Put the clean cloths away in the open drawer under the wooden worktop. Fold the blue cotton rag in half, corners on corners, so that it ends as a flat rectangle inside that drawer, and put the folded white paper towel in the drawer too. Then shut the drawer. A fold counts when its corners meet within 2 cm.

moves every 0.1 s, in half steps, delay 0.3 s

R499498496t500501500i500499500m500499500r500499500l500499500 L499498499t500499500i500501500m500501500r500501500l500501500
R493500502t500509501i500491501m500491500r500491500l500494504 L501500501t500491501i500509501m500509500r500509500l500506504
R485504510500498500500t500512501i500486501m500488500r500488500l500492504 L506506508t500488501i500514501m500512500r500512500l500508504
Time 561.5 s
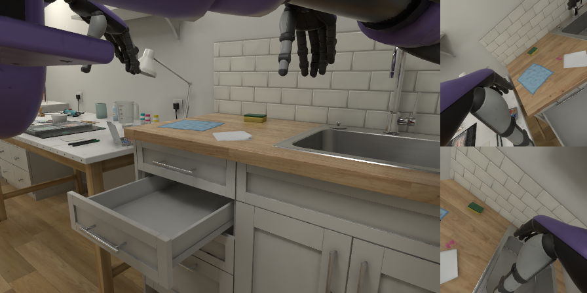C514 R562491488500600500560500580168t526482716i537682718m507683719r478684713l451681680e573473356 L404490523500600500440500420168t526519716i537317718m507317719r478316713l451319680e272466515

R475512520500496500500t500516501i500486500m500488500r500488500 L512512517500498500500t500484501i500514500m500512500r500512500
R471516527500494500500t500513500i500489500m500488500r500488500 L515516522500498497500t499487500i500512500m500512500r500512500
R465518533501494501500t500513500i500488500m500488500r500488500l500499501 L519518527500498497500t499487500i500512500m500512500r500512500l500501501
R458518538504494501500t500513500i500487500m500488500r500488500l500498501 L522520532500496497500t500487500i500513500m500512500r500512500l500502501
R453520541503494500500t500514500i500488500m500488500r500488500l500496502 L526522533t500486500i500512500m500512500r500512500l500504502
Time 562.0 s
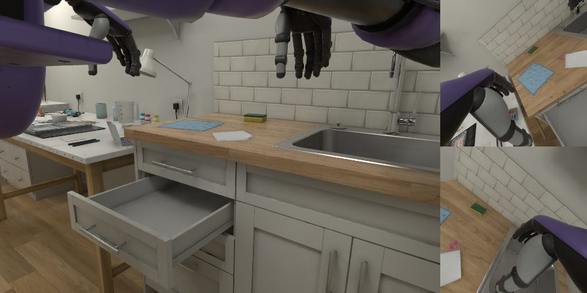C514 R559494491500600500559500581145t526497718i537666719m507670719r478671713l451673684e572474358 L406492525499600500441499420145t527503718i537334719m507330719r478329713l451327684e274467516

R454524542503494500500t500512500i500488500m500488500r500488500l501493503 L526526536501498496500t500488500i500512500m500512500r500512500l500507503
R453522543504492501500t500510500i500488500m500488500r500488500l500496502e472514537 L525524538503496494500t500490500i500512500m500512500r500512500l500504502
R451522542504492501500t500509500i500488500m500488500r500488500l500495502 L526524536t500491500i500512500m500512500r500512500l500505502
R453522541504492501500t500509500i500488500m500488500r500488500l500493503 L528524535503496494500t500491500i500512500m500512500r500512500l501506502
R454524542506492500500t500509500i500489500m500488500r500488500l500492503 L526524536t500491500i500511500m500512500r500512500l501507503
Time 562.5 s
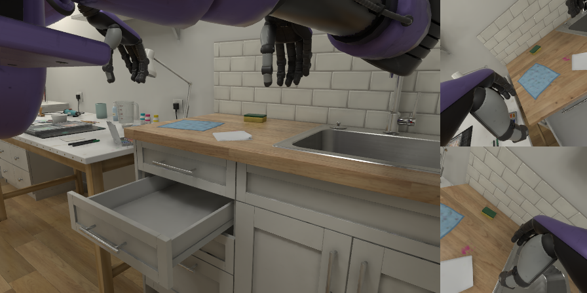C514 R548500503498600500553501585105t526517718i537647719m507650719r478651713l452667687e566477367 L413499535500600498442499418106t526483718i537353719m507350719r478349713l451333687e278470517

R454524542506494500500t500508500i500495500m500489500r500490500l500489503 L525526538501496496500t500491500i500505500m500511500r500510500l500510503e526516508
R451522542506494503500t500507500i500496500m500495500r500495500l500484501 L526524536t500493500i500503500m500505500r500505500l500516502
R451522542506492503500t500501500m500497500r500497500l500487500 L526522536504496496500t500499500m500503500r500503500l500515501
R454524542506492500500t500502500l500490499 L526524536504496496500t500499500l500510500
R454524542506494500500t500501500i500498500l500490500e465514533 L526526536503496494500i500502500l500511500
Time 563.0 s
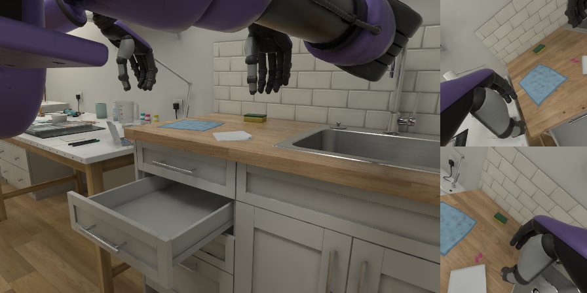C514 R535507515497600500547501588075t526530718i537632719m507632719r478633713l452654691e559479376 L420507546502600497445498417075t526470718i537369719m507368719r478367713l452345691e282474519

R453522543507494501500t500510499i500494499m500497499 L526524536503496494500t501489498i500506499m500503499
R454520542507494501500t500502500i500499500m500499500 L526524536503496494500t500497500i500502500m500501500l500505500
R454522542504494501500i500502500l500498500 L526524536t501490499i500505500m500503500l500502500
R454524542504494501500m500501501 L526524536504496496500t499505501i500496500m500499500
R451524542507492501500t500498500m500501500 L526524536503496494500i500497500m500499500
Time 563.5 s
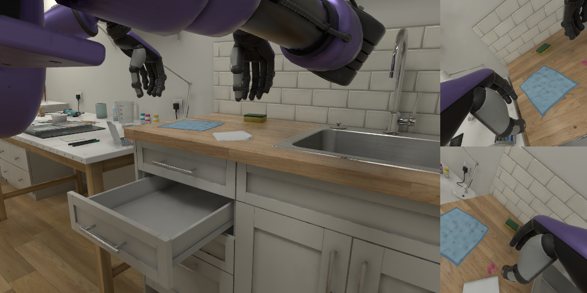C514 R522514528495600501540501592065t526537717i537626719m507629719r478631713l452636691e550481384 L428514557504600496447499415065t527463717i536373719m507371719r478369713l452365691e288477521

R454522539507494501500 L525524535503496494500
R458520538506494500500 L525522532504496496500t500502500
R462518533506494500500e464508526 L522518529504496496500e534512505
R468516528506496500500e468506522 L516514524
R476510519507498501500 L513508518504498496500
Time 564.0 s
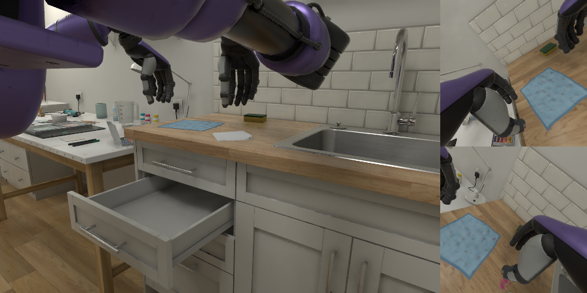C514 R510521540493600501533501594069t526534717i537630719m507630719r478631713l452635691e539483393 L436521567506600496449499414070t526466717i536370719m507370719r478369713l452366691e295481522

R482504513 L509504511
R490502507506500500500 L504502504503498497500
hold
hold
hold
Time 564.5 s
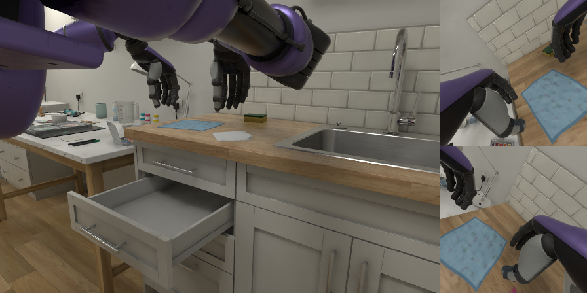C514 R503525547493600503530500595070t526534717i537630719m507630719r478631713l452635691e533483398 L440525574507600496450500413070t526466717i536370719m507370719r478369713l452366691e299483523

L499498499
hold
hold
R497494494 L497496497
hold
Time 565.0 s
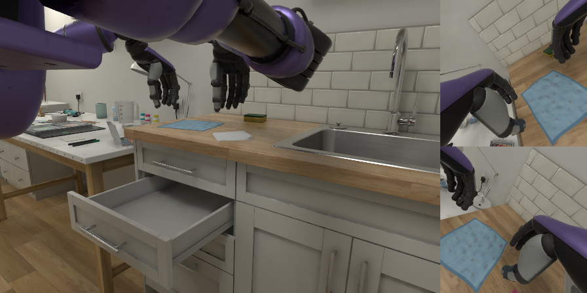C514 R503525547493600504530498595070t526534717i537630719m507630719r478631713l452635691e533484397 L440525574508600497451501413070t526466717i536370719m507370719r478369713l452366691e299483522

hold
hold
R499502499 L501500496
R487512502 L514512488
R473524505 L529526481
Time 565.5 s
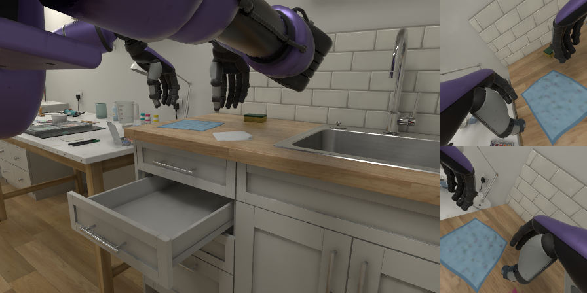C514 R502525546493600504530498595070t526534717i537630719m507630719r478631713l452635691e533484397 L440525574508600497451501413070t526466717i536370719m507370719r478369713l452366691e298483522

R461540509e468512519 L543542475
R456550514e472498518 L549550472
R463550509e480490515 L541550475
R479542505e487492510 L525546483
R492534500e490508504 L510538490
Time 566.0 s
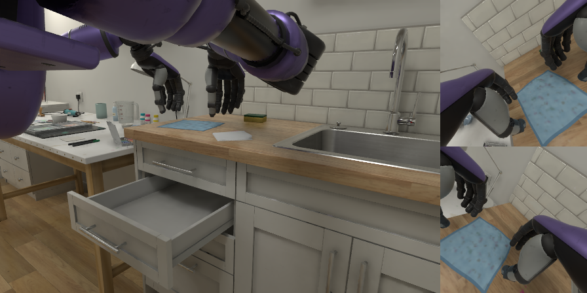C514 R496532548492600503530499595070t526534717i537630719m507630719r478631713l452635691e531486398 L447532570508600497451501413070t526466717i536370719m507370719r478369713l452366691e303486523

R497528497e490518502 L503530494
R499516496 L500514497
hold
Lm500499501
Rt500503500i500496500m500497500r500496500l500495500 Lt501497501i500503501m500503501r500504500l500503500
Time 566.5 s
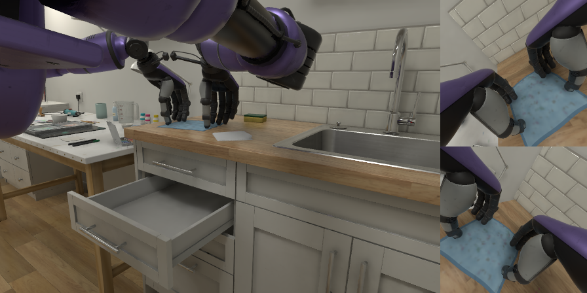C514 R493542550493600504530499595070t526534717i537630719m507630719r478631713l452635691e530485399 L452542567507600497451501413070t526467717i536370719m507371719r478369713l452366691e308491523

Rt500504500m500496500r500495500 Lt501496500i500504500m500504500r500505500
Ri500495500r500495500l500495500 Li500505500m500504500r500505500l500504500
Rt500504500i500496500m500496500r500495500l500495500 L499508499t500495500i500506500m500505500r500505500l500504500
Ri500496500m500496500r500495500l500495500 Li500505500r500505500
Rt500504500i500496500m500496501r500495500l500495500 Li500505500m500504501r500505500l500504500
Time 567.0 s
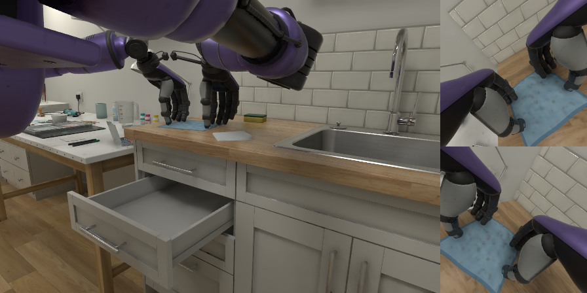C514 R492542550493600504530498595064t526536717i536626719m507627719r478627713l452630691e530485399 L452542567508600497451501413065t526464718i536373720m507373719r478373713l452368691e308491523

R499504499t500504500i500496500m500497501r500495500l500495500 Lt500495500i500506500m500504501r500505500l500504500
Rt500504500i500496500m500496500r500495500l500495500 Lt500495500m500504501r500505500l500504500
Rt500504500i500496500m500496500r500495500l500495500 Lt500495500i500506500m500505500r500505500l500504500
Rt500504500i500496500m500496500r500495500l500495500 Lt500495500i500506500m500505500r500505500l500504500
Rt500504500i500496500m500496500r500495500l500495500 Lt500495500i500506500m500505500r500505500l500505500
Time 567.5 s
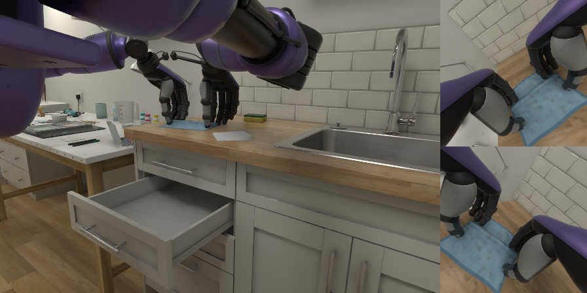C514 R492542550493600504530498595054t526540717i536620719m507622719r478619713l452623691e530485399 L453542567508600497451501413053t526460718i536382720m507380719r478380713l452374691e308491523

Rt500504500i500496500m500496500r500495500l500495500 Lt500494500i500506500m499504500r500505500l500505500
Rt500504500i500496500m500496501r500495500l500495500 Lt500494500i500506500m499504501r500505500l500505500
Rt500505500i500496500m500496501r500495500l500495500 Lt500494500i500506500m500504501r500505500l500505500
Rt500505500i500496500m500496500r500495500l500495500 Lt500494500i500506500m500504501r500505500l500506500
Rt499505500i500495500m499496500r500495500l500495500 Lt500494500i500506500m500505500r500505500l500506500
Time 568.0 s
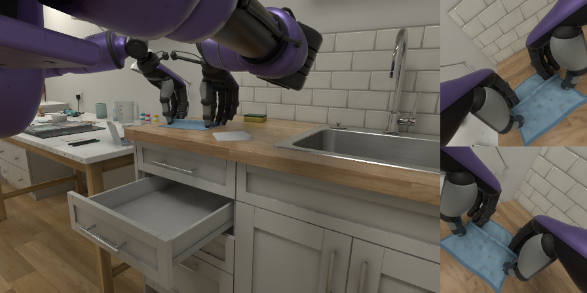C514 R492542550493600504530499595043t527545718i536614719m507615719r478611713l452615691e530485399 L453542567508600497451501413038t526454718i536391720m507387719r478388713l452381691e308491523

Rt499505500i500495500m499496500r500495500l500495500 Lt500494500i500506500m500505500r500505500l500506500
Rt499505500i500495500m500496500r500495500l500495500 Lt500494500i500506500m500505500r500505500l500506500
Rt500505500i500495500m500496500r500495500l500495500 Lt500494499i500507499m500504500r500505500l500506500
Rt500505500i500495500m500496501r500495500l500495500 Lt500494499i500507499m500504500r500505500l500506500
Rt500505500i500495500m500496501r500495500l500495500 Lt500495500i500506500m500504501r500505500l500506500
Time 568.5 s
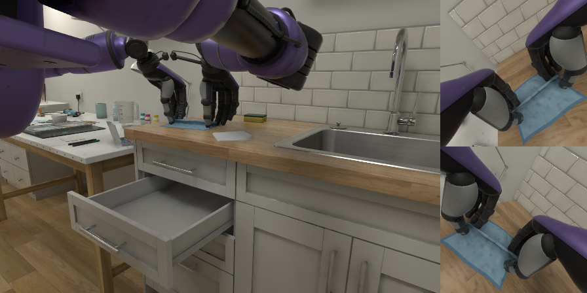C514 R492542550493600504530498595029t526552718i536606719m507608719r478603713l452607691e530485399 L453542567508600497451501413021t527445718i536400720m507395719r478396713l452390691e308491523

Rt500505500i500495500m500496501r500495500l500495500 Li500505500m500503501r500505500l500506500
Rt500505500i500495500m500496500r500495500l500495500 Lt499496500i500505500m500503501r500505500l500506500
Rt500505500i500495500m500496500r500495500l500495500 Lt499495500i500504500m500504501r500505500l500506500
Rt500505500i500495500m500496500r500495500l500495500 Lt500494500m500504501r500505500l500506500
Rt500505500i500494500m500496501r500495500l500495500 Lt500495500m500504500r500505500l500506500
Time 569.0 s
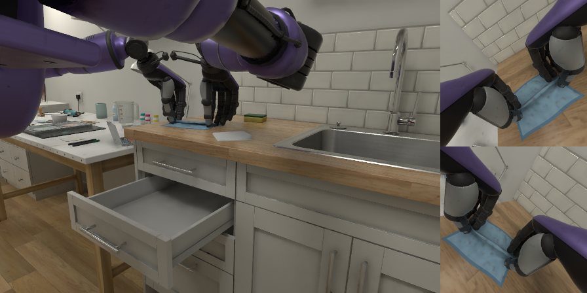C514 R492542550493600504530498595015t527559718i536599720m507601719r478596713l451599691e530485399 L453542567508600497451502413006t527438718i536409720m507402719r478404713l452400692e308491523

Rt499505500i500494500m500496501 Lt500493499i500502499m500504500
Rt499505500i500494500m500496501 Lt500498499m500504500
Rt499506500m500496501 Lm500504500
Rt500506500i500496499m500496500 Lt500491498i500507498m499500500
R500506497t500503499m500495500 Lt502477493i499513495m500502498
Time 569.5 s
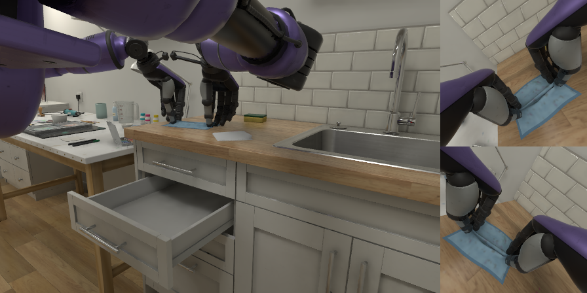C514 R492542550493600504530498595000t527566718i536591720m507594719r478589713l451592691e530485399 L453542567508600497451501413000t526434718i537410720m507409719r478411713l452408692e308491523

Rt501510497i500493497m500498499 Lt504464487i498520492m500505497
Rt502524492i499485495m500496498 Lt504461484i497523490m501507496
Rt504537486i498479492m500493496
Rt504540484i497477491m500492496 Lt504463485
hold
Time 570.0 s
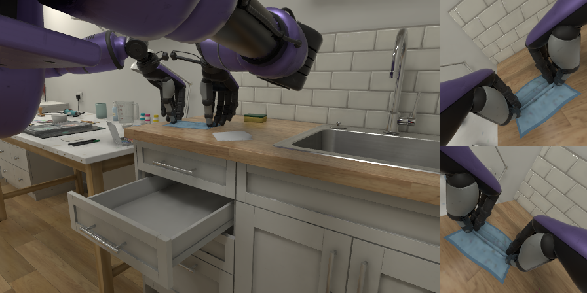C514 R492542550493600504530498595000t526568718i537590720m507589719r478588713l451592691e530485399 L453542567508600497451501413000t526431718i538409721m507411718r478411713l452409692e308491523

L499506499
Ri498479491
R499506499
hold
Re487494510 L500506500
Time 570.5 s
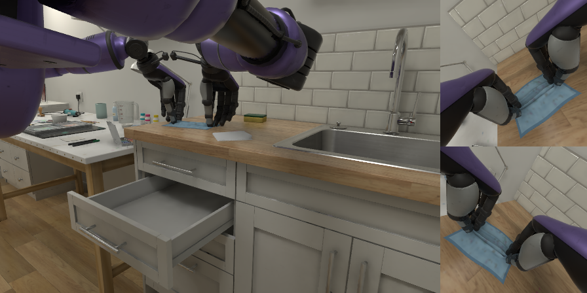C514 R492542550492600504530498595000t526569718i537589720m507588718r478588713l451592691e530485399 L453542567508600497451501413000t526431717i537409721m507411718r478411713l452409692e308491523

Re492486509
R499504499
L500506497
hold
hold
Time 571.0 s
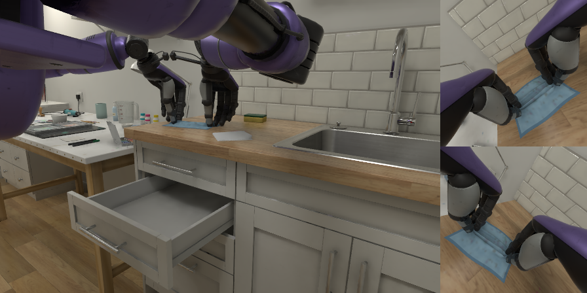C514 R492542550493600504530498595000t526571718i538591721m507589718r478588713l451592691e531483399 L453542567508600497451501413000t526431717i537409721m507411718r478411713l452409692e308491523

hold
R497504497 L500506497
R496504499
Re482502510
L500506497
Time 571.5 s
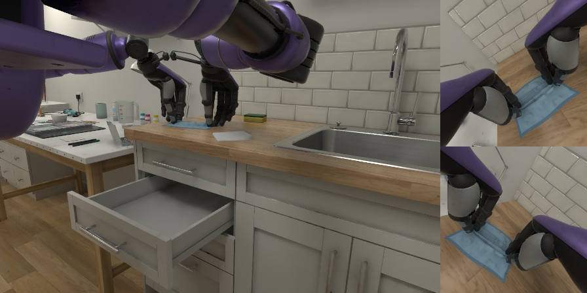C514 R492542550493600504530498595000t526571718i538591721m507589718r478588713l451592691e531482399 L453542567508600497451501413000t526430717i537409721m507411718r478411713l452409692e308492523

hold
L500506497
hold
hold
hold
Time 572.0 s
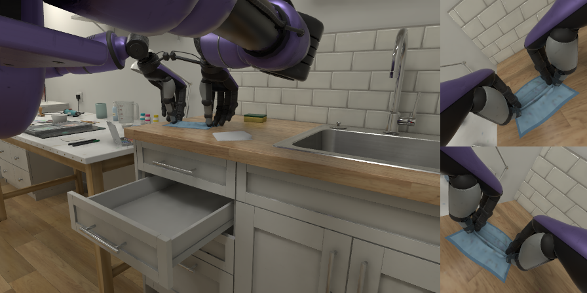C514 R492542550493600504530498595000t526571718i538591721m507589718r478588713l451592691e531481399 L453542567508600497451501413000t526430717i537409721m507411718r478411713l452409692e308491523

R497492497 L500494497
R497480497 L500482497
R499470499 L499470499
R497466497 L499464499
R496468499 L499468499
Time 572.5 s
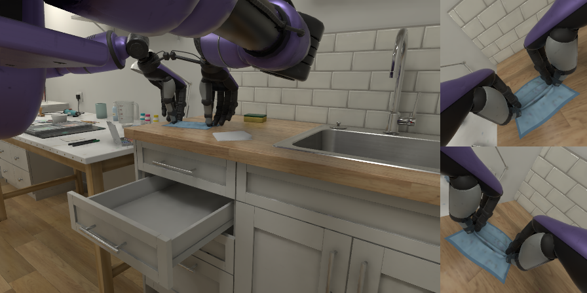C514 R492542550493600504530498595000t526571718i538591721m507589718r478588713l451592691e531481399 L453542567508600497451501413000t526430717i537409721m507411718r478411713l452409692e309491523

R497476497 L499478499
R500486497 L499488499
hold
hold
hold
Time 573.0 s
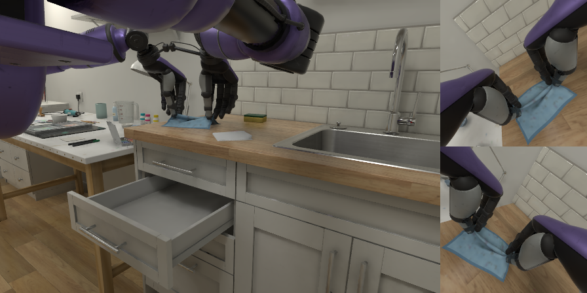C514 R491534550493600504530498595000t526571718i538591721m507589718r478588713l451591691e531478400 L453535567508600497451501413000t526430717i537409721m507411718r478411713l452409692e309489523

hold
hold
L500496497
hold
hold
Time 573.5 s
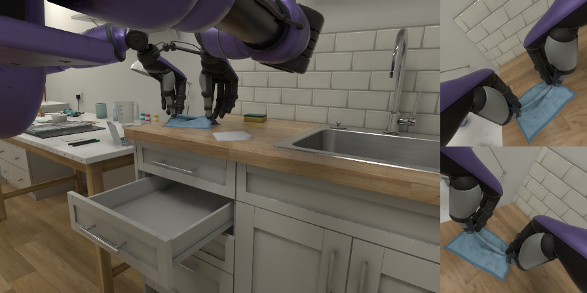C514 R492534550493600504530498595000t526571718i538591721m507589718r478588713l451591691e531477400 L453535567508600497451501413000t526430717i537409721m507411718r478411713l452409692e310488523

hold
R497498497
hold
hold
hold
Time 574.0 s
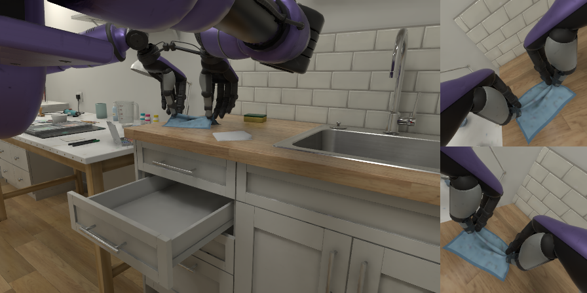C514 R492534550493600504530498595000t526571718i538591721m507589718r478588713l451591691e531477400 L454534567508600497451501413000t526430717i537409721m507411718r478411713l452409692e310488523

hold
hold
hold
hold
hold
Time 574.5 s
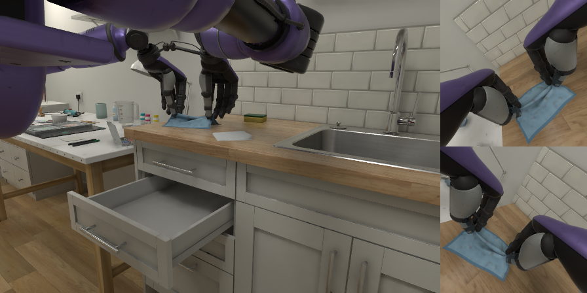C514 R491534550493600504530498595000t526571718i538591721m507589718r478588713l451592691e531477400 L454534567508600497451501413000t526430717i537409721m507411718r478411713l452409692e310488523

hold
hold
hold
hold
hold
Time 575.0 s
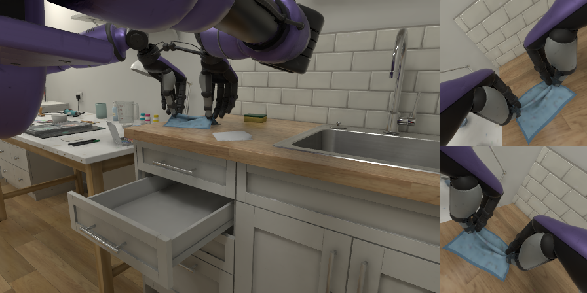C514 R491534550493600504530498595000t526571718i538591721m507589718r478588713l451591691e531477400 L454534567508600497451501413000t526430717i537409721m507411718r478411713l452409692e310488523

Rt504532487i497481492m501495497r500502500l500502500
R499500496t502512494i498498497m501506499r499510500l499510501
R497504494t501491499i498504497m500516501r500517500l500517500
R496506493t500484500i499517500m500517501r500516500
R496506493t501480502i499518500m500515502r500512500l501510499
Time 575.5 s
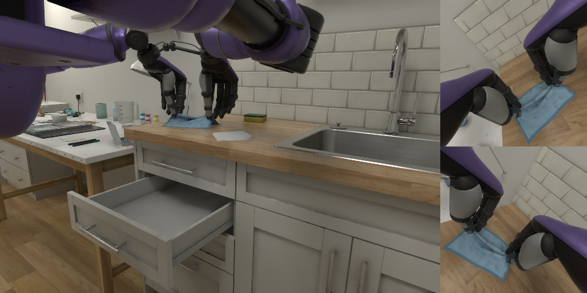C514 R491534550493600504530498595000t526571718i538591721m507589718r478589713l451593691e531477400 L454534567508600497451501413000t526430717i537409721m507411718r478411713l452409692e310488523

R496506493t500488502i500513501m500506501l500506500
R496506493t500497500i500502499r500502500l500504500
R496504493t500502500i500498500m500499500
hold
hold
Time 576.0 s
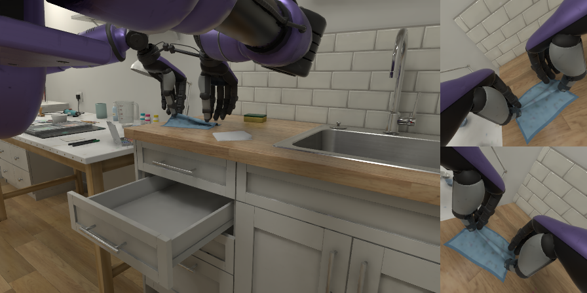C514 R491537549493600504530498595030t526553718i536610720m507609720r478609713l452611691e532479399 L454534567508600497451501413000t526430717i537409721m507411718r478411713l452409692e310488523

R500498497
hold
hold
hold
hold
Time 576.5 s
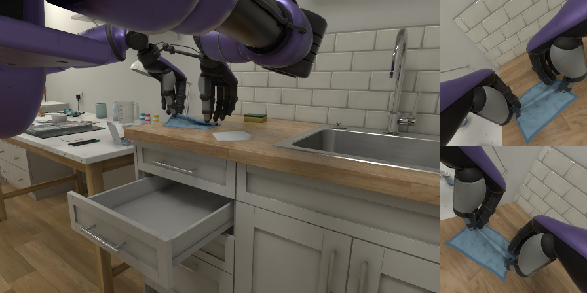C514 R491537549493600504530498595026t526556718i536608720m507608720r478609713l452613691e532479399 L454534567508600497451501413000t526430717i537409721m507411718r478411713l452409692e310488523

hold
hold
hold
hold
hold
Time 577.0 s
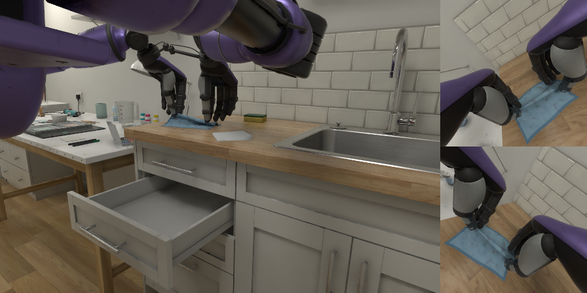C514 R491537549493600504530499595026t526556718i536608720m507608720r478609713l452613691e532479399 L454534567508600497451501413000t526430717i537409721m507411718r478411713l452409692e310488523

hold
hold
hold
hold
hold
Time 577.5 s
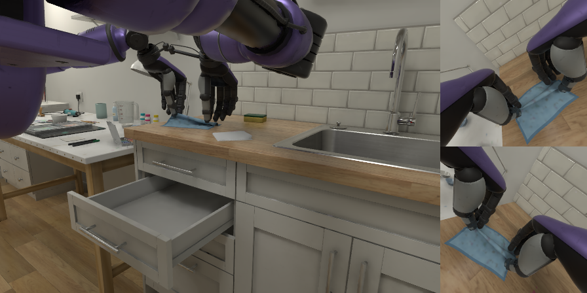C514 R491537549493600504530498595026t526556718i536608720m507608720r478609713l452613691e532479399 L454534567508600497451501413000t526430717i537409721m507411718r478411713l452409692e310488523

hold
hold
hold
R497504497t500495500i500504500m500504500r500505500l500504500
R497512497
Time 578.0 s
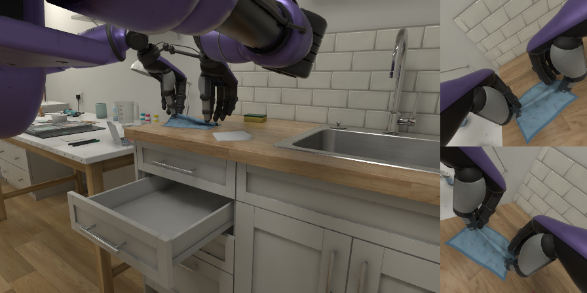C514 R491537549493600504530498595026t526556718i536608720m507608720r478609713l452613691e532479399 L454534567508600497451501413000t526430717i537409721m507411718r478411713l452409692e310488523

R497518497t500496500r500504500
R499518496e486510509
R499514496
R497508497
R497506497
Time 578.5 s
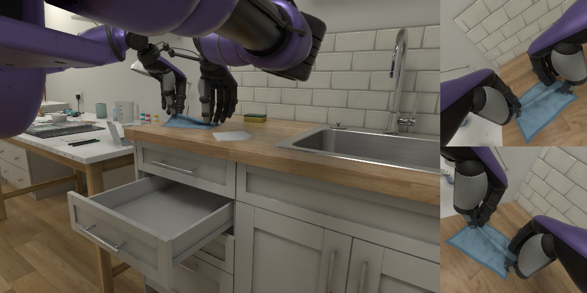C514 R491541549493600504530499595034t526551718i537612720m507612720r478614713l452617691e532481399 L454534567508600497451501413000t526430717i537409721m507411718r478411713l452409692e310488523

Rt500497500i500503500m500504500r500503500l500504500
R500504500t500487500i500512500m500514500r500511500l500512500
R501504501t501481500i500515500m500521500r500514500l500515500
R501502501t501480500m500520500r500511500
R500502503t500485500m500513500
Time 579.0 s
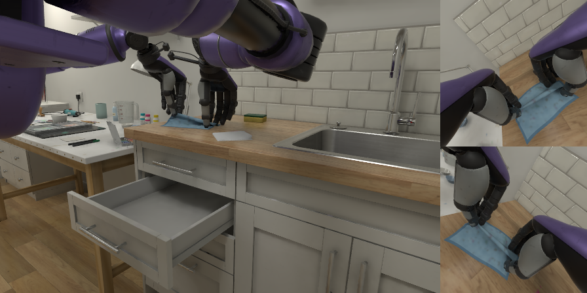C514 R491542549493600504530498595036t526551717i537614720m507613719r478615713l452619691e532481398 L453534567508600497451501413000t526430717i537409721m507411718r478411713l452409692e310488523

R500502503m500507500
R500502503t500501500i500498499m500506500r500498500l500498500
R501502501t501516499i500494499m500498500r500497500l500497500e483504509
R501502501t502530496i500488498m500492500e485494510
R503502503t502539492i500483497m500488499e485490510
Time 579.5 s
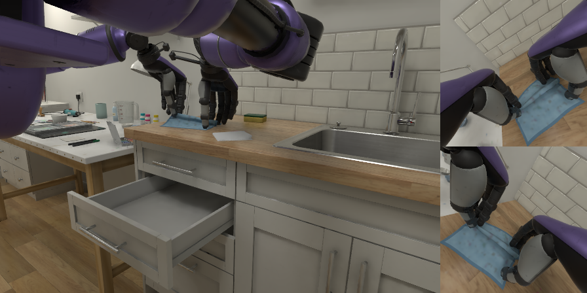C514 R491542550493600504530499595077t526529717i537627720m507636718r478628713l452632691e531481399 L454534567508600497451501413000t526430718i537409721m507411718r478411713l452409692e310488523

R500502503t502529493i500486497m500491499r500499500l500499500e483492512
R500500500t498480504i500512502m500498502r500503500l500503500e483494512
R500498500e482494513
Rm500503503
R500502497t499490501m500504502
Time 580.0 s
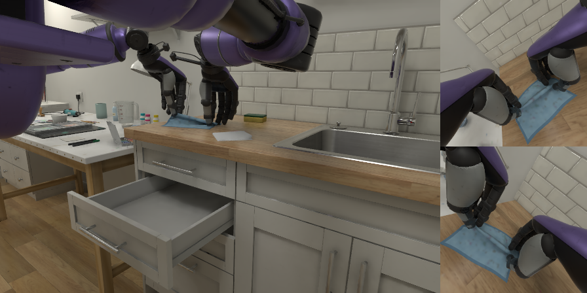C514 R492543552493600504530499595022t529569710i537609716m507625717r478625713l452629691e531477400 L454534567508600497451501413000t526430718i537409721m507411718r478411713l452409692e310488523

Rt500495500
Rm500504501
Rt500496501
hold
hold
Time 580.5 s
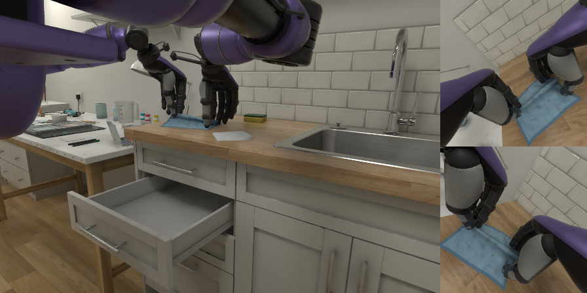C514 R492542552493600504530498595063t526537717i537627720m507626719r478628713l452632691e531475400 L454534567508600497451501413000t526430718i537409721m507411718r478411713l452409692e310488523

hold
Rt500499500m499502501
hold
hold
hold
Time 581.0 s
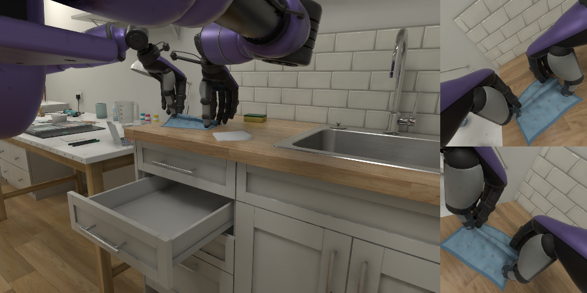C514 R492542552493600504530498595066t526535718i537627720m507628719r478628713l452632691e531475400 L453534567508600497451501413000t526430718i537409721m507411718r478411713l452409692e310488523

hold
Rt501500500
hold
Rm500501500
Rt501501500
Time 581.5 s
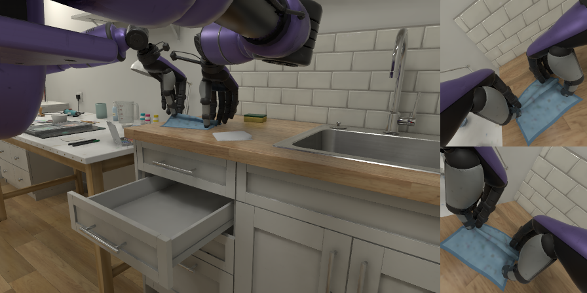C514 R492542552493600504530498595066t526535718i537627720m507628720r478628713l452632691e531475400 L454534567508600497451501413000t526430718i537409721m507411718r478411713l452409692e310488523

Rm501501500
Rt500502500i500499500m501499500r500499500l500498500
R500496497t500507499i500496499r500494500l500494500
R499488496t501515498i500492499m500496499
R499488496t502526494i500486497m500492498r500495500l500495500
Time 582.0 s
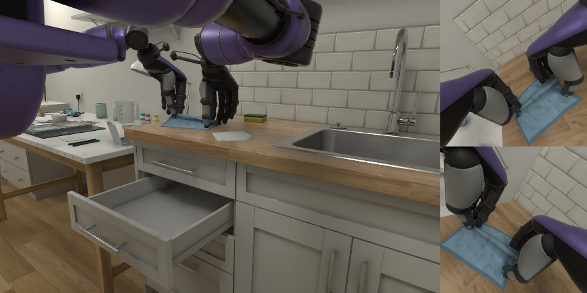C514 R492542552493600504530498595066t526535718i537627720m507628719r478628713l452632691e531475400 L454534567508600497451501413000t526430718i537409721m507411718r478411713l452409692e310488523

Rt503533491i499482496m500489497r500497500l500497500
R499496499t499493502i500502501m500500501r500497500
Rt498486506i500504503m500499502r500495500l500495500
Rt498484506i501505503m499499502r500495500l500495500
Rr500495500l500495500
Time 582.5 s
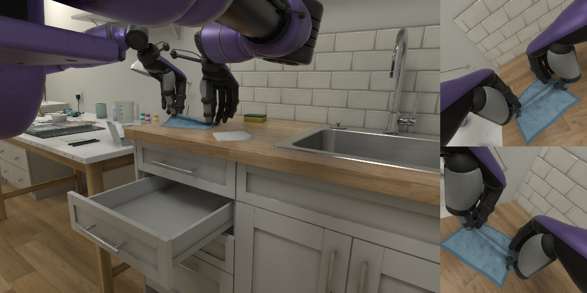C514 R492541552493600504530498595021t529567711i536609716m508618717r478621713l452625691e531474400 L454534567508600497451501413000t526430718i537409721m507411718r478411713l452409692e310488523

Rt500505500i500495500m500495500r500495500l500495500
Ri500496500m500495500r500495500l500495500
R497498497i500495500m500495500r500495500l500495500
Rt500504500i500495500m500495500r500495500l500495500
Ri500495500m500495500r500495500l500494500
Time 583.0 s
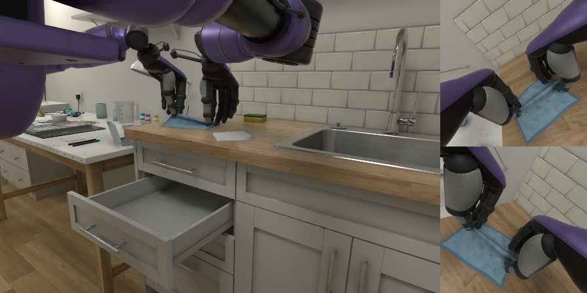C514 R492541552493600504530498595037t527551717i537614719m507616719r478613713l452618691e531474400 L454534567508600497451501413000t526430718i537409721m507411718r478411713l452409692e310488523

R499498496t500504500i500495500m500495500r500495500l500495500
Rt499504500i500495500m500495500r500495500l500494500
R500498497t499504500i500495500m500495500r500495500l500494500
Rt500504500i500495500m500495500r500495500l500494500
Rt500504500i500495500m500495500r500495500l500494500
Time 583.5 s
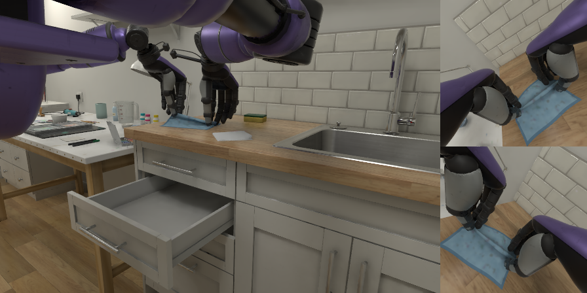C514 R492541552493600504530498595024t527557718i537606719m507608719r478606713l452609691e531474400 L454534567508600497451501413000t526430718i537409721m507411718r478411713l452409692e310488523

Rt500504500i500495500m500495500r500495500l500494500
Rt500504500i500495500m500495500r500495500l500494500
Rt500504500i500495500m500495500r500495500l501494500
Rt500504500i500494500m500495500r500495500l501494500
Rt500505500i500494500m500495500r500495500l500495500
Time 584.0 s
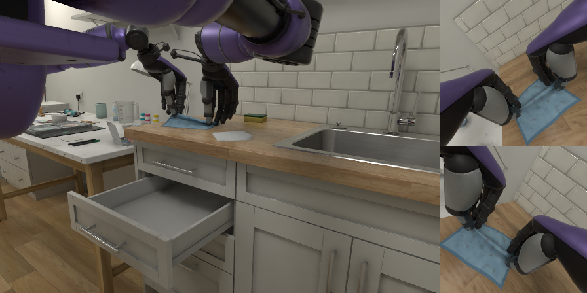C514 R492541552493600504530499595010t526563718i537598720m507600719r478598713l451599691e531474400 L454534567508600497451501413000t526430718i537409721m507411718r478411713l452409692e310488523

Rt500505500i500494500m500495500r500494500
Rt500505500i500495500m500495500
Rt500506500m500495500
Rt500507500m500495500
Rt500507498i499494498m500498499
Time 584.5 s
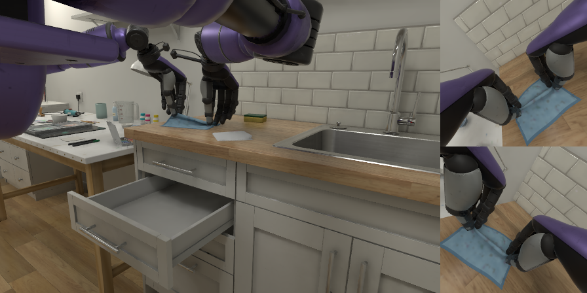C514 R492541552493600504530498595000t526568718i537591721m507593719r478589713l452592691e531474400 L454534567508600497451501413000t526430718i537409721m507411718r478411713l452409692e310488523

Rt502521492i499486495m501495497
Rt504535486i498479492m501491495
Rt505541483i497476490m501489495
hold
hold
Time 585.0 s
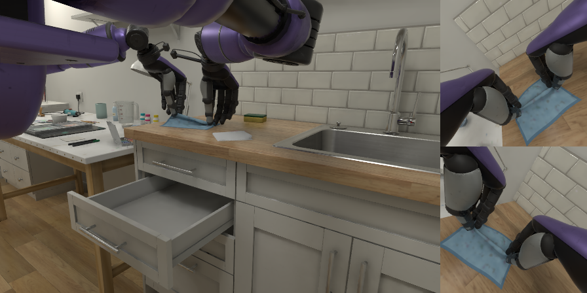C514 R492541552493600504530498595000t526571718i538591721m507588719r478588713l451592691e531474400 L454534567508600497451501413000t526430718i537409721m507411718r478411713l452409692e310488523

hold
hold
hold
hold
hold
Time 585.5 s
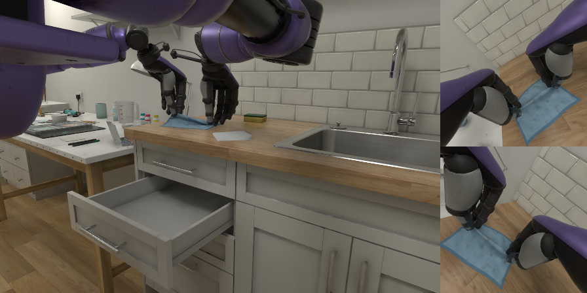C514 R492541552493600504530498595000t524573718i535591721m507588719r478588713l451592691e531474400 L454534567508600497451501413000t526430718i537409721m507411718r478411713l452409692e310488523

hold
hold
hold
hold
hold
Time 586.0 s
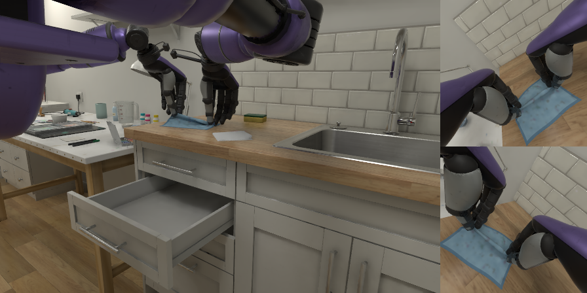C514 R492541552492600504530498595000t524573718i535591721m507589719r478588713l451592691e531474400 L454534567508600497451501413000t526430718i537409721m507411718r478411713l452409692e310488523

hold
hold
hold
hold
hold
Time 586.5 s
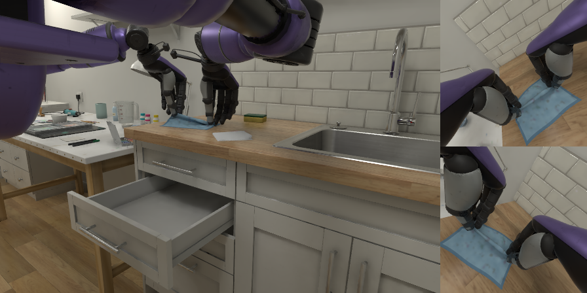C514 R492541552493600504530498595000t524573718i535591721m507589719r478588713l451592691e531474400 L454534567508600497451501413000t526430718i537409721m507411718r478411713l452409692e310488523

hold
hold
hold
hold
hold
hold
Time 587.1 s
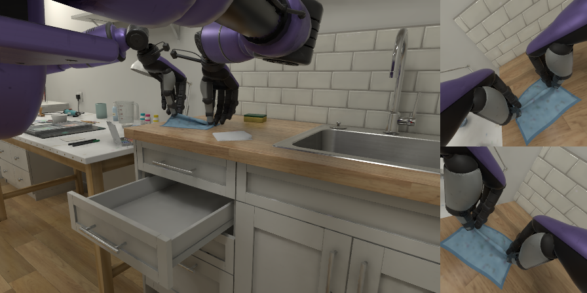C514 R492541552493600504530498595000t524573718i535591721m507589719r478588713l451592691e531474400 L454534567508600497451501413000t526430718i537409721m507411718r478411713l452409692e310488523

hold
hold
hold
hold
hold
hold
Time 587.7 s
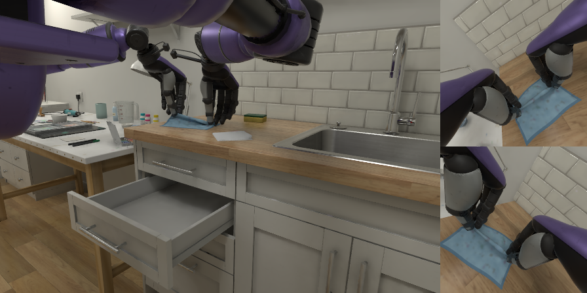C514 R492541552493600504530498595000t524573718i535592721m507589719r478588713l451592691e531474400 L454534567508600497451501413000t526430718i537409721m507411718r478411713l452409692e310488523

hold
hold
hold
hold
hold
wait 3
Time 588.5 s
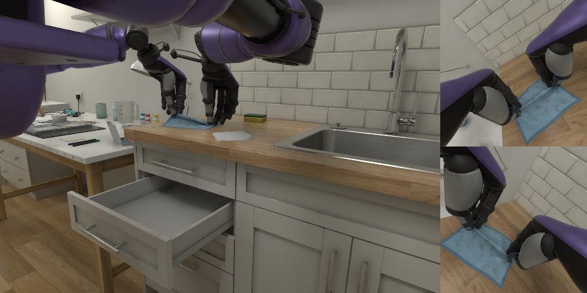C514 R492541552493600504530498595000t524573718i535592721m507589719r478588713l451592691e531474400 L454534567508600497451501413000t526430718i537409721m507411718r478411713l452409692e310488523

hold
hold
hold
hold
hold
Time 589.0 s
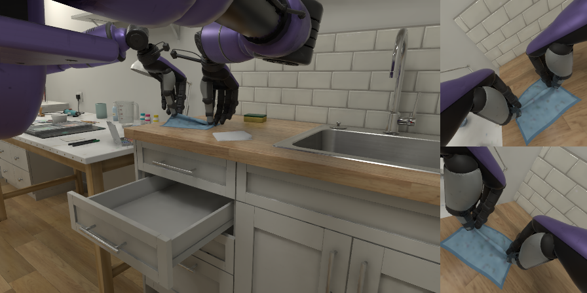C514 R492541552493600504530498595000t524573718i535592721m507589719r478588713l451592691e531474400 L454534567508600497451501413000t526430718i537409721m507411718r478411713l452409692e310488523

hold
hold
hold
hold
hold
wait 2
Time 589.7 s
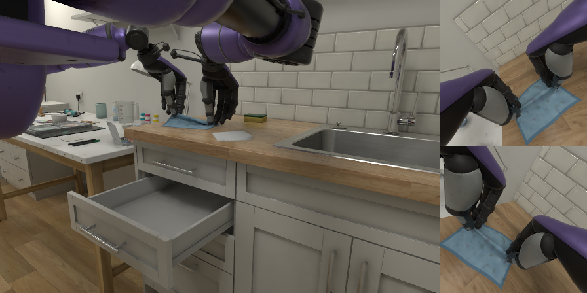C514 R492541552493600504530498595000t524573718i535592721m507589720r478588713l451592691e531474400 L454534567508600497451501413000t526430718i537409721m507411718r478411713l452409692e310488523

hold
hold
hold
hold
hold
hold
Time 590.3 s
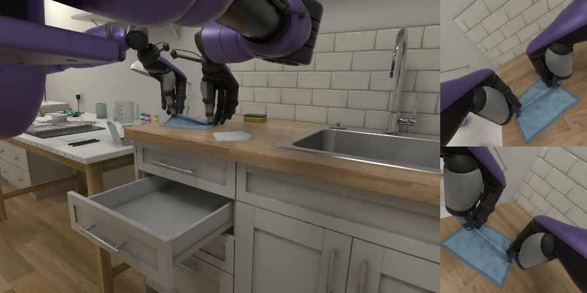C514 R492541552493600504530498595000t524573718i535592721m507589720r478588713l451592691e531474400 L454534567508600497451501413000t526431718i537409721m507411718r478411713l452409692e310488523

hold
hold
hold
hold
hold
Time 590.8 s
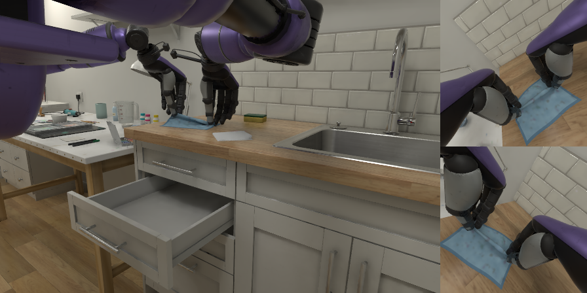C514 R492541552493600504530498595000t524573718i535592721m507589720r478588713l451592691e531474400 L454534567508600497451501413000t526430718i537409721m507411718r478411713l452409692e310488523

hold
hold
hold
hold
hold
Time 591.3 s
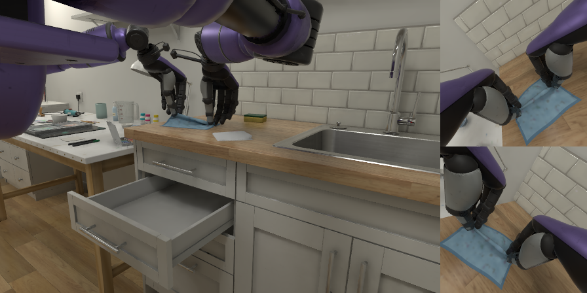C514 R492541552493600504530498595000t524573718i535592721m507589720r478588713l451592691e531474400 L454534567508600497451501413000t526430718i537409721m507411718r478411713l452409692e310488523

hold
hold
hold
hold
hold
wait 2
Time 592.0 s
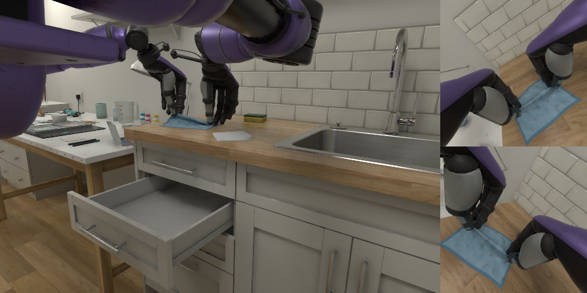C514 R492541552493600504530498595000t524573718i535592721m507589720r478588713l451592691e531474400 L454534567508600497451501413000t526431718i537409721m507411718r478411713l452409692e310488523

hold
hold
hold
hold
hold
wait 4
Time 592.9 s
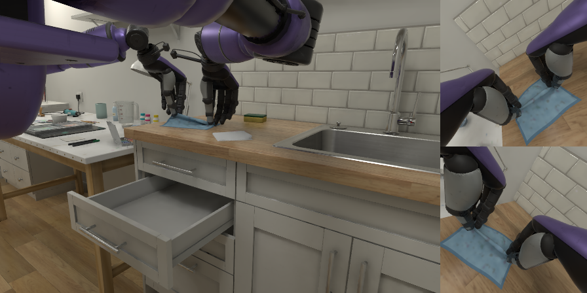C514 R492541552493600504530498595000t524573718i535592721m507589720r478588713l451592691e531474400 L454534567508600497451501413000t526431718i537409721m507411718r478411713l452409692e310488523

hold
R499496496
R499482496 L499492499
R497468494 L499484499
R497458494 L499480499
R496460493 L499480499
R497464494 L499484499
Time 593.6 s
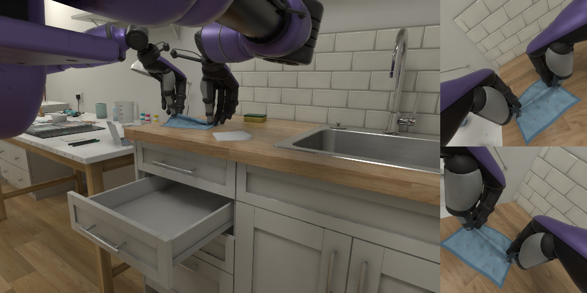C514 R492540552492600504530498595000t524573718i535592721m507589720r478588713l451592691e531474400 L454534567508600497451501413000t526431718i537409721m507411718r478411713l452409692e310488523

R496470496 L499486499
R497482497
hold
hold
hold
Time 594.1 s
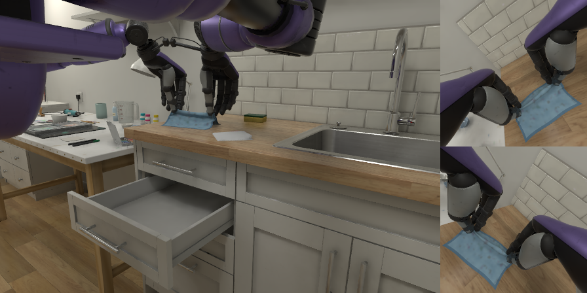C514 R492530551493600504530498595000t524573718i535592721m507589720r478588713l451592691e532469400 L454530567508600497451501413000t526431718i537409721m507411718r478411713l452409692e310487524

L500496497
hold
hold
hold
hold
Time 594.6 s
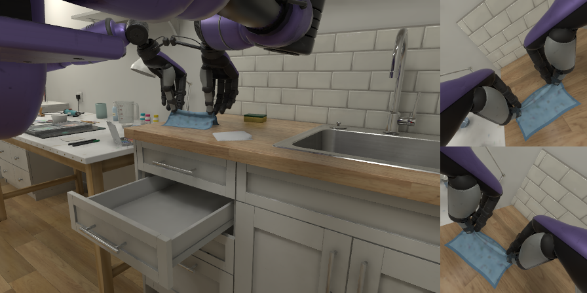C514 R492530551493600504530499595000t524573718i535592721m507589720r478588713l451592691e531469400 L454530567508600497451501413000t526431718i537409721m507411718r478411713l452409692e311487524

hold
hold
L499498499
hold
hold
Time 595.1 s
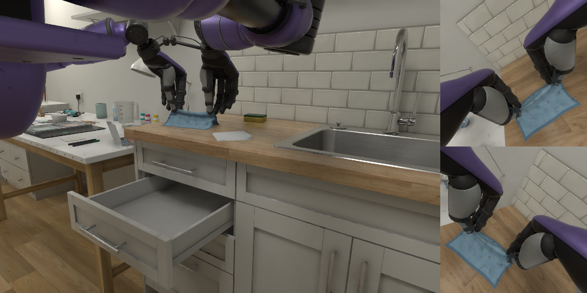C514 R492530551493600504530498595000t524573718i535592721m507589720r478588713l452592691e532469400 L454530567508600497451501413000t526431718i537409721m507411718r478411713l452409692e311487524

hold
hold
hold
R497494497 L499494499
R497484497e476522513 L499484499e527518495
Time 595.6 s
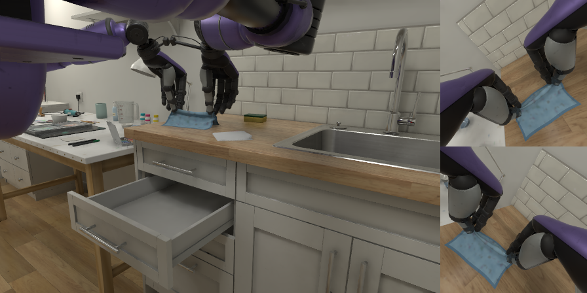C514 R492530551493600504530498595000t524573718i535592721m507589720r478588713l452592691e532469400 L454530567508600497451501413000t526431718i537409721m507411718r478411713l452409692e311487524

R497468497e468528513 L499468496e534522491
R499456496e462520513 L499454496e538512489
R499446496e458508515 L500446497e541504489
R497454497e461500515 L500454497e539498491
R499468499e465494513 L500466497501500501500e534494491
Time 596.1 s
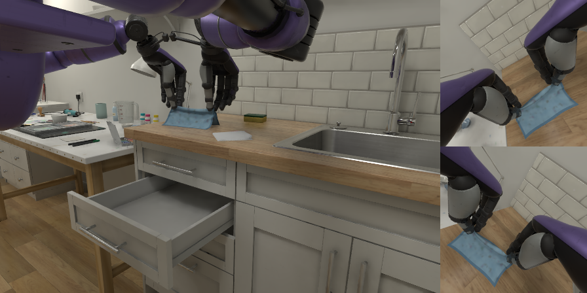C514 R492525551492600504530498595000t524573718i535592721m507589720r478588713l452592691e530471400 L454525567508600497451501413000t526431718i537409721m507411718r478411713l452409692e312489523

R499470499e466492512 L499468499e531492491
R500466497e468488511 L500464497e531488491
R497462497e466484512 L501460496e531486491
R497464497501500499500e468484511 L500464497e531486491
R497466497e468482511 L499464499e531486491
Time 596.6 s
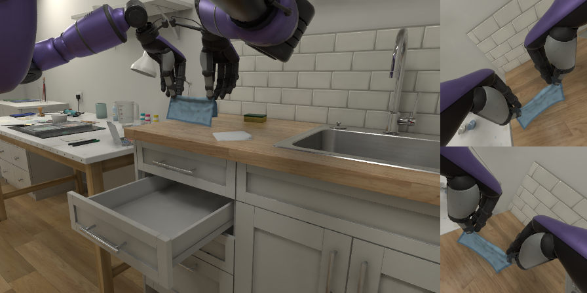C514 R492513551492600504530499595000t524573718i535592721m507589720r478588713l452592691e525470401 L453513567508600497451502413000t526431718i537409721m507411718r478411713l452409692e316486520

R497464497e465480511 L499464499e532488489
R497460497e459480514 L499460496e537490488
R497464497e456482514 L499464496e536492485
R497478497e458488512 L499476499e535498484
Re462500513 Le535512487
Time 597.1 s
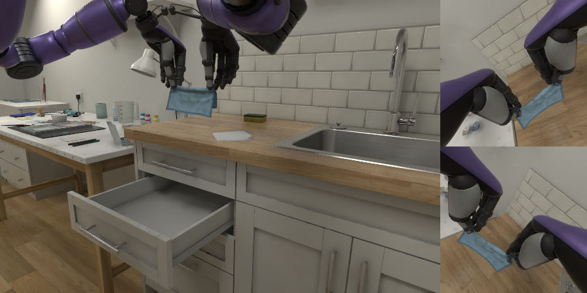C514 R492503551492600504530498595000t524573718i535592721m507589720r478588713l452592691e521466401 L454503567508600497451502413000t526431718i537409721m507411718r478411713l452409692e319481518

L500502497
hold
hold
hold
R496494496500500500500
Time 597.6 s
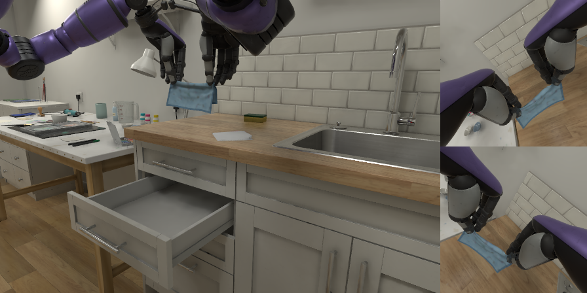C514 R492500551492600504530498595000t524573718i535592721m507589720r478588713l452592691e515466401 L454500567508600497451502413000t526431718i537409721m507411718r478411713l452409692e322482515

hold
R499498499
hold
hold
hold
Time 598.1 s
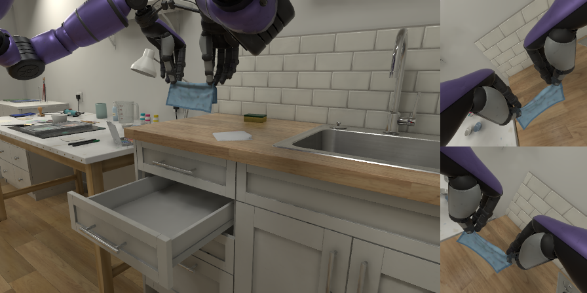C514 R492500551493600504530498595000t524573718i535592721m507589720r478588713l452592691e515466401 L454500567508600498451502413000t526431718i537409721m507411718r478411713l452409692e322482515

hold
hold
hold
hold
hold
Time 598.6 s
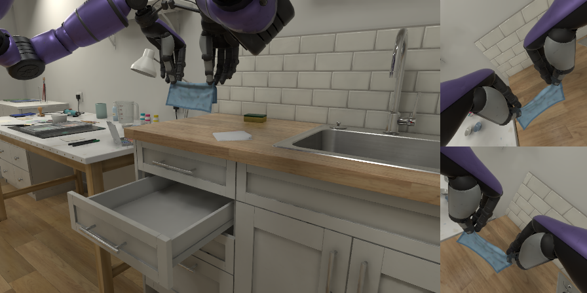C514 R492500551493600504530498595000t524573718i535592721m507589720r478588713l452592691e515466401 L454500567508600498451502413000t526431718i537409721m507411718r478411713l452409692e322482515

hold
hold
hold
hold
hold
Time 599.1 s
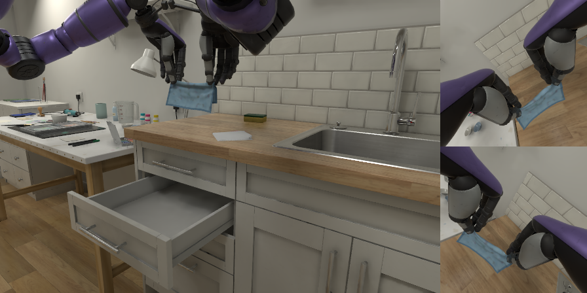C514 R492500551493600504530498595000t524573718i535592721m507589720r478588713l452592691e515466401 L454500567508600498451502413000t526431718i537409721m507411718r478411713l452409692e322482515

hold
hold
R490498479500502500500e503496500 L491500480
R479500458500504500500e527498487 L482502464500502500500
R470502436500504500500e550490476 L473504444500506500500
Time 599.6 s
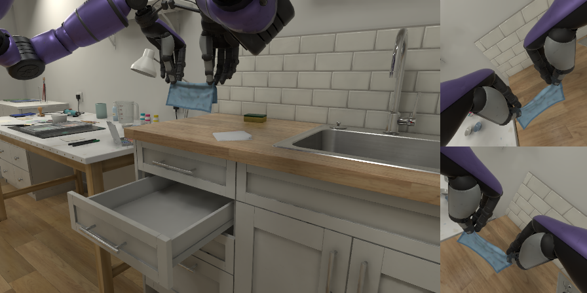C514 R492500551492600504530498595000t524573718i535592721m507589720r478588713l452592691e515466401 L454500567508600498451502413000t526431718i537409721m507411718r478411713l452409692e322482515

R466504423497504500500e559478471 L469504431500508500500
R462508413496506501500e545494474 L466508423499508501500
R456510408493506504500e526514478 L462512419497508503500
R453514405490506504500e514524483 L462512416494510503500
R454512406489504503500e507522487 L462512416493510504500
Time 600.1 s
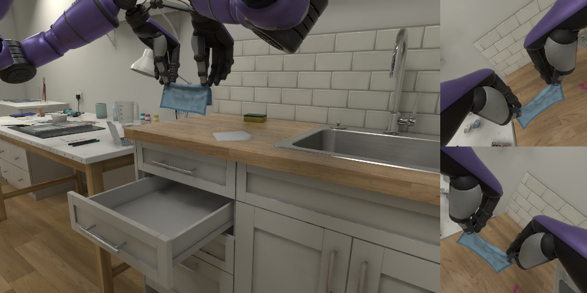C514 R485501537495600508535494593000t524573718i535592721m507589720r478588713l452592691e528466394 L448501554509600499448504415000t526431718i537409721m507411718r478411713l452409692e315485514

R454512406487504502500e503518491 L462512416493510504500
R456512405487506502500 L462512416496510504500
R453512405487506502500e500514494 L460512415496510504500
R453512405489506500500e515478495 L460512415494508506500
R454514406489506500500e524460495 L462514416494510506500
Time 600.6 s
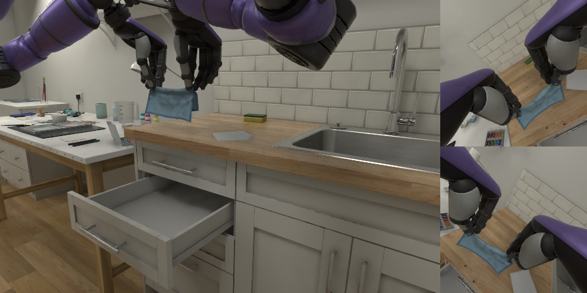C514 R473504511493599510542494590000t524573718i535592721m507589720r478588713l451592691e538474385 L438505531509600499441504419000t526430718i537409721m507411718r478411713l452409692e303490510

R456518408490504499500e511484497 L463520417496510504500
R457534412491504497500e498520493 L463536420497508503500
R459552419493504496500e493536490 L467554427500508500500
R466574437498504493500e494542486 L473576444506508497500
R476590455503502491500 L481594459507506496500
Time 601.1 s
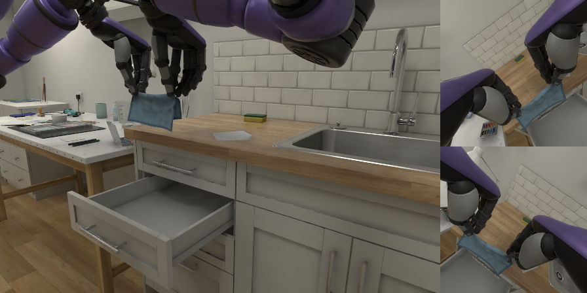C514 R462508485494599511549493587000t524573718i535592721m507589720r478588713l452592691e543474380 L428509508509600499435505424000t526430718i537409721m507411718r478412713l452409692e292493506

R485602475504500490500 L488604478507502493500
R494602489507500490500e499546472 L496606490510502490500
R499602496508500489500e504542470 L496608496513502490500
R500602497511500488500e502544469 L497606497514500488500
R500602500514500488500e495548470 L500604500515498487500
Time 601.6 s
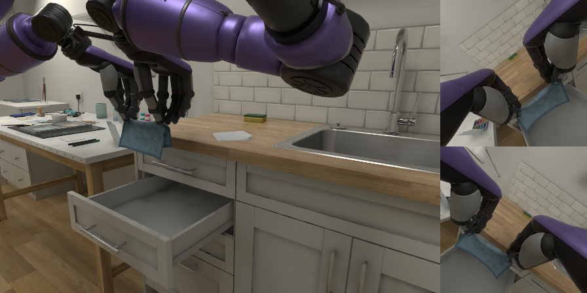C514 R456530473502598518551484584000t524573718i535592721m507589720r478588713l452592691e541486375 L423532498515599507433515427000t526430718i537409721m507411718r478412713l452409692e276502495

R501600501515500490500e495546470 L500604503517500486500
R503598506515500490500e494544472 L503604503517500486500
R506598506517500488500e490544473 L504602507517500486500
R506596506517500488500e487542476 L504600507517500486500
R506590508515500490500e484540479 L504596507517500486500
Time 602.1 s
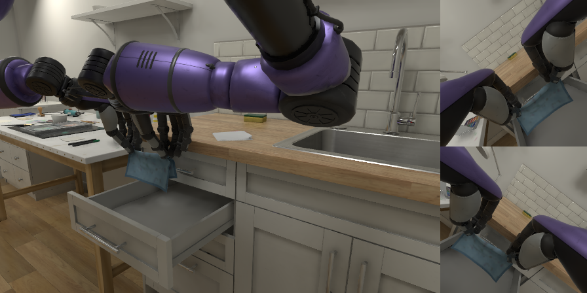C514 R457558475513594531548467581000t524573718i535592721m507589720r478588713l452592691e539498369 L424561500525595521435532431000t526430717i537409721m507411718r478412713l452409692e262512479

R503578506511500494500e486534483 L501584504511498488500
R501564501506498497500e490524485 L501568501506498494500
R501544496497500503500e498512487 L497546497500500500500
R496526493492500509500e505502491 L494528492492500506500
R491512489487500510500e511496494 L490514490487498510500
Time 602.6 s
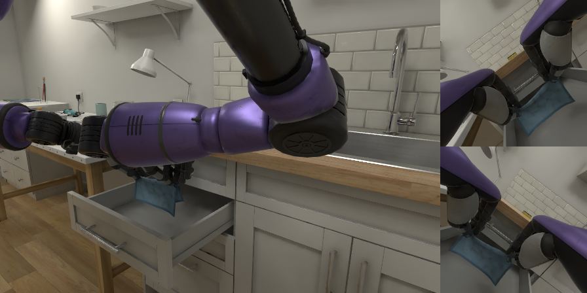C514 R460581478522588543544452576000t524573718i535592721m507589720r478588713l452592691e534510365 L427585503535588532439547436000t526430717i537409721m507411718r478412713l452409692e257523463

R490506487486500512500e513494496 L491504489486498512500
R490502487486500512500 L491502486485500513500
R490502487485500510500 L491502489486502512500
R490504487485500510500 L490504490486502512500
R491504489486500512500 L490504490485500510500
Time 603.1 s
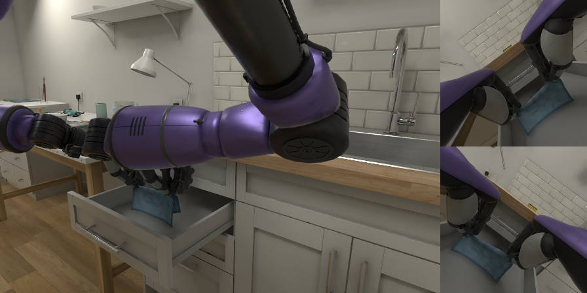C514 R458588475515593534548463580000t524573718i535592721m507589720r478588713l452592691e534511363 L425592500529593524437537432000t526430717i537409721m507411718r478412713l452409692e258523464

R493502487486498512500 L490502487485500510500
R491502486486498512500e511488500 L491502486486500512500
R490504487487500510500e507490501 L493504487486500512500
R490508487487500510500e503496500 L490506487486500512500
R490510485487500510500e504498499 L488506486487502510500
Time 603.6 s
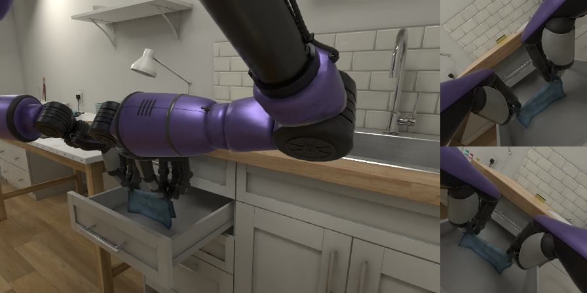C514 R455590471505598520550480584000t524574718i535592721m507589720r478588713l452592691e536511362 L422594496519598511434521428000t526430717i537409721m507411718r478412713l452409692e261520470

R490510485489500509500 L488506486489502509500
R491508486490500507500 L490504487489500509500
R491506489492500506500 L493502490490500507500
R494502494 L496500493
R497500497
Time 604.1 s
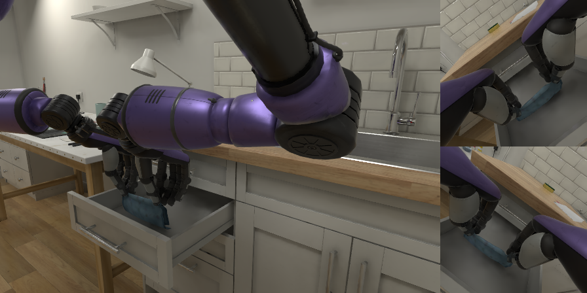C514 R452593467495600508552495586000t524574718i535592721m507589720r478588713l452592691e537510362 L419596492509600499432505427000t526430717i537409721m507411718r478412713l452409692e264518475

hold
hold
hold
hold
L499500499
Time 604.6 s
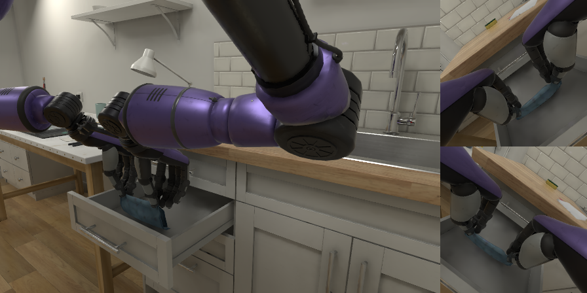C514 R451593466493600505552499586000t524574718i535592721m507589720r478588713l452592691e537510361 L418596491507600495432501427000t526430717i537409721m507411718r478412713l452409692e265517477

hold
hold
hold
hold
hold
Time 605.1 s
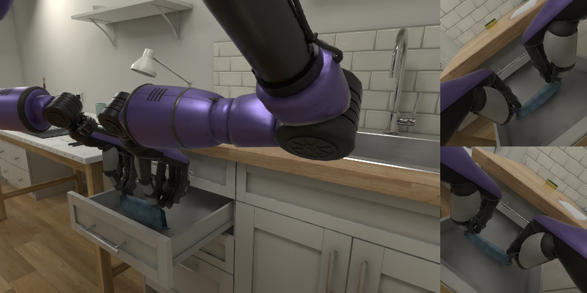C514 R451594466493600506552499586000t524574718i535592721m507589720r478588713l452592691e537510361 L418597491507600495432501427000t526430717i537409721m507411718r478412713l452409692e265517477

hold
hold
hold
hold
hold
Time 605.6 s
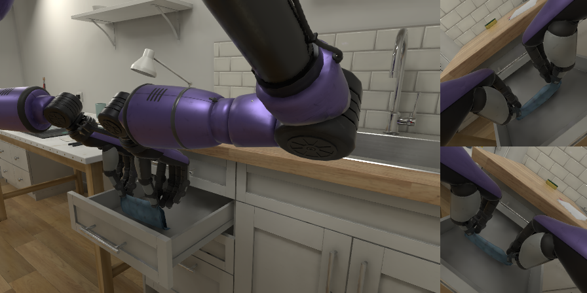C514 R451594466493600506552499586000t524574718i535592721m507589720r478588713l452592691e537510361 L418596491507600495432501427000t526430717i537409721m507411718r478412713l452409692e265517477

hold
hold
hold
hold
hold
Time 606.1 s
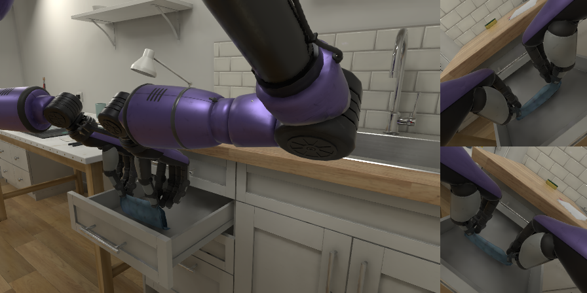C514 R451594466493600506552499586000t524574718i535592721m507589720r478588713l452592691e537510361 L418596491507600495432501427000t526430717i537409721m507411718r478412713l452409692e265517477

hold
hold
R501502501503500497500 L500500503503500497500e511502505
R504506504508500494500 L501502504508500494500e507504498
R504508504510500493500 L501504504510500493500
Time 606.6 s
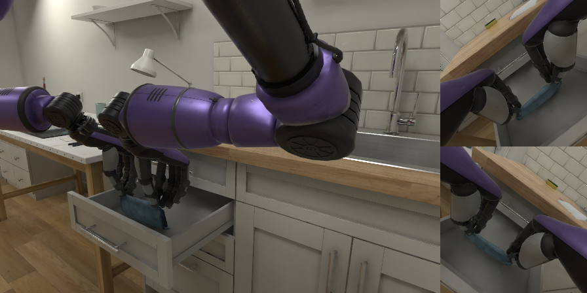C514 R451594466493600506552499586000t524574718i535592721m507589720r478588713l452592691e537510361 L418596491507600495432501427000t526430717i537409721m507411718r478412713l452409692e265517477

R506508506510500493500 L503504503510500493500
R504508507510500493500 L503506503510500493500
R504508507510500493500 L503506503510500493500
R504510504508500494500 L501506501508498494500
R503514503507500496500 L501508501507498493500
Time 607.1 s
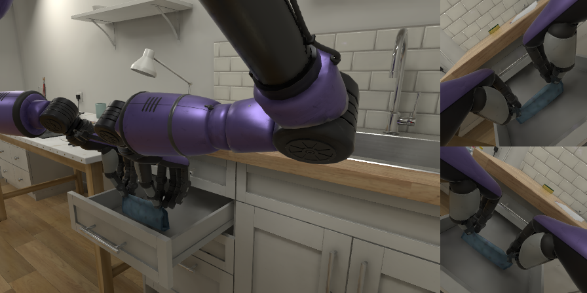C514 R453595468499599513551489585000t524573718i535592721m507589720r478588713l452592691e536511361 L419597493512599503432510428000t526430717i537409721m507411718r478412713l452409692e263517475

R499522496e494506500 L496516496503500497500
R491528486499500501500e494506500 L488526486499500501500
R483528478493500504500 L483526478493500504500
R478524471489500509500 L480524472490500507500
R478522471489500509500 L478522474489500509500
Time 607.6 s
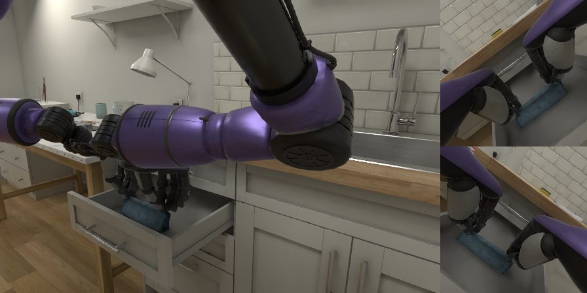C514 R453600469503598518550483585000t524573718i535592721m507589720r478588713l452592691e534514360 L420601494516598508433516428000t526430717i537409721m507411718r478412713l452409692e261520470

R481522473489500509500 L480524475489500509500
R485520480489500509500 L487520482489500509500
R490518487490500507500e501496501 L491518486489500509500
R493518490490500507500e501496504 L493516490492500509500
R493518490490500507500e501500501 L493518493492500509500
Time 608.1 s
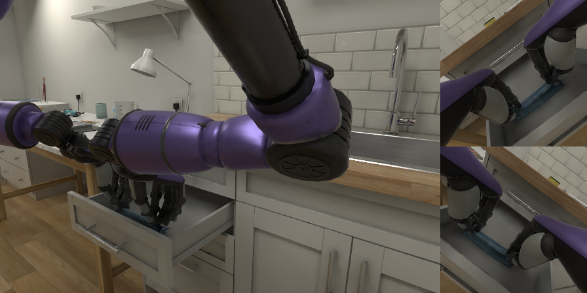C514 R448608462495600508551495586000t524573718i535592721m507589720r478588713l452592691e533517357 L414608486509600498432505427000t526430717i537409721m507411718r478412713l452409692e260520470

R494516489492500506500 L491516492492500506500
R494512492494500506500 L494512494493500504500
L496506496
R497500497 L499500499499500501500
hold
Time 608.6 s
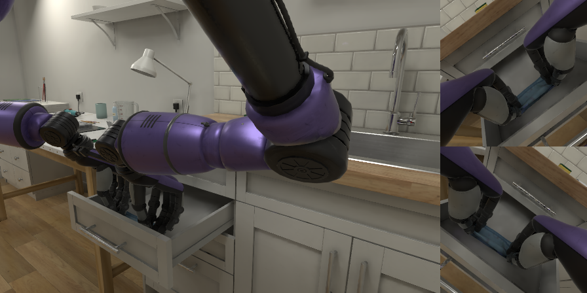C514 R446613459489599499551507586000t524574718i535592721m507589720r478588713l452592691e532518357 L412613483503599489432494427000t526430717i537409721m507411718r478412713l452409692e263520472

hold
hold
hold
hold
hold
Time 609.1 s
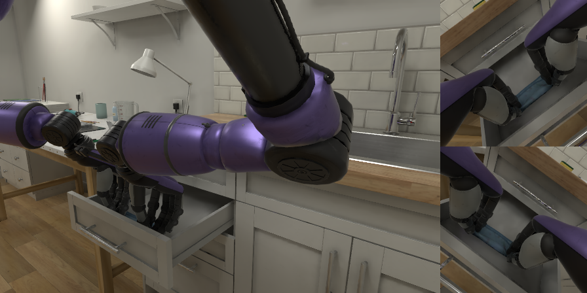C514 R445613458488599499551507585000t524574718i535592721m507589720r478588713l452592691e533518357 L412614483501599488432492427000t526430717i537409721m507411718r478412713l452409692e264520473

hold
hold
hold
hold
hold
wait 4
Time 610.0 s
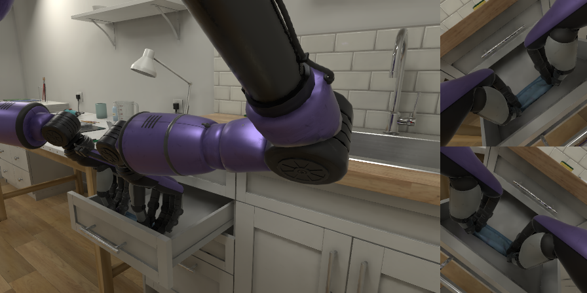C514 R445613459488599499551507585000t524574718i535592721m507589720r478588713l452592691e533518357 L412614483501599488432492427000t526430717i537409721m507411718r478412713l452409692e264520473

hold
R503488503504500496500 L501490501504500496500e510498507
R507478507508500491500 L506480506510500493500
R507472510513500490500 L506472508514500491500
R509472511513500490500 L507472507513500490500
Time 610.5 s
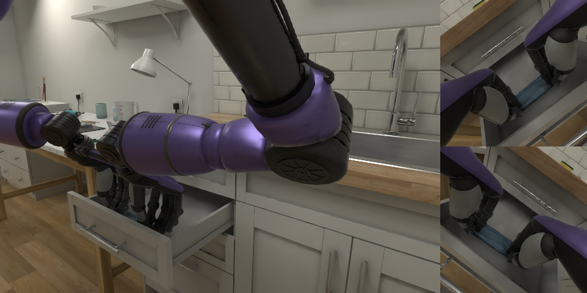C514 R445613459488599499551507585000t524574718i535592721m507589720r478588713l452592691e533518357 L412614483502599488432493427000t526430717i537409721m507411718r478412713l452409692e264520473

R513468515513500490500e504486513 L512468514513500490500
R516466521513500490500 L513468518513500490500
R517464522510500490500 L517466519511500491500
R517466522508500491500 L517466519511500491500
R517470522510500493500 L516470518511500491500
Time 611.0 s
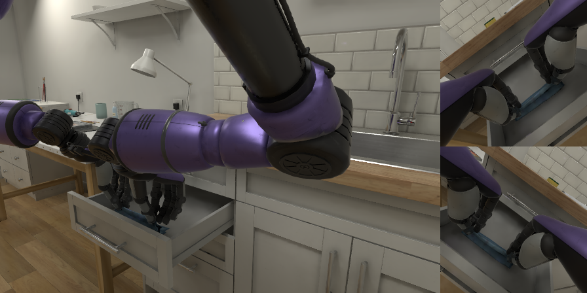C514 R449605464497599512552491585000t524573718i535592721m507589720r478588713l452592691e533516358 L415606488511599501432508427000t526430717i537409721m507411718r478412713l452409692e261519471

R516478521510500493500e504486510 L509480514510500493500
R512488517510500493500 L507488510510500493500
R509494514507500493500 L506494506510500493500
R507500510507500493500 L504500504508500494500
R507502510507500496500 L504504504507500496500
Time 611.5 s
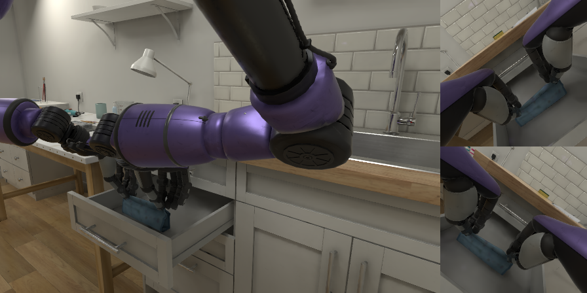C514 R454597471505598521550479584000t524573718i535592721m507589720r478588713l452592691e534513360 L420598494518598510433520428000t526430717i537409721m507411718r478412713l452409692e260520469

R504508504 L501508501
R501512499499500501500 L499512499499500501500
R497514494496500504500 L496512496494500503500
R494514492494500506500 L493514493493500504500e522498521
R490514485490500507500e503498503 L488514486490500507500
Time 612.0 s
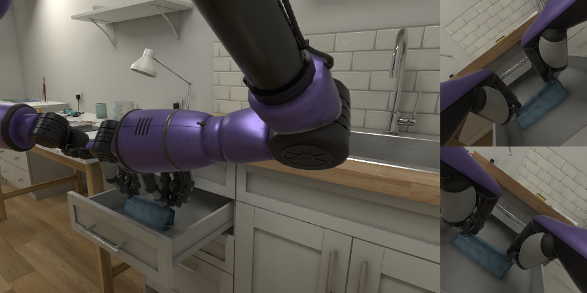C514 R457598474508596525549474583000t524573718i535592721m507589720r478588713l452592691e533514360 L421599496522596515434526430000t526430717i537409721m507411718r478412713l452409692e259522466

R485514480489500509500e501496504 L486514483489500509500
R484512479489500509500 L485512480487500510500
R483514478489500509500 L484512479487500510500
R484514476489500509500 L485512480487500510500
R485514478487500507500 L485514480489500509500
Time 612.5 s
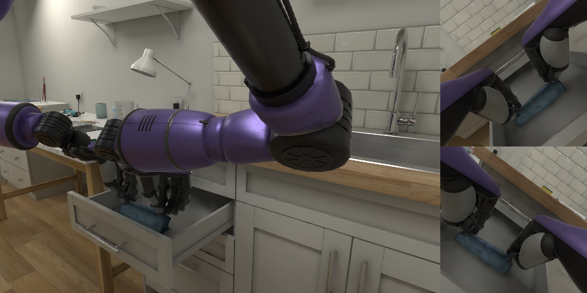C514 R454603470502599517551485585000t524573718i535592721m507589720r478588713l452592691e534514360 L419604492515599507433516428000t526430717i537409721m507411718r478412713l452409692e260520469

R485514480489500509500 L487514482489500509500
R486516483489500509500 L487516485489500509500
R488518483490500507500e500498503 L491516489490500507500
R488516486492500506500 L493516490492500506500
R488516486492500506500 L491516489490502507500
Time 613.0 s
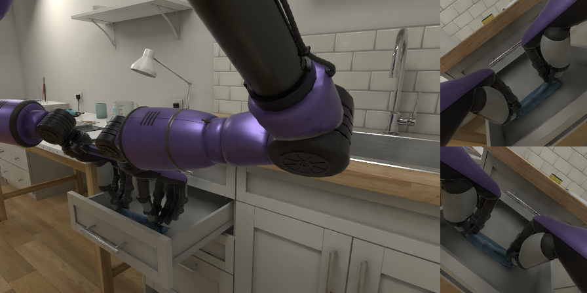C514 R449608464493600506552499586000t524574718i535592721m507589720r478588713l452592691e534516358 L414608486507600495432501427000t526430717i537409721m507411718r478412713l452409692e262519472

R490516485490500507500 L490514487490502507500
R491516486493500507500 L493514490492500506500
R493512487494500506500 L493512493494498506500
R494506492 L494506494
L497500497500500500500
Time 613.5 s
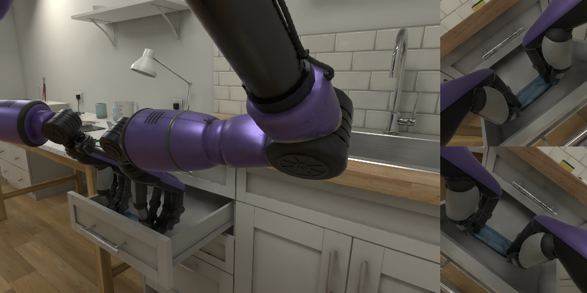C514 R446613459487599496552510585000t524574718i535592721m507589720r478588713l452592691e533517358 L412613483500599486432490428000t526430717i537409721m507411718r478412713l452409692e265519474

L497500497
hold
hold
Lt503469488i498521492m500505497
Lt503476492i498517494m500504499
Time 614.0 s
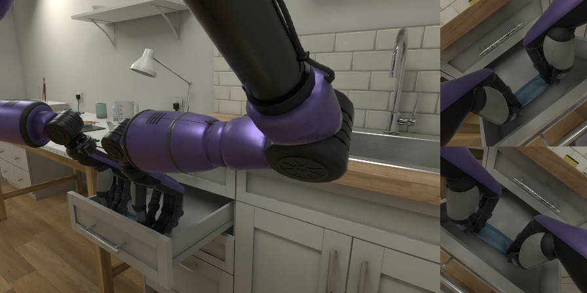C514 R445614458485599494551513585000t524574718i535592721m507589720r478588713l452592691e533517357 L411615482498599484432487427000t526430717i537409721m507411718r478412713l452409692e266520474

Lt502479493i499515495m500503499
Lt502483494i499513495m500502499
Lt502482494
hold
hold
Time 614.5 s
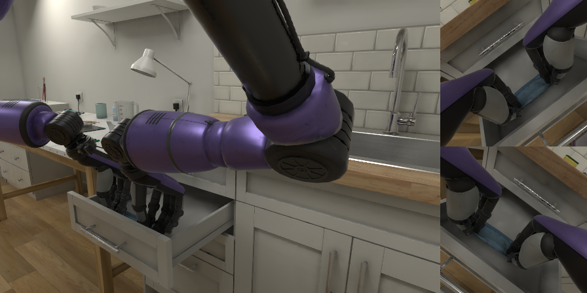C514 R445614458485599495551513585000t524574718i535592721m507589720r478588713l452592691e533517357 L411615482498599484433487427000t526431718i537409721m507411718r478412713l452409692e265520474

hold
hold
hold
hold
hold
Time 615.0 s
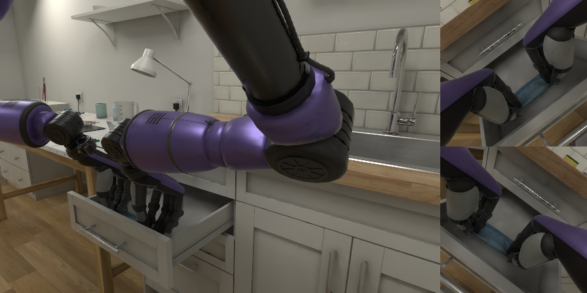C514 R445614458485599495551513585000t524574718i535592721m507589720r478588713l452592691e533517357 L411615482498599484433487427000t526430718i538408721m507411718r478412713l452409692e265520474

hold
hold
hold
R503490503504500496500 L503488503504500496500
R507480507510500493500 L506478508510500493500
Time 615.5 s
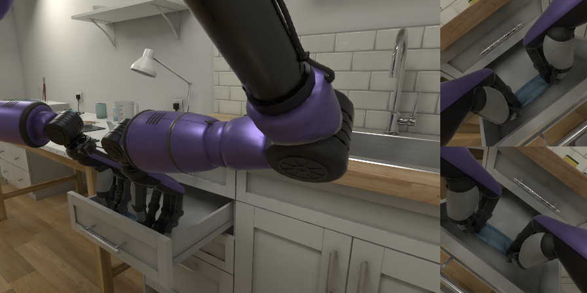C514 R445614458485599495551513585000t524574718i535592721m507589720r478588713l452592691e533517357 L411615482498599484433487427000t526430718i538408721m507411718r478412713l452409692e265520474

R507470510513500490500e504488510 L509472511513500493500
R507468510513500490500 L510472513514500491500t502479493i498516495m501504499
R510464515513500490500 L512468517514500488500t502476491i498518493m501505498e503498503
R513464515511500488500 L513464518513500490500t503472490i497520493m501506498
R513460518510498490500 L516460521513500490500t503469488i497520492m500506497
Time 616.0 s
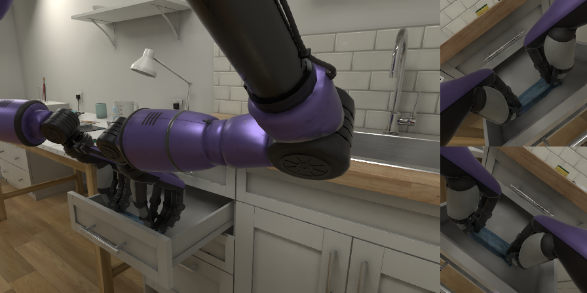C514 R447609461490600503552503585000t524574718i535592721m507589720r478588713l452592691e533517358 L413610485504600491432496427000t526430718i538408721m507411718r478412713l452409692e264519473

R515458520510500490500e506480514 L516462521511500491500t504466486i497522491m500507496
R513456518511500491500e506480514 L512464517511500491500t504463484i498524490m500508496
R509460514510500493500e506486511 L509468511511500491500
R507472510508500491500 L506476506510500493500t504463485
R509482511507500493500 L507484507508500494500
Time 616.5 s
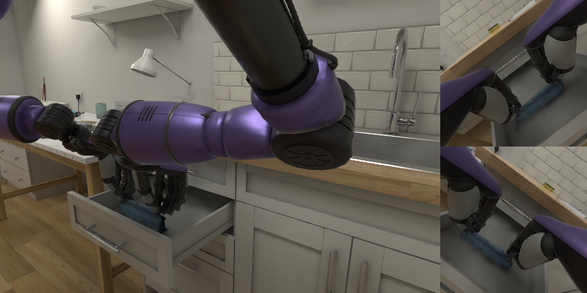C514 R452598467500599514551488585000t524574718i535592721m507589720r478588713l452592691e535513360 L418600491513599503432512427000t526430717i537408721m507411718r478412713l452409692e261518472

R510492513507500493500 L506494508508500494500
R510500513507500496500 L506500508507500496500
R507508510 L504506507
R504514504 L503510503
R499516496497500503500e500498500 L499516496497500500500
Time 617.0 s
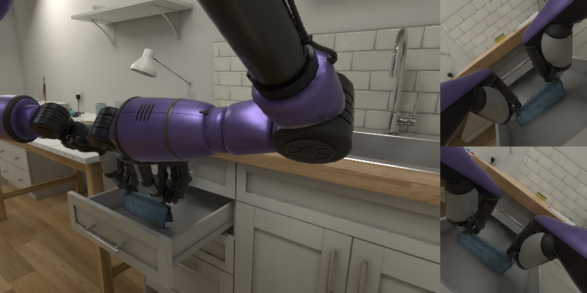C514 R455593471506597522550478584000t524573718i535592721m507589720r478588713l452592691e535511362 L421595495519597512433522429000t527429717i538409721m506412718r478412713l452409692e260519471

R491518489493500504500 L493518490493500504500
R488518486490500507500 L488518486490500507500
R487520482489500509500 L486516483489500509500
R485520478489500509500 L485518480489500509500
R483520475487500510500 L484520479487500510500
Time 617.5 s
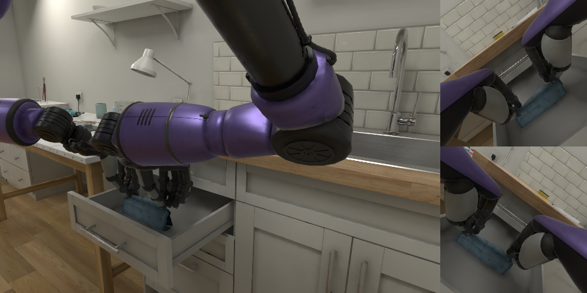C514 R454598471504598519550482584000t524573718i535592721m507589720r478588713l452592691e535512361 L420599494517598509433518428000t527429717i538409721m506412718r478412713l452409692e261520470

R480524475487500510500e500504497 L483524478487500510500
R480526475489500509500e499504499 L483524478487500510500
R481526473489500509500e499506496 L483524478487500510500
R484524476489500509500 L485520480489500509500
R488522483490500507500 L490518485490500507500
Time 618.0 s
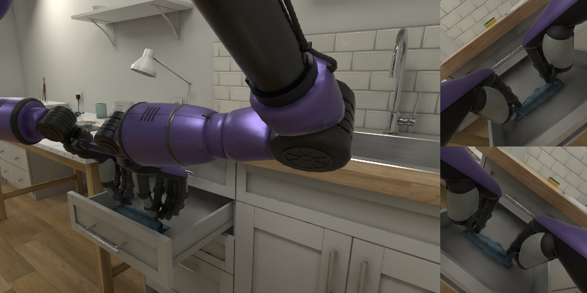C514 R449604464495600507552497586000t524573718i535592721m507589720r478588713l452592691e534514359 L416606488508600497432504427000t527429717i538409721m506412718r478412713l452409692e262519472

R490518487490500507500 L491518489490500507500
R491516489492500506500 L490516490490500507500
R491516489492500506500 L493514490492500506500e526500516
R490516487493500507500 L493514490494500506500
R493514490494500506500 L491512492494500506500
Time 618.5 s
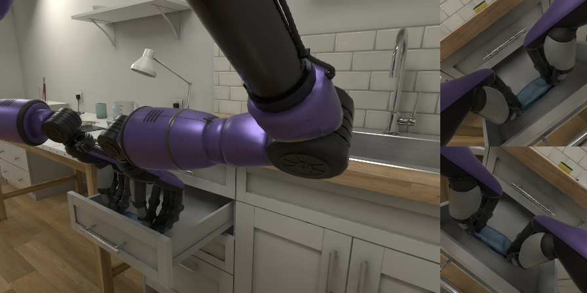C514 R445611459487599497552509585000t524574717i535592721m507589720r478588713l452592691e533516358 L412612483501599487432490427000t527429717i538409721m506412718r478412713l452409692e265519474

R498508493 L494506494
hold
Lt503466487i496523491m501507497
Lt503473490i497519493m501505498
Lt502479492i498516494m501503498
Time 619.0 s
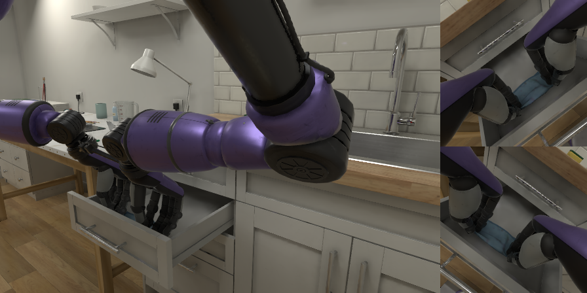C514 R444615456483598491551516584000t524575717i535591720m507590720r478588713l452592691e533517357 L410615481496598481433484428000t527429717i538409721m506412718r478412713l452409692e267519476

Lt502483494i499514495m501503499
hold
Lt502482494i498515495
Lt502480493
Lt502483494i498514495
hold
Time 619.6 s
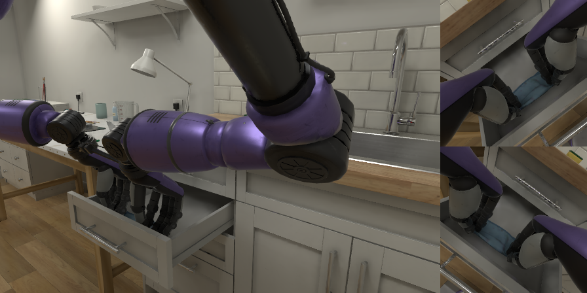C514 R444615456483598492551516584000t524575717i535591720m507590720r478588713l452592691e533517357 L410615481496598482433484428000t526429718i538408721m507411719r478412713l453409692e267519476

hold
hold
hold
hold
hold
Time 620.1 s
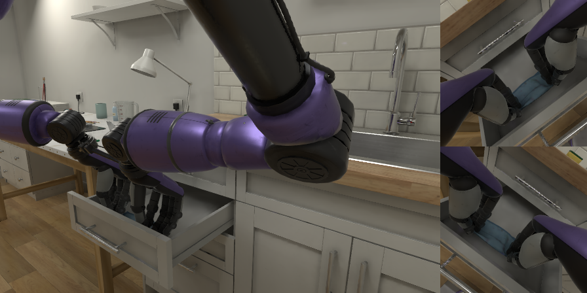C514 R444615456483598492551516584000t524575717i535591720m507590720r478588713l452592691e533517357 L410615481496598482433484428000t526432718i537410720m507412719r478412713l453409692e267519476

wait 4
Rt506536485i500477491m501488494 L499498499t502481494i499511496m500502498
R497498497t505524490i500489496m501495496r500505500l500504500 L497496497t502488496i499499500m500497499r499496500l499497500
R496496496t503501497i500500497m500507498r500512500l501510500 Lt501501498i499493500m500489500r499488500l499491500
Rt501483501i500513499m500515500r501511499l500517500 L497496497t500509499i499493498m500484501r500483500l499485500
R499496496t501480501i500513500m500516499r500512500l500513500 L499496496t501512500i500484500m500486501r501488500l499487500
R499496496t501483502i500513501m500511500r500509500l500509500 L499496496t500511501i500484500m500492501r500492500l500489499
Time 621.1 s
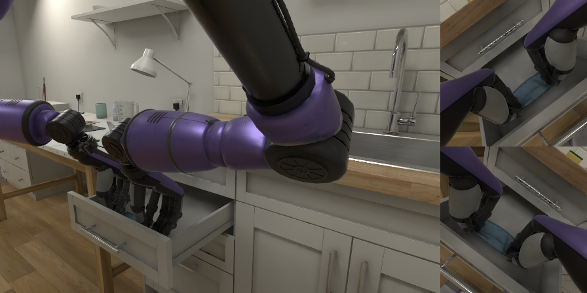C514 R443614456483598492551516585000t525576717i537592721m507591720r478590713l452594691e533518357 L410614481496598482433484428000t526432718i537410720m507410718r478410713l452407691e266519476

R499494496t500494501i500505500m500504500 L496496496t500504501i500491501r500497500l500494500
R499492496t500498500i500503499m500502500r500505500l500503500e503490508 L497492497t500502500i500497499m500497500r500496500l500495500
R500476497501500499500l500503500 L497476500501500499500
R501458499503498497500t500498500i500503500m500503500r500504500l500504500 L499458501t500503500i500498500m500497500r500497500l500497500
R503442500503498497500t500497500i500503500r500503500 L499442504504500499500t500503500i500497500m500497500r500497500l500497500
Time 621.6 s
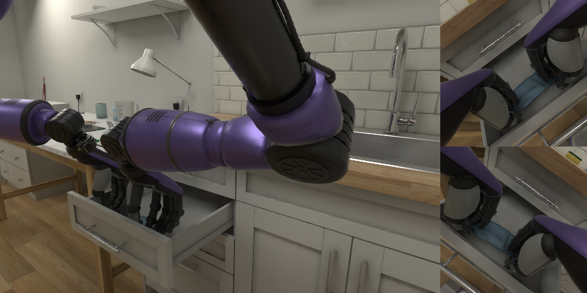C514 R443613456483598492551516585024t526556718i537606720m507607719r478606713l452610691e533518357 L410614481496598482433484428024t526443718i536392720m507394719r478393713l452390691e266518476

R507432504504500496500e516472515 L503434508507502496500
R517422514507500493500m500501500e519464521 L509424520508502494500
R524416521508500491500e520460522 L513418529508500494500
R526416522505498491500e520458522 L518416531508500494500
R525422524505498491500e517460519 L515422528508502494500
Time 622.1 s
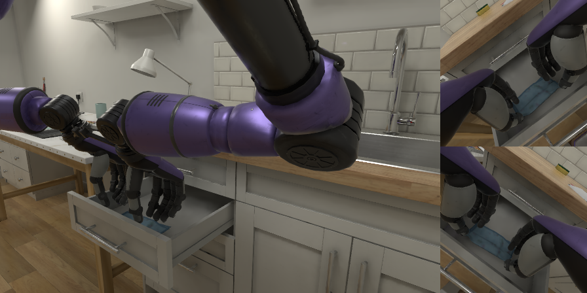C514 R445599457486599497552510585030t526553718i537610719m507610719r478611713l452614691e536513358 L410600483500599487432490427031t526446717i537390719m507390719r478389713l452385691e263515477

R519440518506500494500e513468515 L512438522507502496500
R512458511504500496500 L507458515506500497500
R506480506 L504480507
hold
R497500497
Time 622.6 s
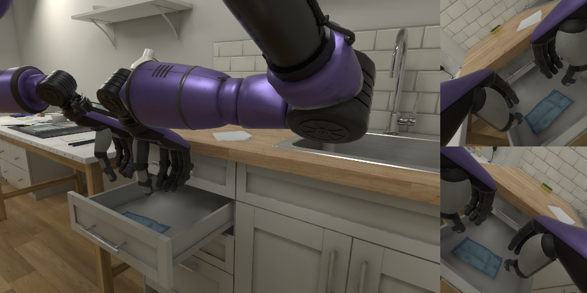C514 R452580463492600505552499585031t526553718i537610719m507610719r478611713l452615691e541504362 L415580491506600495432500427031t526446717i537389719m507389719r478389713l452385691e262509482

hold
hold
hold
R511482503 L503482508
R526464502t500496500i500505500m500504500r500505500l500505500 L510462513500502500500
R542446491499498499500t500487500i500513500m500513500r500513500l500513500 L526438502501508501500
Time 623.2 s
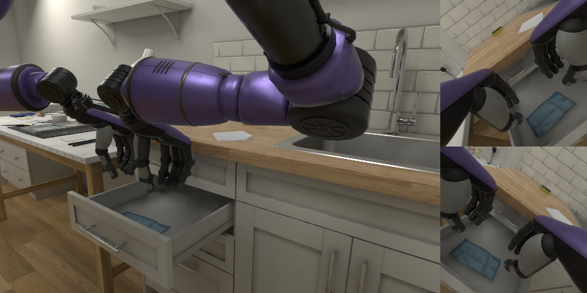C514 R453578464493600505552499586031t526553718i537610719m507610719r478611713l452615691e542502363 L415578492506600495432501427031t526446717i537389719m507389719r478389713l452385691e263509483

R553438473497498497500t500481500i500519500m500519500r500516500l500518500e550456476 L536426485503512503500e560498538
R560434461497496497500r500515500l500515500e560450466 L545418471503516503500e576500542
R563434452496496496500e560450458 L549416464503516503500e586504541
R563434449496496496500e557452455 L552416461503518503500
R563432452494496497500e553450454 L552416461503518503500
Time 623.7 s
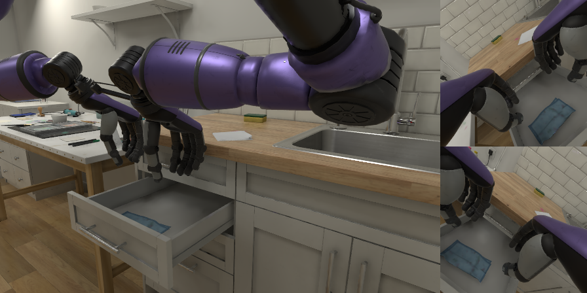C514 R463566461494600505551498586061t526538718i537626719m507626719r478625713l452630691e549496360 L421564492506600496427502431031t526446717i537389719m507389719r478389713l452385691e268507488

R563436452493498496500e553446454 L552416461501518504500
R566436452493498496500 L556416465501518504500
R568440452493496496500 L563422472501520504500
R571444455494496494500 L572430480501520501500
R576452459e544450431 L583442494501518501500
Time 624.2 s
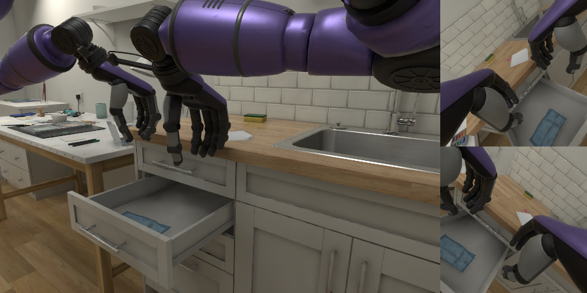C514 R481548448497600504548498588070t526534718i537630719m507630719r478631713l452635691e565483346 L435542482503600499417501444031t526446717i537389719m507389719r478389713l452385691e290506498

R577460463497500497500e538456426 L589454508500516500500
R574472469497500497500e531466427 L595468522500516497500
R569482475e526472433 L597480532501514496500
R563488478500500497500 L594490538500512494500
R563490480 L593494542500510492500
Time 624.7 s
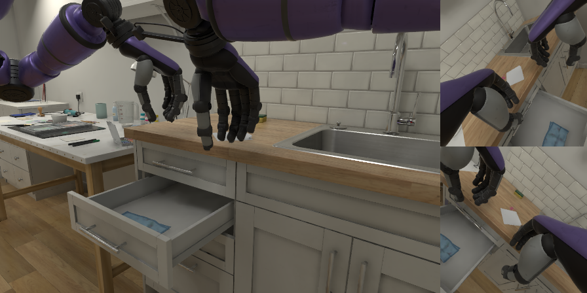C514 R502535437500600502545498589070t526534718i537630719m507630719r478631713l452635691e578471327 L457526481498600500409498460031t526446717i537389719m507389719r478389713l452385691e320501506

R563490480501502499500 L593496542501510490500
R563490480501502499500 L591496541504508490500
R562492479503502497500e510482440 L591498543504508490500
R562492479 L590498542503508489500
R556492482 L584498539503508489500
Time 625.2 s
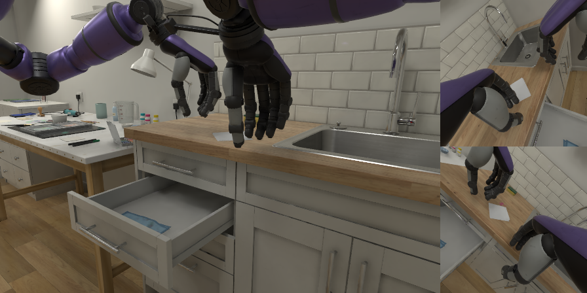C514 R520532431502600502545497589070t526534718i537630719m507630719r478631713l452635691e584464307 L484524492496600499404496473031t526446717i537389719m507389719r478389713l452385691e341495507

R549492483501500499500 L574496535504506490500
R538494487 L554498527504502490500
R525494491 L536498518505500489500
R510496496501502499500 L516500510
hold
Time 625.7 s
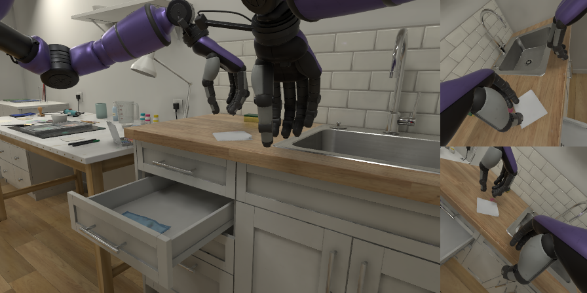C514 R536530427503600503545496589070t526534718i537630719m507630719r478631713l452635691e586459291 L507524503496600498402496483031t526446717i537389719m507389719r478388713l452385691e360489505

R497498497 L496500499503498494500
hold
L500504497
L500518489
L501534479
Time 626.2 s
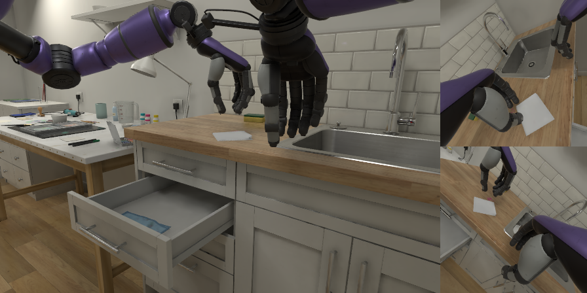C514 R538530426503600504545495589070t526534718i537630719m507630719r478631713l452635691e586459287 L510523505501600500402501483031t526446717i537389719m507389719r478389713l452385691e362489505

L502550472e508524486
L505558472
L502554480
L500542489
R499498499 L499530496
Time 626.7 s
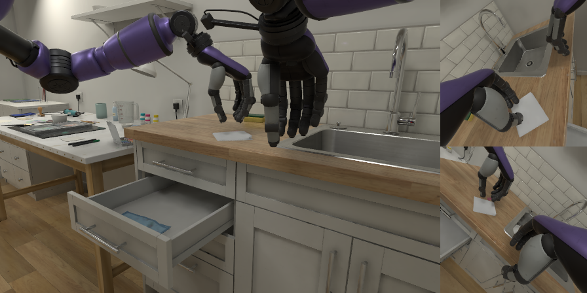C514 R538530426503600504545495589070t526534718i537630719m507630719r478631713l452635691e586459287 L511532501501600500402501482031t526446717i537389719m507389719r478389713l452385691e361493503

L497524497
L497512497
hold
Lt500495500i500504500m500505500r500505500l500505500
L499504499
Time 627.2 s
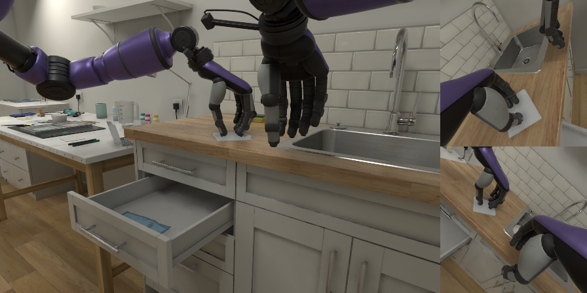C514 R538530426503600504545495589070t526534718i537630719m507630719r478631713l452635691e586459287 L512542499501600500402501483031t526447717i537389719m507389719r478388713l452385691e360499500

Li500505500r500505500l500505500
Lt500496500i500505500m500505500r500505500l500505500
Lt500496500i500505500m500505500r500505500l500505500
Li500505500m500505500r500505500l500505500
Lt500496500i500505500m500505500r500505500l500506500
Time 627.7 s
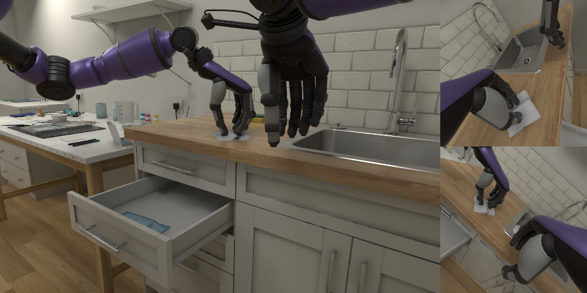C514 R538530426503600504545495589070t526534718i537630719m507630719r478631713l452635691e586459287 L512542499501600500402501482023t526443717i537394719m507394719r478394713l452390691e360499500

Lt500495500i500505500m500505500r500505500l500505500
Li500505500m500505500r500505500l500506500
Lt500495500i500505500m500505500r500505500l500506500
Lt500494500i500505500m500505500r500505500l500506500
Lt500494500i500506500m500505500r500505500l500506500
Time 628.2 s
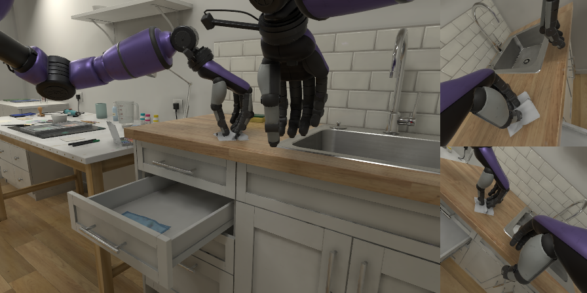C514 R538530426503600504545495589070t526534718i537630719m507630719r478631713l452635691e586459287 L512542499501600500402501482010t526438718i537402720m507402719r478402713l452399691e360499500

Lt500493500i500506500m500506500r500505500
Lt500498499i500506499m500506499r500505500
Lt501490497i500506498m500503499
Lt502475492i499513495m501506497
Lt504461486i498519492m501509495
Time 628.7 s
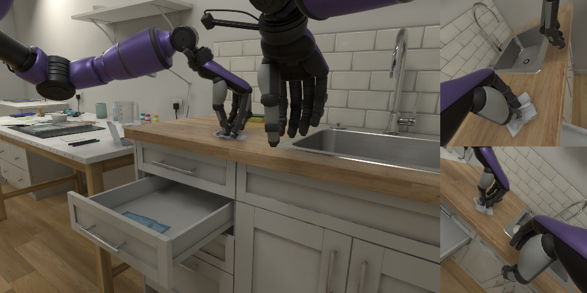C514 R538530426503600504545495589070t526534718i537630719m507630719r478631713l452635691e586459287 L512542499501600500402501482000t526433719i537408720m507409720r478410713l452408691e360499500

Lt505458484i498522491m501510495
hold
hold
L497492497
L497472497
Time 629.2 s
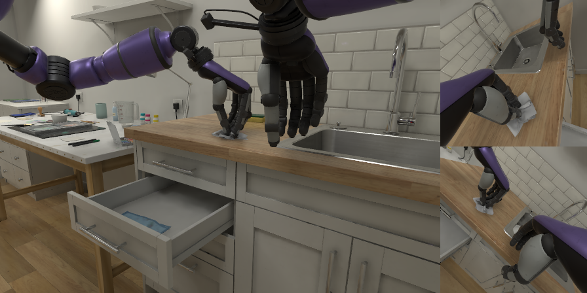C514 R538530426503600504545495589070t526534718i537630719m507630719r478631713l452635691e586459287 L512542499501600500402501482000t526431718i537408720m507411719r478412713l452408691e360499500

L499448499
L499430499
L500432497
L500446497
L500466500
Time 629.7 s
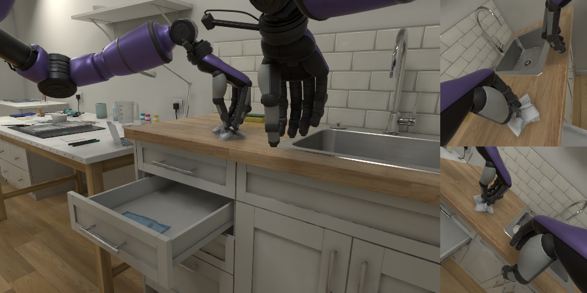C514 R538530427503600504545495589070t526534718i537630719m507630719r478631713l452635691e586459287 L512535499502600500402502482000t527431718i538408721m507412719r478412713l452408691e360497501

L499484499
hold
hold
hold
hold
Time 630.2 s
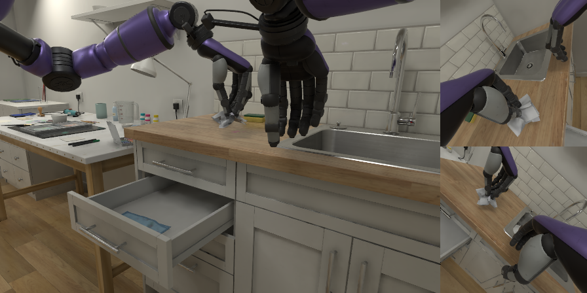C514 R538530427503600504545495589070t526534718i537630719m507630719r478631713l452635691e586459287 L512525499501600500402501482000t527431718i538408721m507412719r478412713l452408691e363491503

hold
hold
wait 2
L497496497
hold
hold
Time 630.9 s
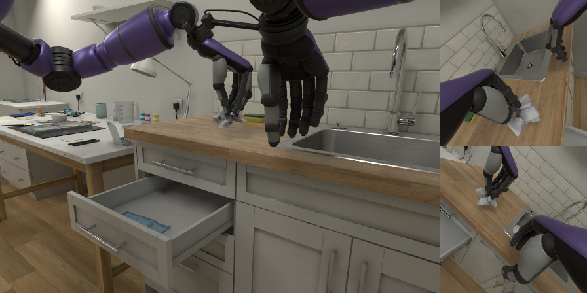C514 R538530427503600504545495589070t526534718i537630719m507630719r478631713l452635691e586459287 L512525499501600500402501482000t527431718i538408721m507412719r478412713l452408691e363491503

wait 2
L483498481500492500500
L467496460500486500500e489512497
L448496439501480499500e482520496
L436496425501474501500
L430498417500472503500
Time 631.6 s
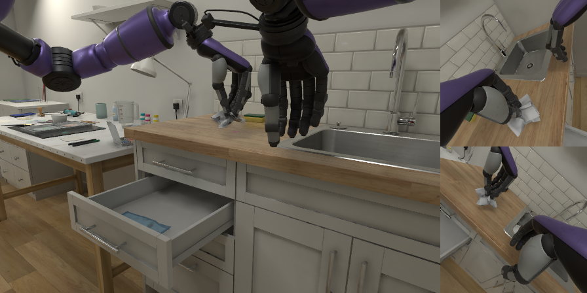C514 R538530427503600504545495589070t526534718i537630719m507630719r478631713l452635691e586459287 L511525497501600500402501480000t527431718i538408721m507412719r478412713l452408691e362492503

L430498414500472506500
L429500412499472507500
L429506412499472510500
L430520417499474510500e525524474
L433538422499474510500e522528471
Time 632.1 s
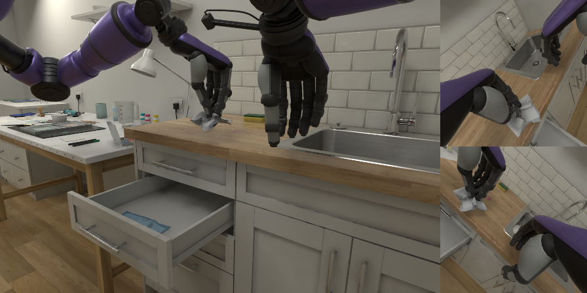C514 R538530427503600504545495589070t526534718i537630719m507630719r478631713l452635691e586459287 L494523478506600502411506455000t526431718i538408721m507412719r478412713l452408691e354501501

L441562432500476511500
L451580444500480511500
L464596463499484510500
L476608479499488507500e468540475
L484612490500492506500
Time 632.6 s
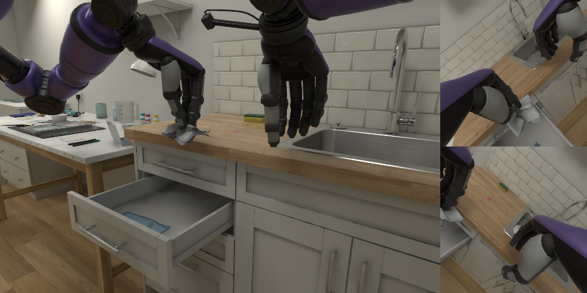C514 R538530426503600504545495589070t526534718i537630719m507630719r478631713l452635691e586459287 L476531457507600503427507432000t526430718i538408721m507412719r478412713l452408691e355512493

L489610495499496504500
L490608496499496501500e456532480
L490608499500494500500e457528481
L490608499501494499500e459528480
L489606497500494497500e461528477
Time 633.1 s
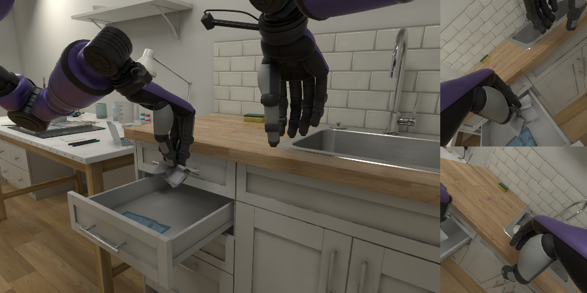C514 R538530427503600504545495589070t526534718i537630719m507630719r478631713l452635691e586459287 L469559452503600504435505424000t526430718i538408721m507412719r478412713l452408691e346525484

L491602497500496497500e466526478
L494596497500496497500e474520481
L497590497499498499500e480516483
L499582499e484514485
L497566497499500499500e487512488
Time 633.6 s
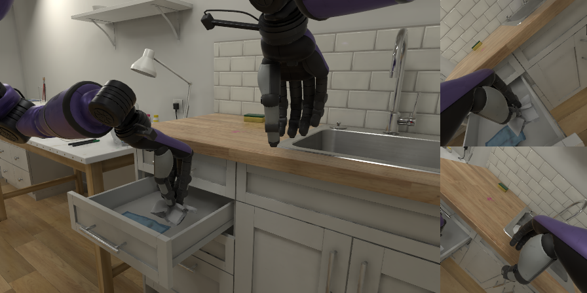C514 R538530426503600504545495589070t526534718i537630719m507630719r478631713l452635691e586459287 L468589452502600504439504421000t526430718i538408721m507412719r478412713l452408691e337532478

L497550497e491508492
L499536499499500499500
L499530499t504461484i497523491r500499500
L499516499t503475489i498513494m500500497r499493500l499494500
L499504499t501500497i498492499m500486500r499483501l500488500
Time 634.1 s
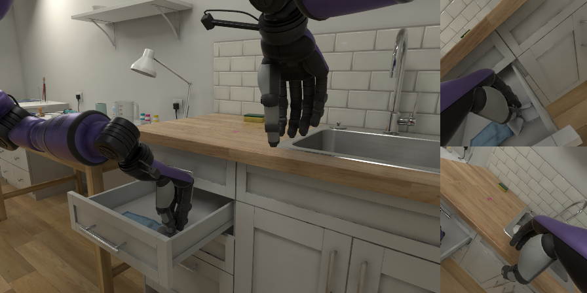C514 R538530427503600504545495589070t526534718i537630719m507630719r478631713l452635691e586459287 L467610452500600502440502420000t526430718i538408721m507412719r478412713l452408691e333536473

Lt500518500i498481501m500479501r500474501l498478500
Lt501523501i499479500m500477502r501482500l500483500
Lt500521502i500483499r501489499l501488500
Lt500507500i500494499m500494500l501493500
hold
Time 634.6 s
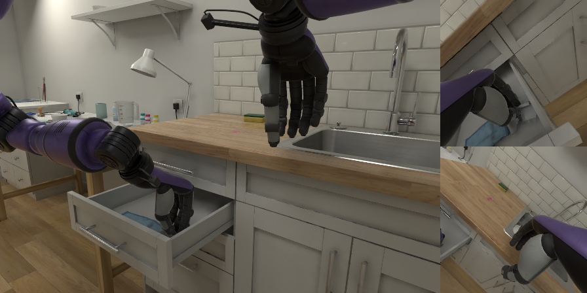C514 R538530426503600504545495589070t526534718i537630719m507630719r478631713l452635691e586459287 L467615452501600502440502420006t526431716i537401720m507399718r477396714l451396691e332537472

Li500501500m500501500l500498500
hold
hold
L500496497
R499488499e492528509 L500486497e486524454
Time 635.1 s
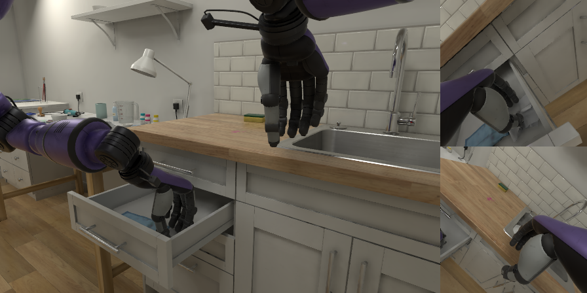C514 R538530427503600504545495589070t526534718i537630719m507630719r478631713l452635691e586459287 L467615452501600502440502420039t526451718i537385720m507385719r478385713l452381691e332537472

R499470499e483546506 L501470499e467540402
R496454496e478546509 L497456497e466532379
R496448499501500499500e476540513 L499450499503498497500e475520376
R497454500e473538516 L497454497e483512376
R499462499e472536518 L496460499e492504379
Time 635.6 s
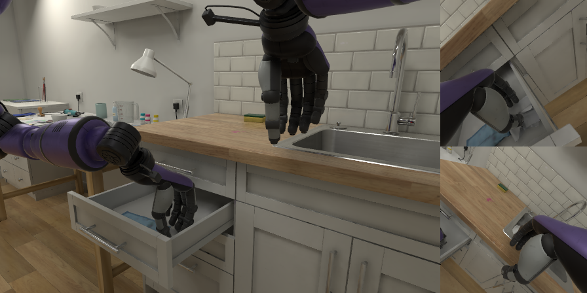C514 R538527427503600504545495589070t526534718i537630719m507630719r478631713l452635691e584463286 L468611452500600500439500421039t526451718i537386719m507386720r478385713l452382691e329542462

R497472497e471536516 L497470497e498496381
R497488497e472544518 L496488496e505502391
Re482538519 Le506508433
hold
L499500499
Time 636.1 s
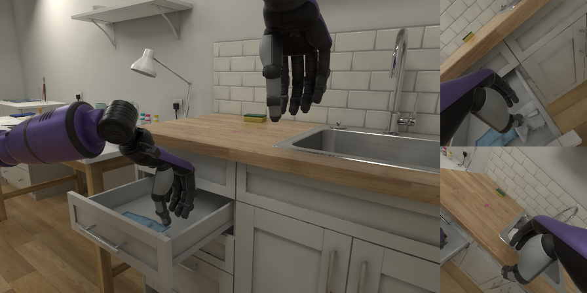C514 R538515427502600505545495589070t526534718i537630719m507630719r478631713l452635691e578470286 L468599452500600499439499421039t526451718i537386719m507386720r478385713l452382691e324544429

hold
L497494497
L497478500
L496456499
L491430497
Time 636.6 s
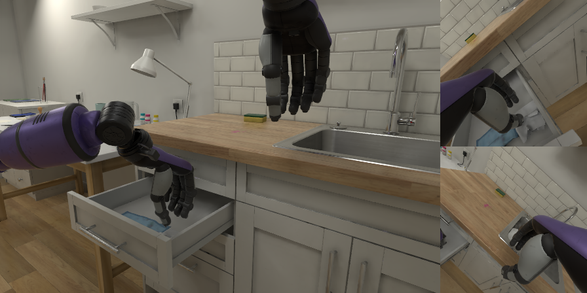C514 R538515426503600504545495589070t526534718i537630719m507630719r478631713l452635691e575474286 L467600452501600501440502420039t526451718i537386719m507386720r478385713l452382691e323545420

L481418493
L461422482501500501500e500498511
L439440469501500501500e476500505
L421468455501500501500e449500493
L410492447501500501500e432498484
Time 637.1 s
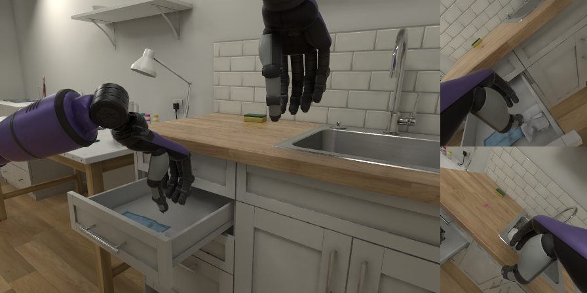C514 R538515427503600504545495589070t526534718i537630719m507630719r478631713l452635691e575474286 L465586452502600502440503420039t526451718i537386719m507386720r478385713l452382691e323545420

L408502445501500501500e423496482
L407504447503502503500e423492482
L407506447501502504500e425488483
L406508445500500503500e423484485
L407510447500500503500e422480486
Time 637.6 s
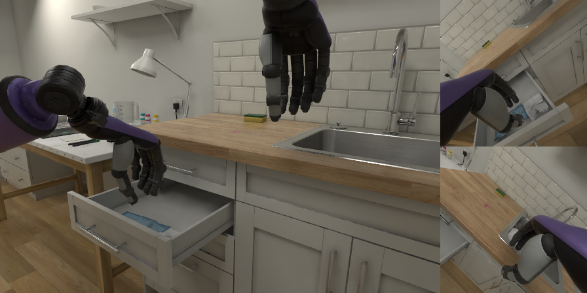C514 R538515427503600504545495589070t526534718i537630719m507630719r478631713l452635691e575474286 L445577440506600505441507420039t526451718i537386719m507386720r478385713l452382691e302544415

R499498499 L408516448501500501500e421474487
L414532454503500503500e421470490
L420552459504500501500e426468496
L437572470503500500500e442470503
L454586481503500500500e461478506
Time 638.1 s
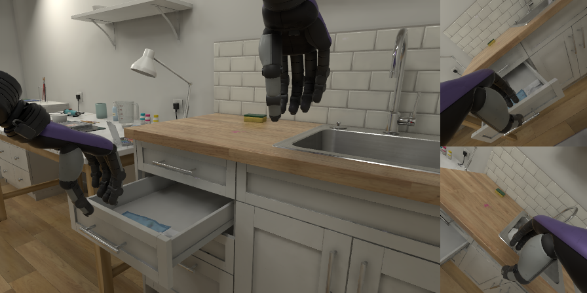C514 R538515427503600504545495589070t526534718i537630719m507630719r478631713l452635691e575474286 L420578426508599508440511421039t526451718i537386719m507386720r478385713l452382691e274537408

L469592492504500499500e482488510
L477594495503500497500e492494511
L483588498503500497500e500500508
L484578499503500497500e506502508
L486562497503500497500e509504508
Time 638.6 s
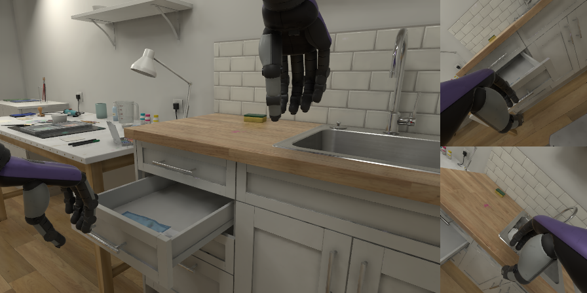C514 R538515427503600504545495589070t526534718i537630719m507630719r478631713l452635691e576474286 L405598420510599513440517421039t526451718i537386719m507386720r478385713l452382691e255528406

L490542499e510504507
L493520499500500500500e511506508
hold
hold
hold
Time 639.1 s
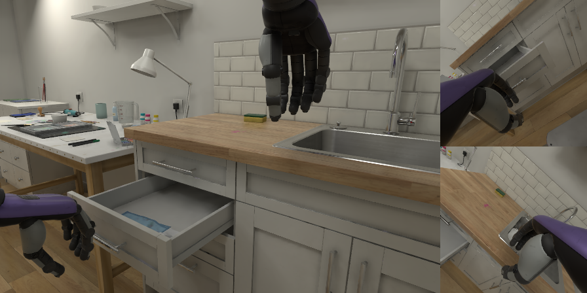C514 R538515427503600504545495589070t526534718i537630719m507630719r478631713l452635691e575475286 L402617420513598517441521422039t526451718i537386719m507386720r478385713l452382691e253527405

hold
hold
L500500500
hold
hold
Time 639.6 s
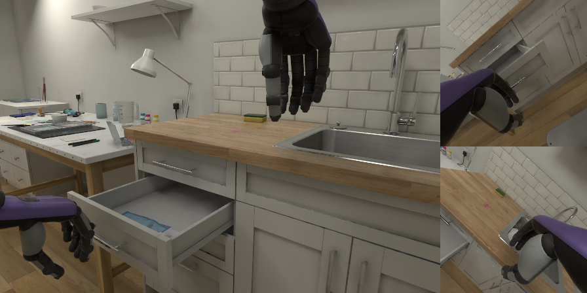C514 R538515427503600505545494589070t526534718i537630719m507630719r478631713l452635691e575475286 L402618420513598516441521422039t526451718i537386719m507386720r478385713l452382691e253527405

L499500499
hold
hold
L506500508501500499500
L515500520
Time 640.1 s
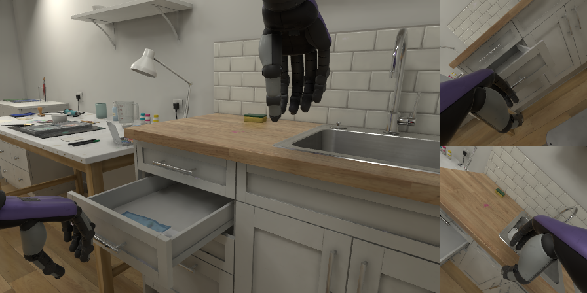C514 R538515427503600504545495589070t526534718i537630719m507630719r478631713l452635691e575475286 L402618420513598516441521422039t526451718i537386719m507386720r478385713l452382691e253527406

L519500527503498500500
L520498528504498499500
L525500535504500496500e529514528
L533498546507500493500m499494501e532514533
L542498557510500493500m499492501e537516533
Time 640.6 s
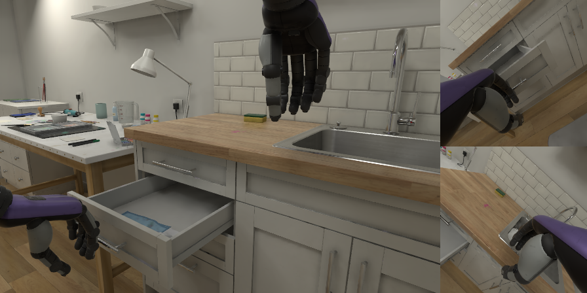C514 R538515427503600505545494589070t526534718i537630719m507630719r478631713l452635691e575475286 L405618424513598518441522422037t526451718i537386719m507390718r478385713l452382691e255529406

L548498563510502493500m499492502
L549498567508502491500m500491502
L549498567510500490500m500492503
L549496567513500490500m500492502e546518533
L551496565513500490500e547518537
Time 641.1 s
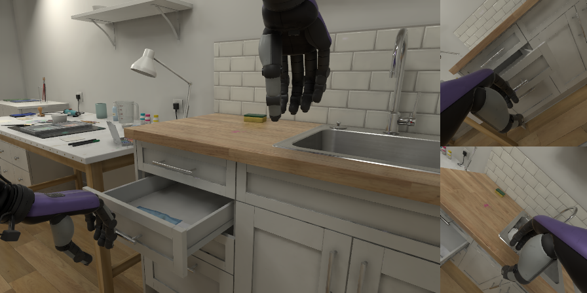C514 R538515427503600504545495589070t526534718i537630719m507630719r478631713l452635691e575474286 L415618437518595525443530424037t526451718i537386719m507389718r478385713l452382691e262532411

L549500564511500491500m500494502e549516533
L548502566508500491500e549514530
L548500566510502490500e550514532
L549502564510502490500e552514533
L545502560508500491500m500497501e552512530
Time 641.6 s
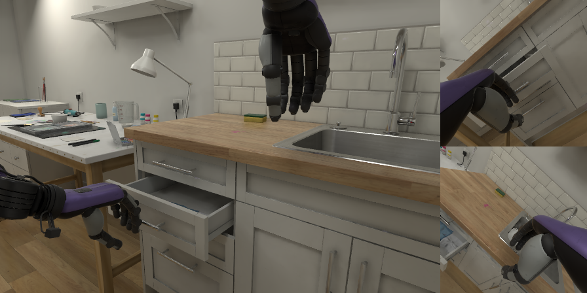C514 R538515427503600505545494589070t526534718i537630719m507630719r478631713l452635691e575475286 L429618455525590535446543428039t526451718i537386719m507385719r478385713l452382691e272536417

L542500557507500493500m500497501e550510529
L533498546507502496500e544508526
L526498536507502496500m500497500e539506523
L520500525
L517498522m500498500
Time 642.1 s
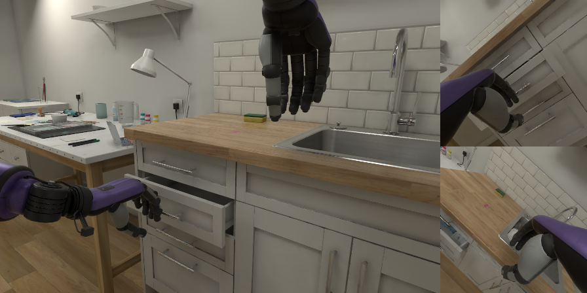C514 R538515427503600505545494589070t526534718i537630719m507630719r478631713l452635691e575474286 L442618473532585543449553432039t526451718i537386719m507385720r478385713l452382691e283538423

L515500520500500497500
L515500520
L513500518501500499500
L512500517m499497502
L507498510
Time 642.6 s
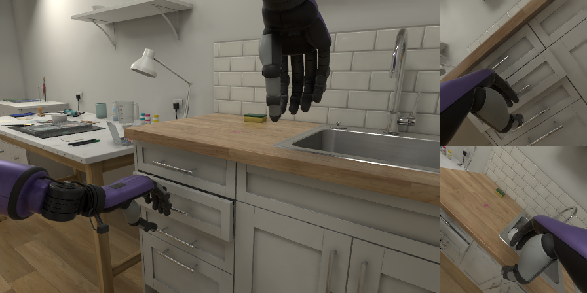C514 R538515427503600505545494589070t526534718i537630719m507630719r478631713l452635691e575474286 L448618482534582545450557434039t526451718i537386719m507386719r478385713l452382691e288539426

Lm500501500
Lm501503499
hold
L496498496t500505500i500495500m500497499r500495500l500495500
L484494485499500501500t500513500i500487500m500488500r500487500l500486500
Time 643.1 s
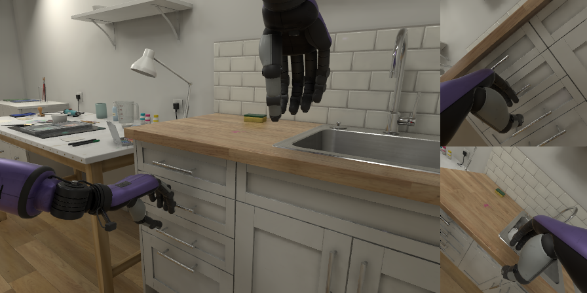C514 R538515427503600504545495589070t526534718i537630719m507630719r478631713l452635691e575474286 L451618485534582546451557434040t526451718i537386719m506383720r478385713l452382691e291540427

L468488470496500504500t500515500i500485500m500485500r500485500l500485500e483496503
L451484456494500506500e467492499
L444480449493500504500e459488494
L441482446492500506500e457486492
L444482449493500507500e462488494
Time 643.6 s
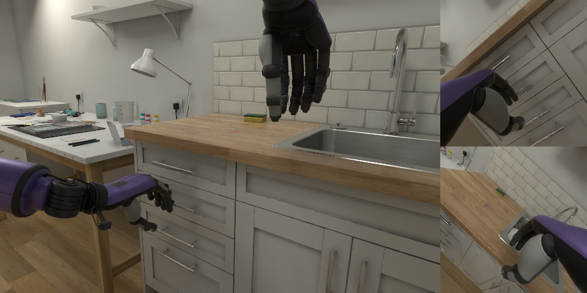C514 R538515427503600504545495589070t526534718i537630719m507630719r478631713l452635691e575474286 L447617482533583544450555433061t526462718i537374719m507374719r478373713l452369691e287539426

L454486458494500506500e473492496
L468490470e487494499
L486496486
hold
L499502499499500501500
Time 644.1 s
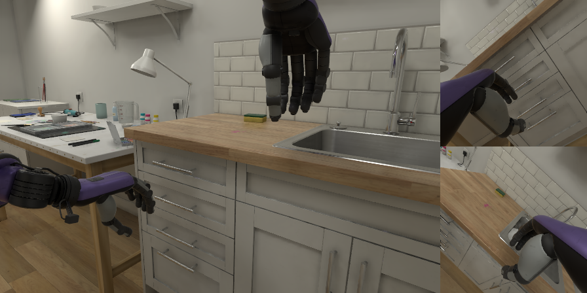C514 R538515427503600504545495589070t526534718i537630719m507630719r478631713l452635691e576475286 L432612468529588538447548430070t526466718i537370719m507370719r478369713l452366691e272535423

hold
hold
hold
hold
hold
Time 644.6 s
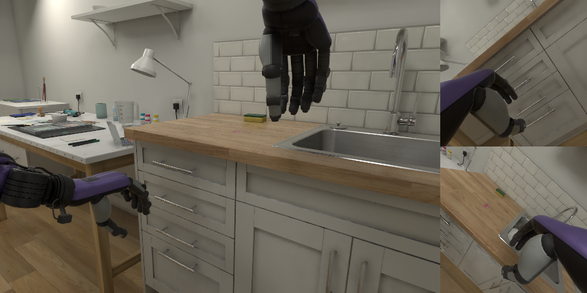C514 R538515427503600504545495589070t526534718i537630719m507630719r478631713l452635691e575474286 L431612466529588537447547430070t526466718i537370719m507370719r478369713l452366691e271534422

hold
hold
hold
hold
hold
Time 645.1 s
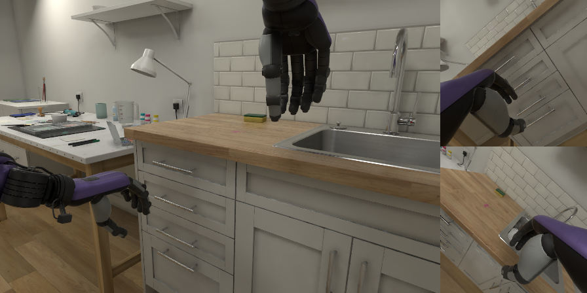C514 R538515427503600504545495589070t526534718i537630719m507630719r478631713l452635691e575474286 L430612466529588537447547430070t526466718i537370719m507370719r478369713l452366691e271534423

hold
hold
hold
hold
hold
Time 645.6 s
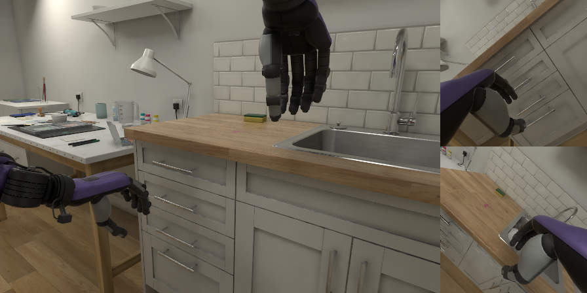C514 R538515427503600504545495589070t526534718i537630719m507630719r478631713l452635691e575474286 L430612466529588537447547430070t526466718i537370719m507370719r478369713l452366691e271534423

hold
hold
hold
hold
hold
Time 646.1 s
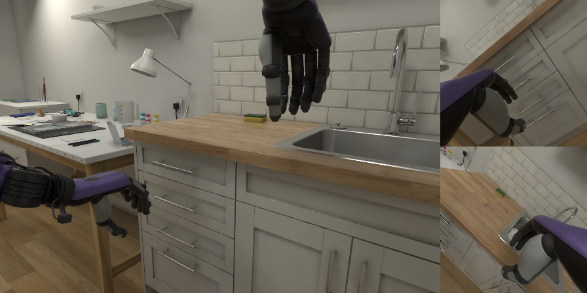C514 R538515427503600504545495589070t526534718i537630719m507630719r478631713l452635691e575474286 L430612466529588537447547430070t526466718i537370719m507370719r478369713l452366691e271534423

done
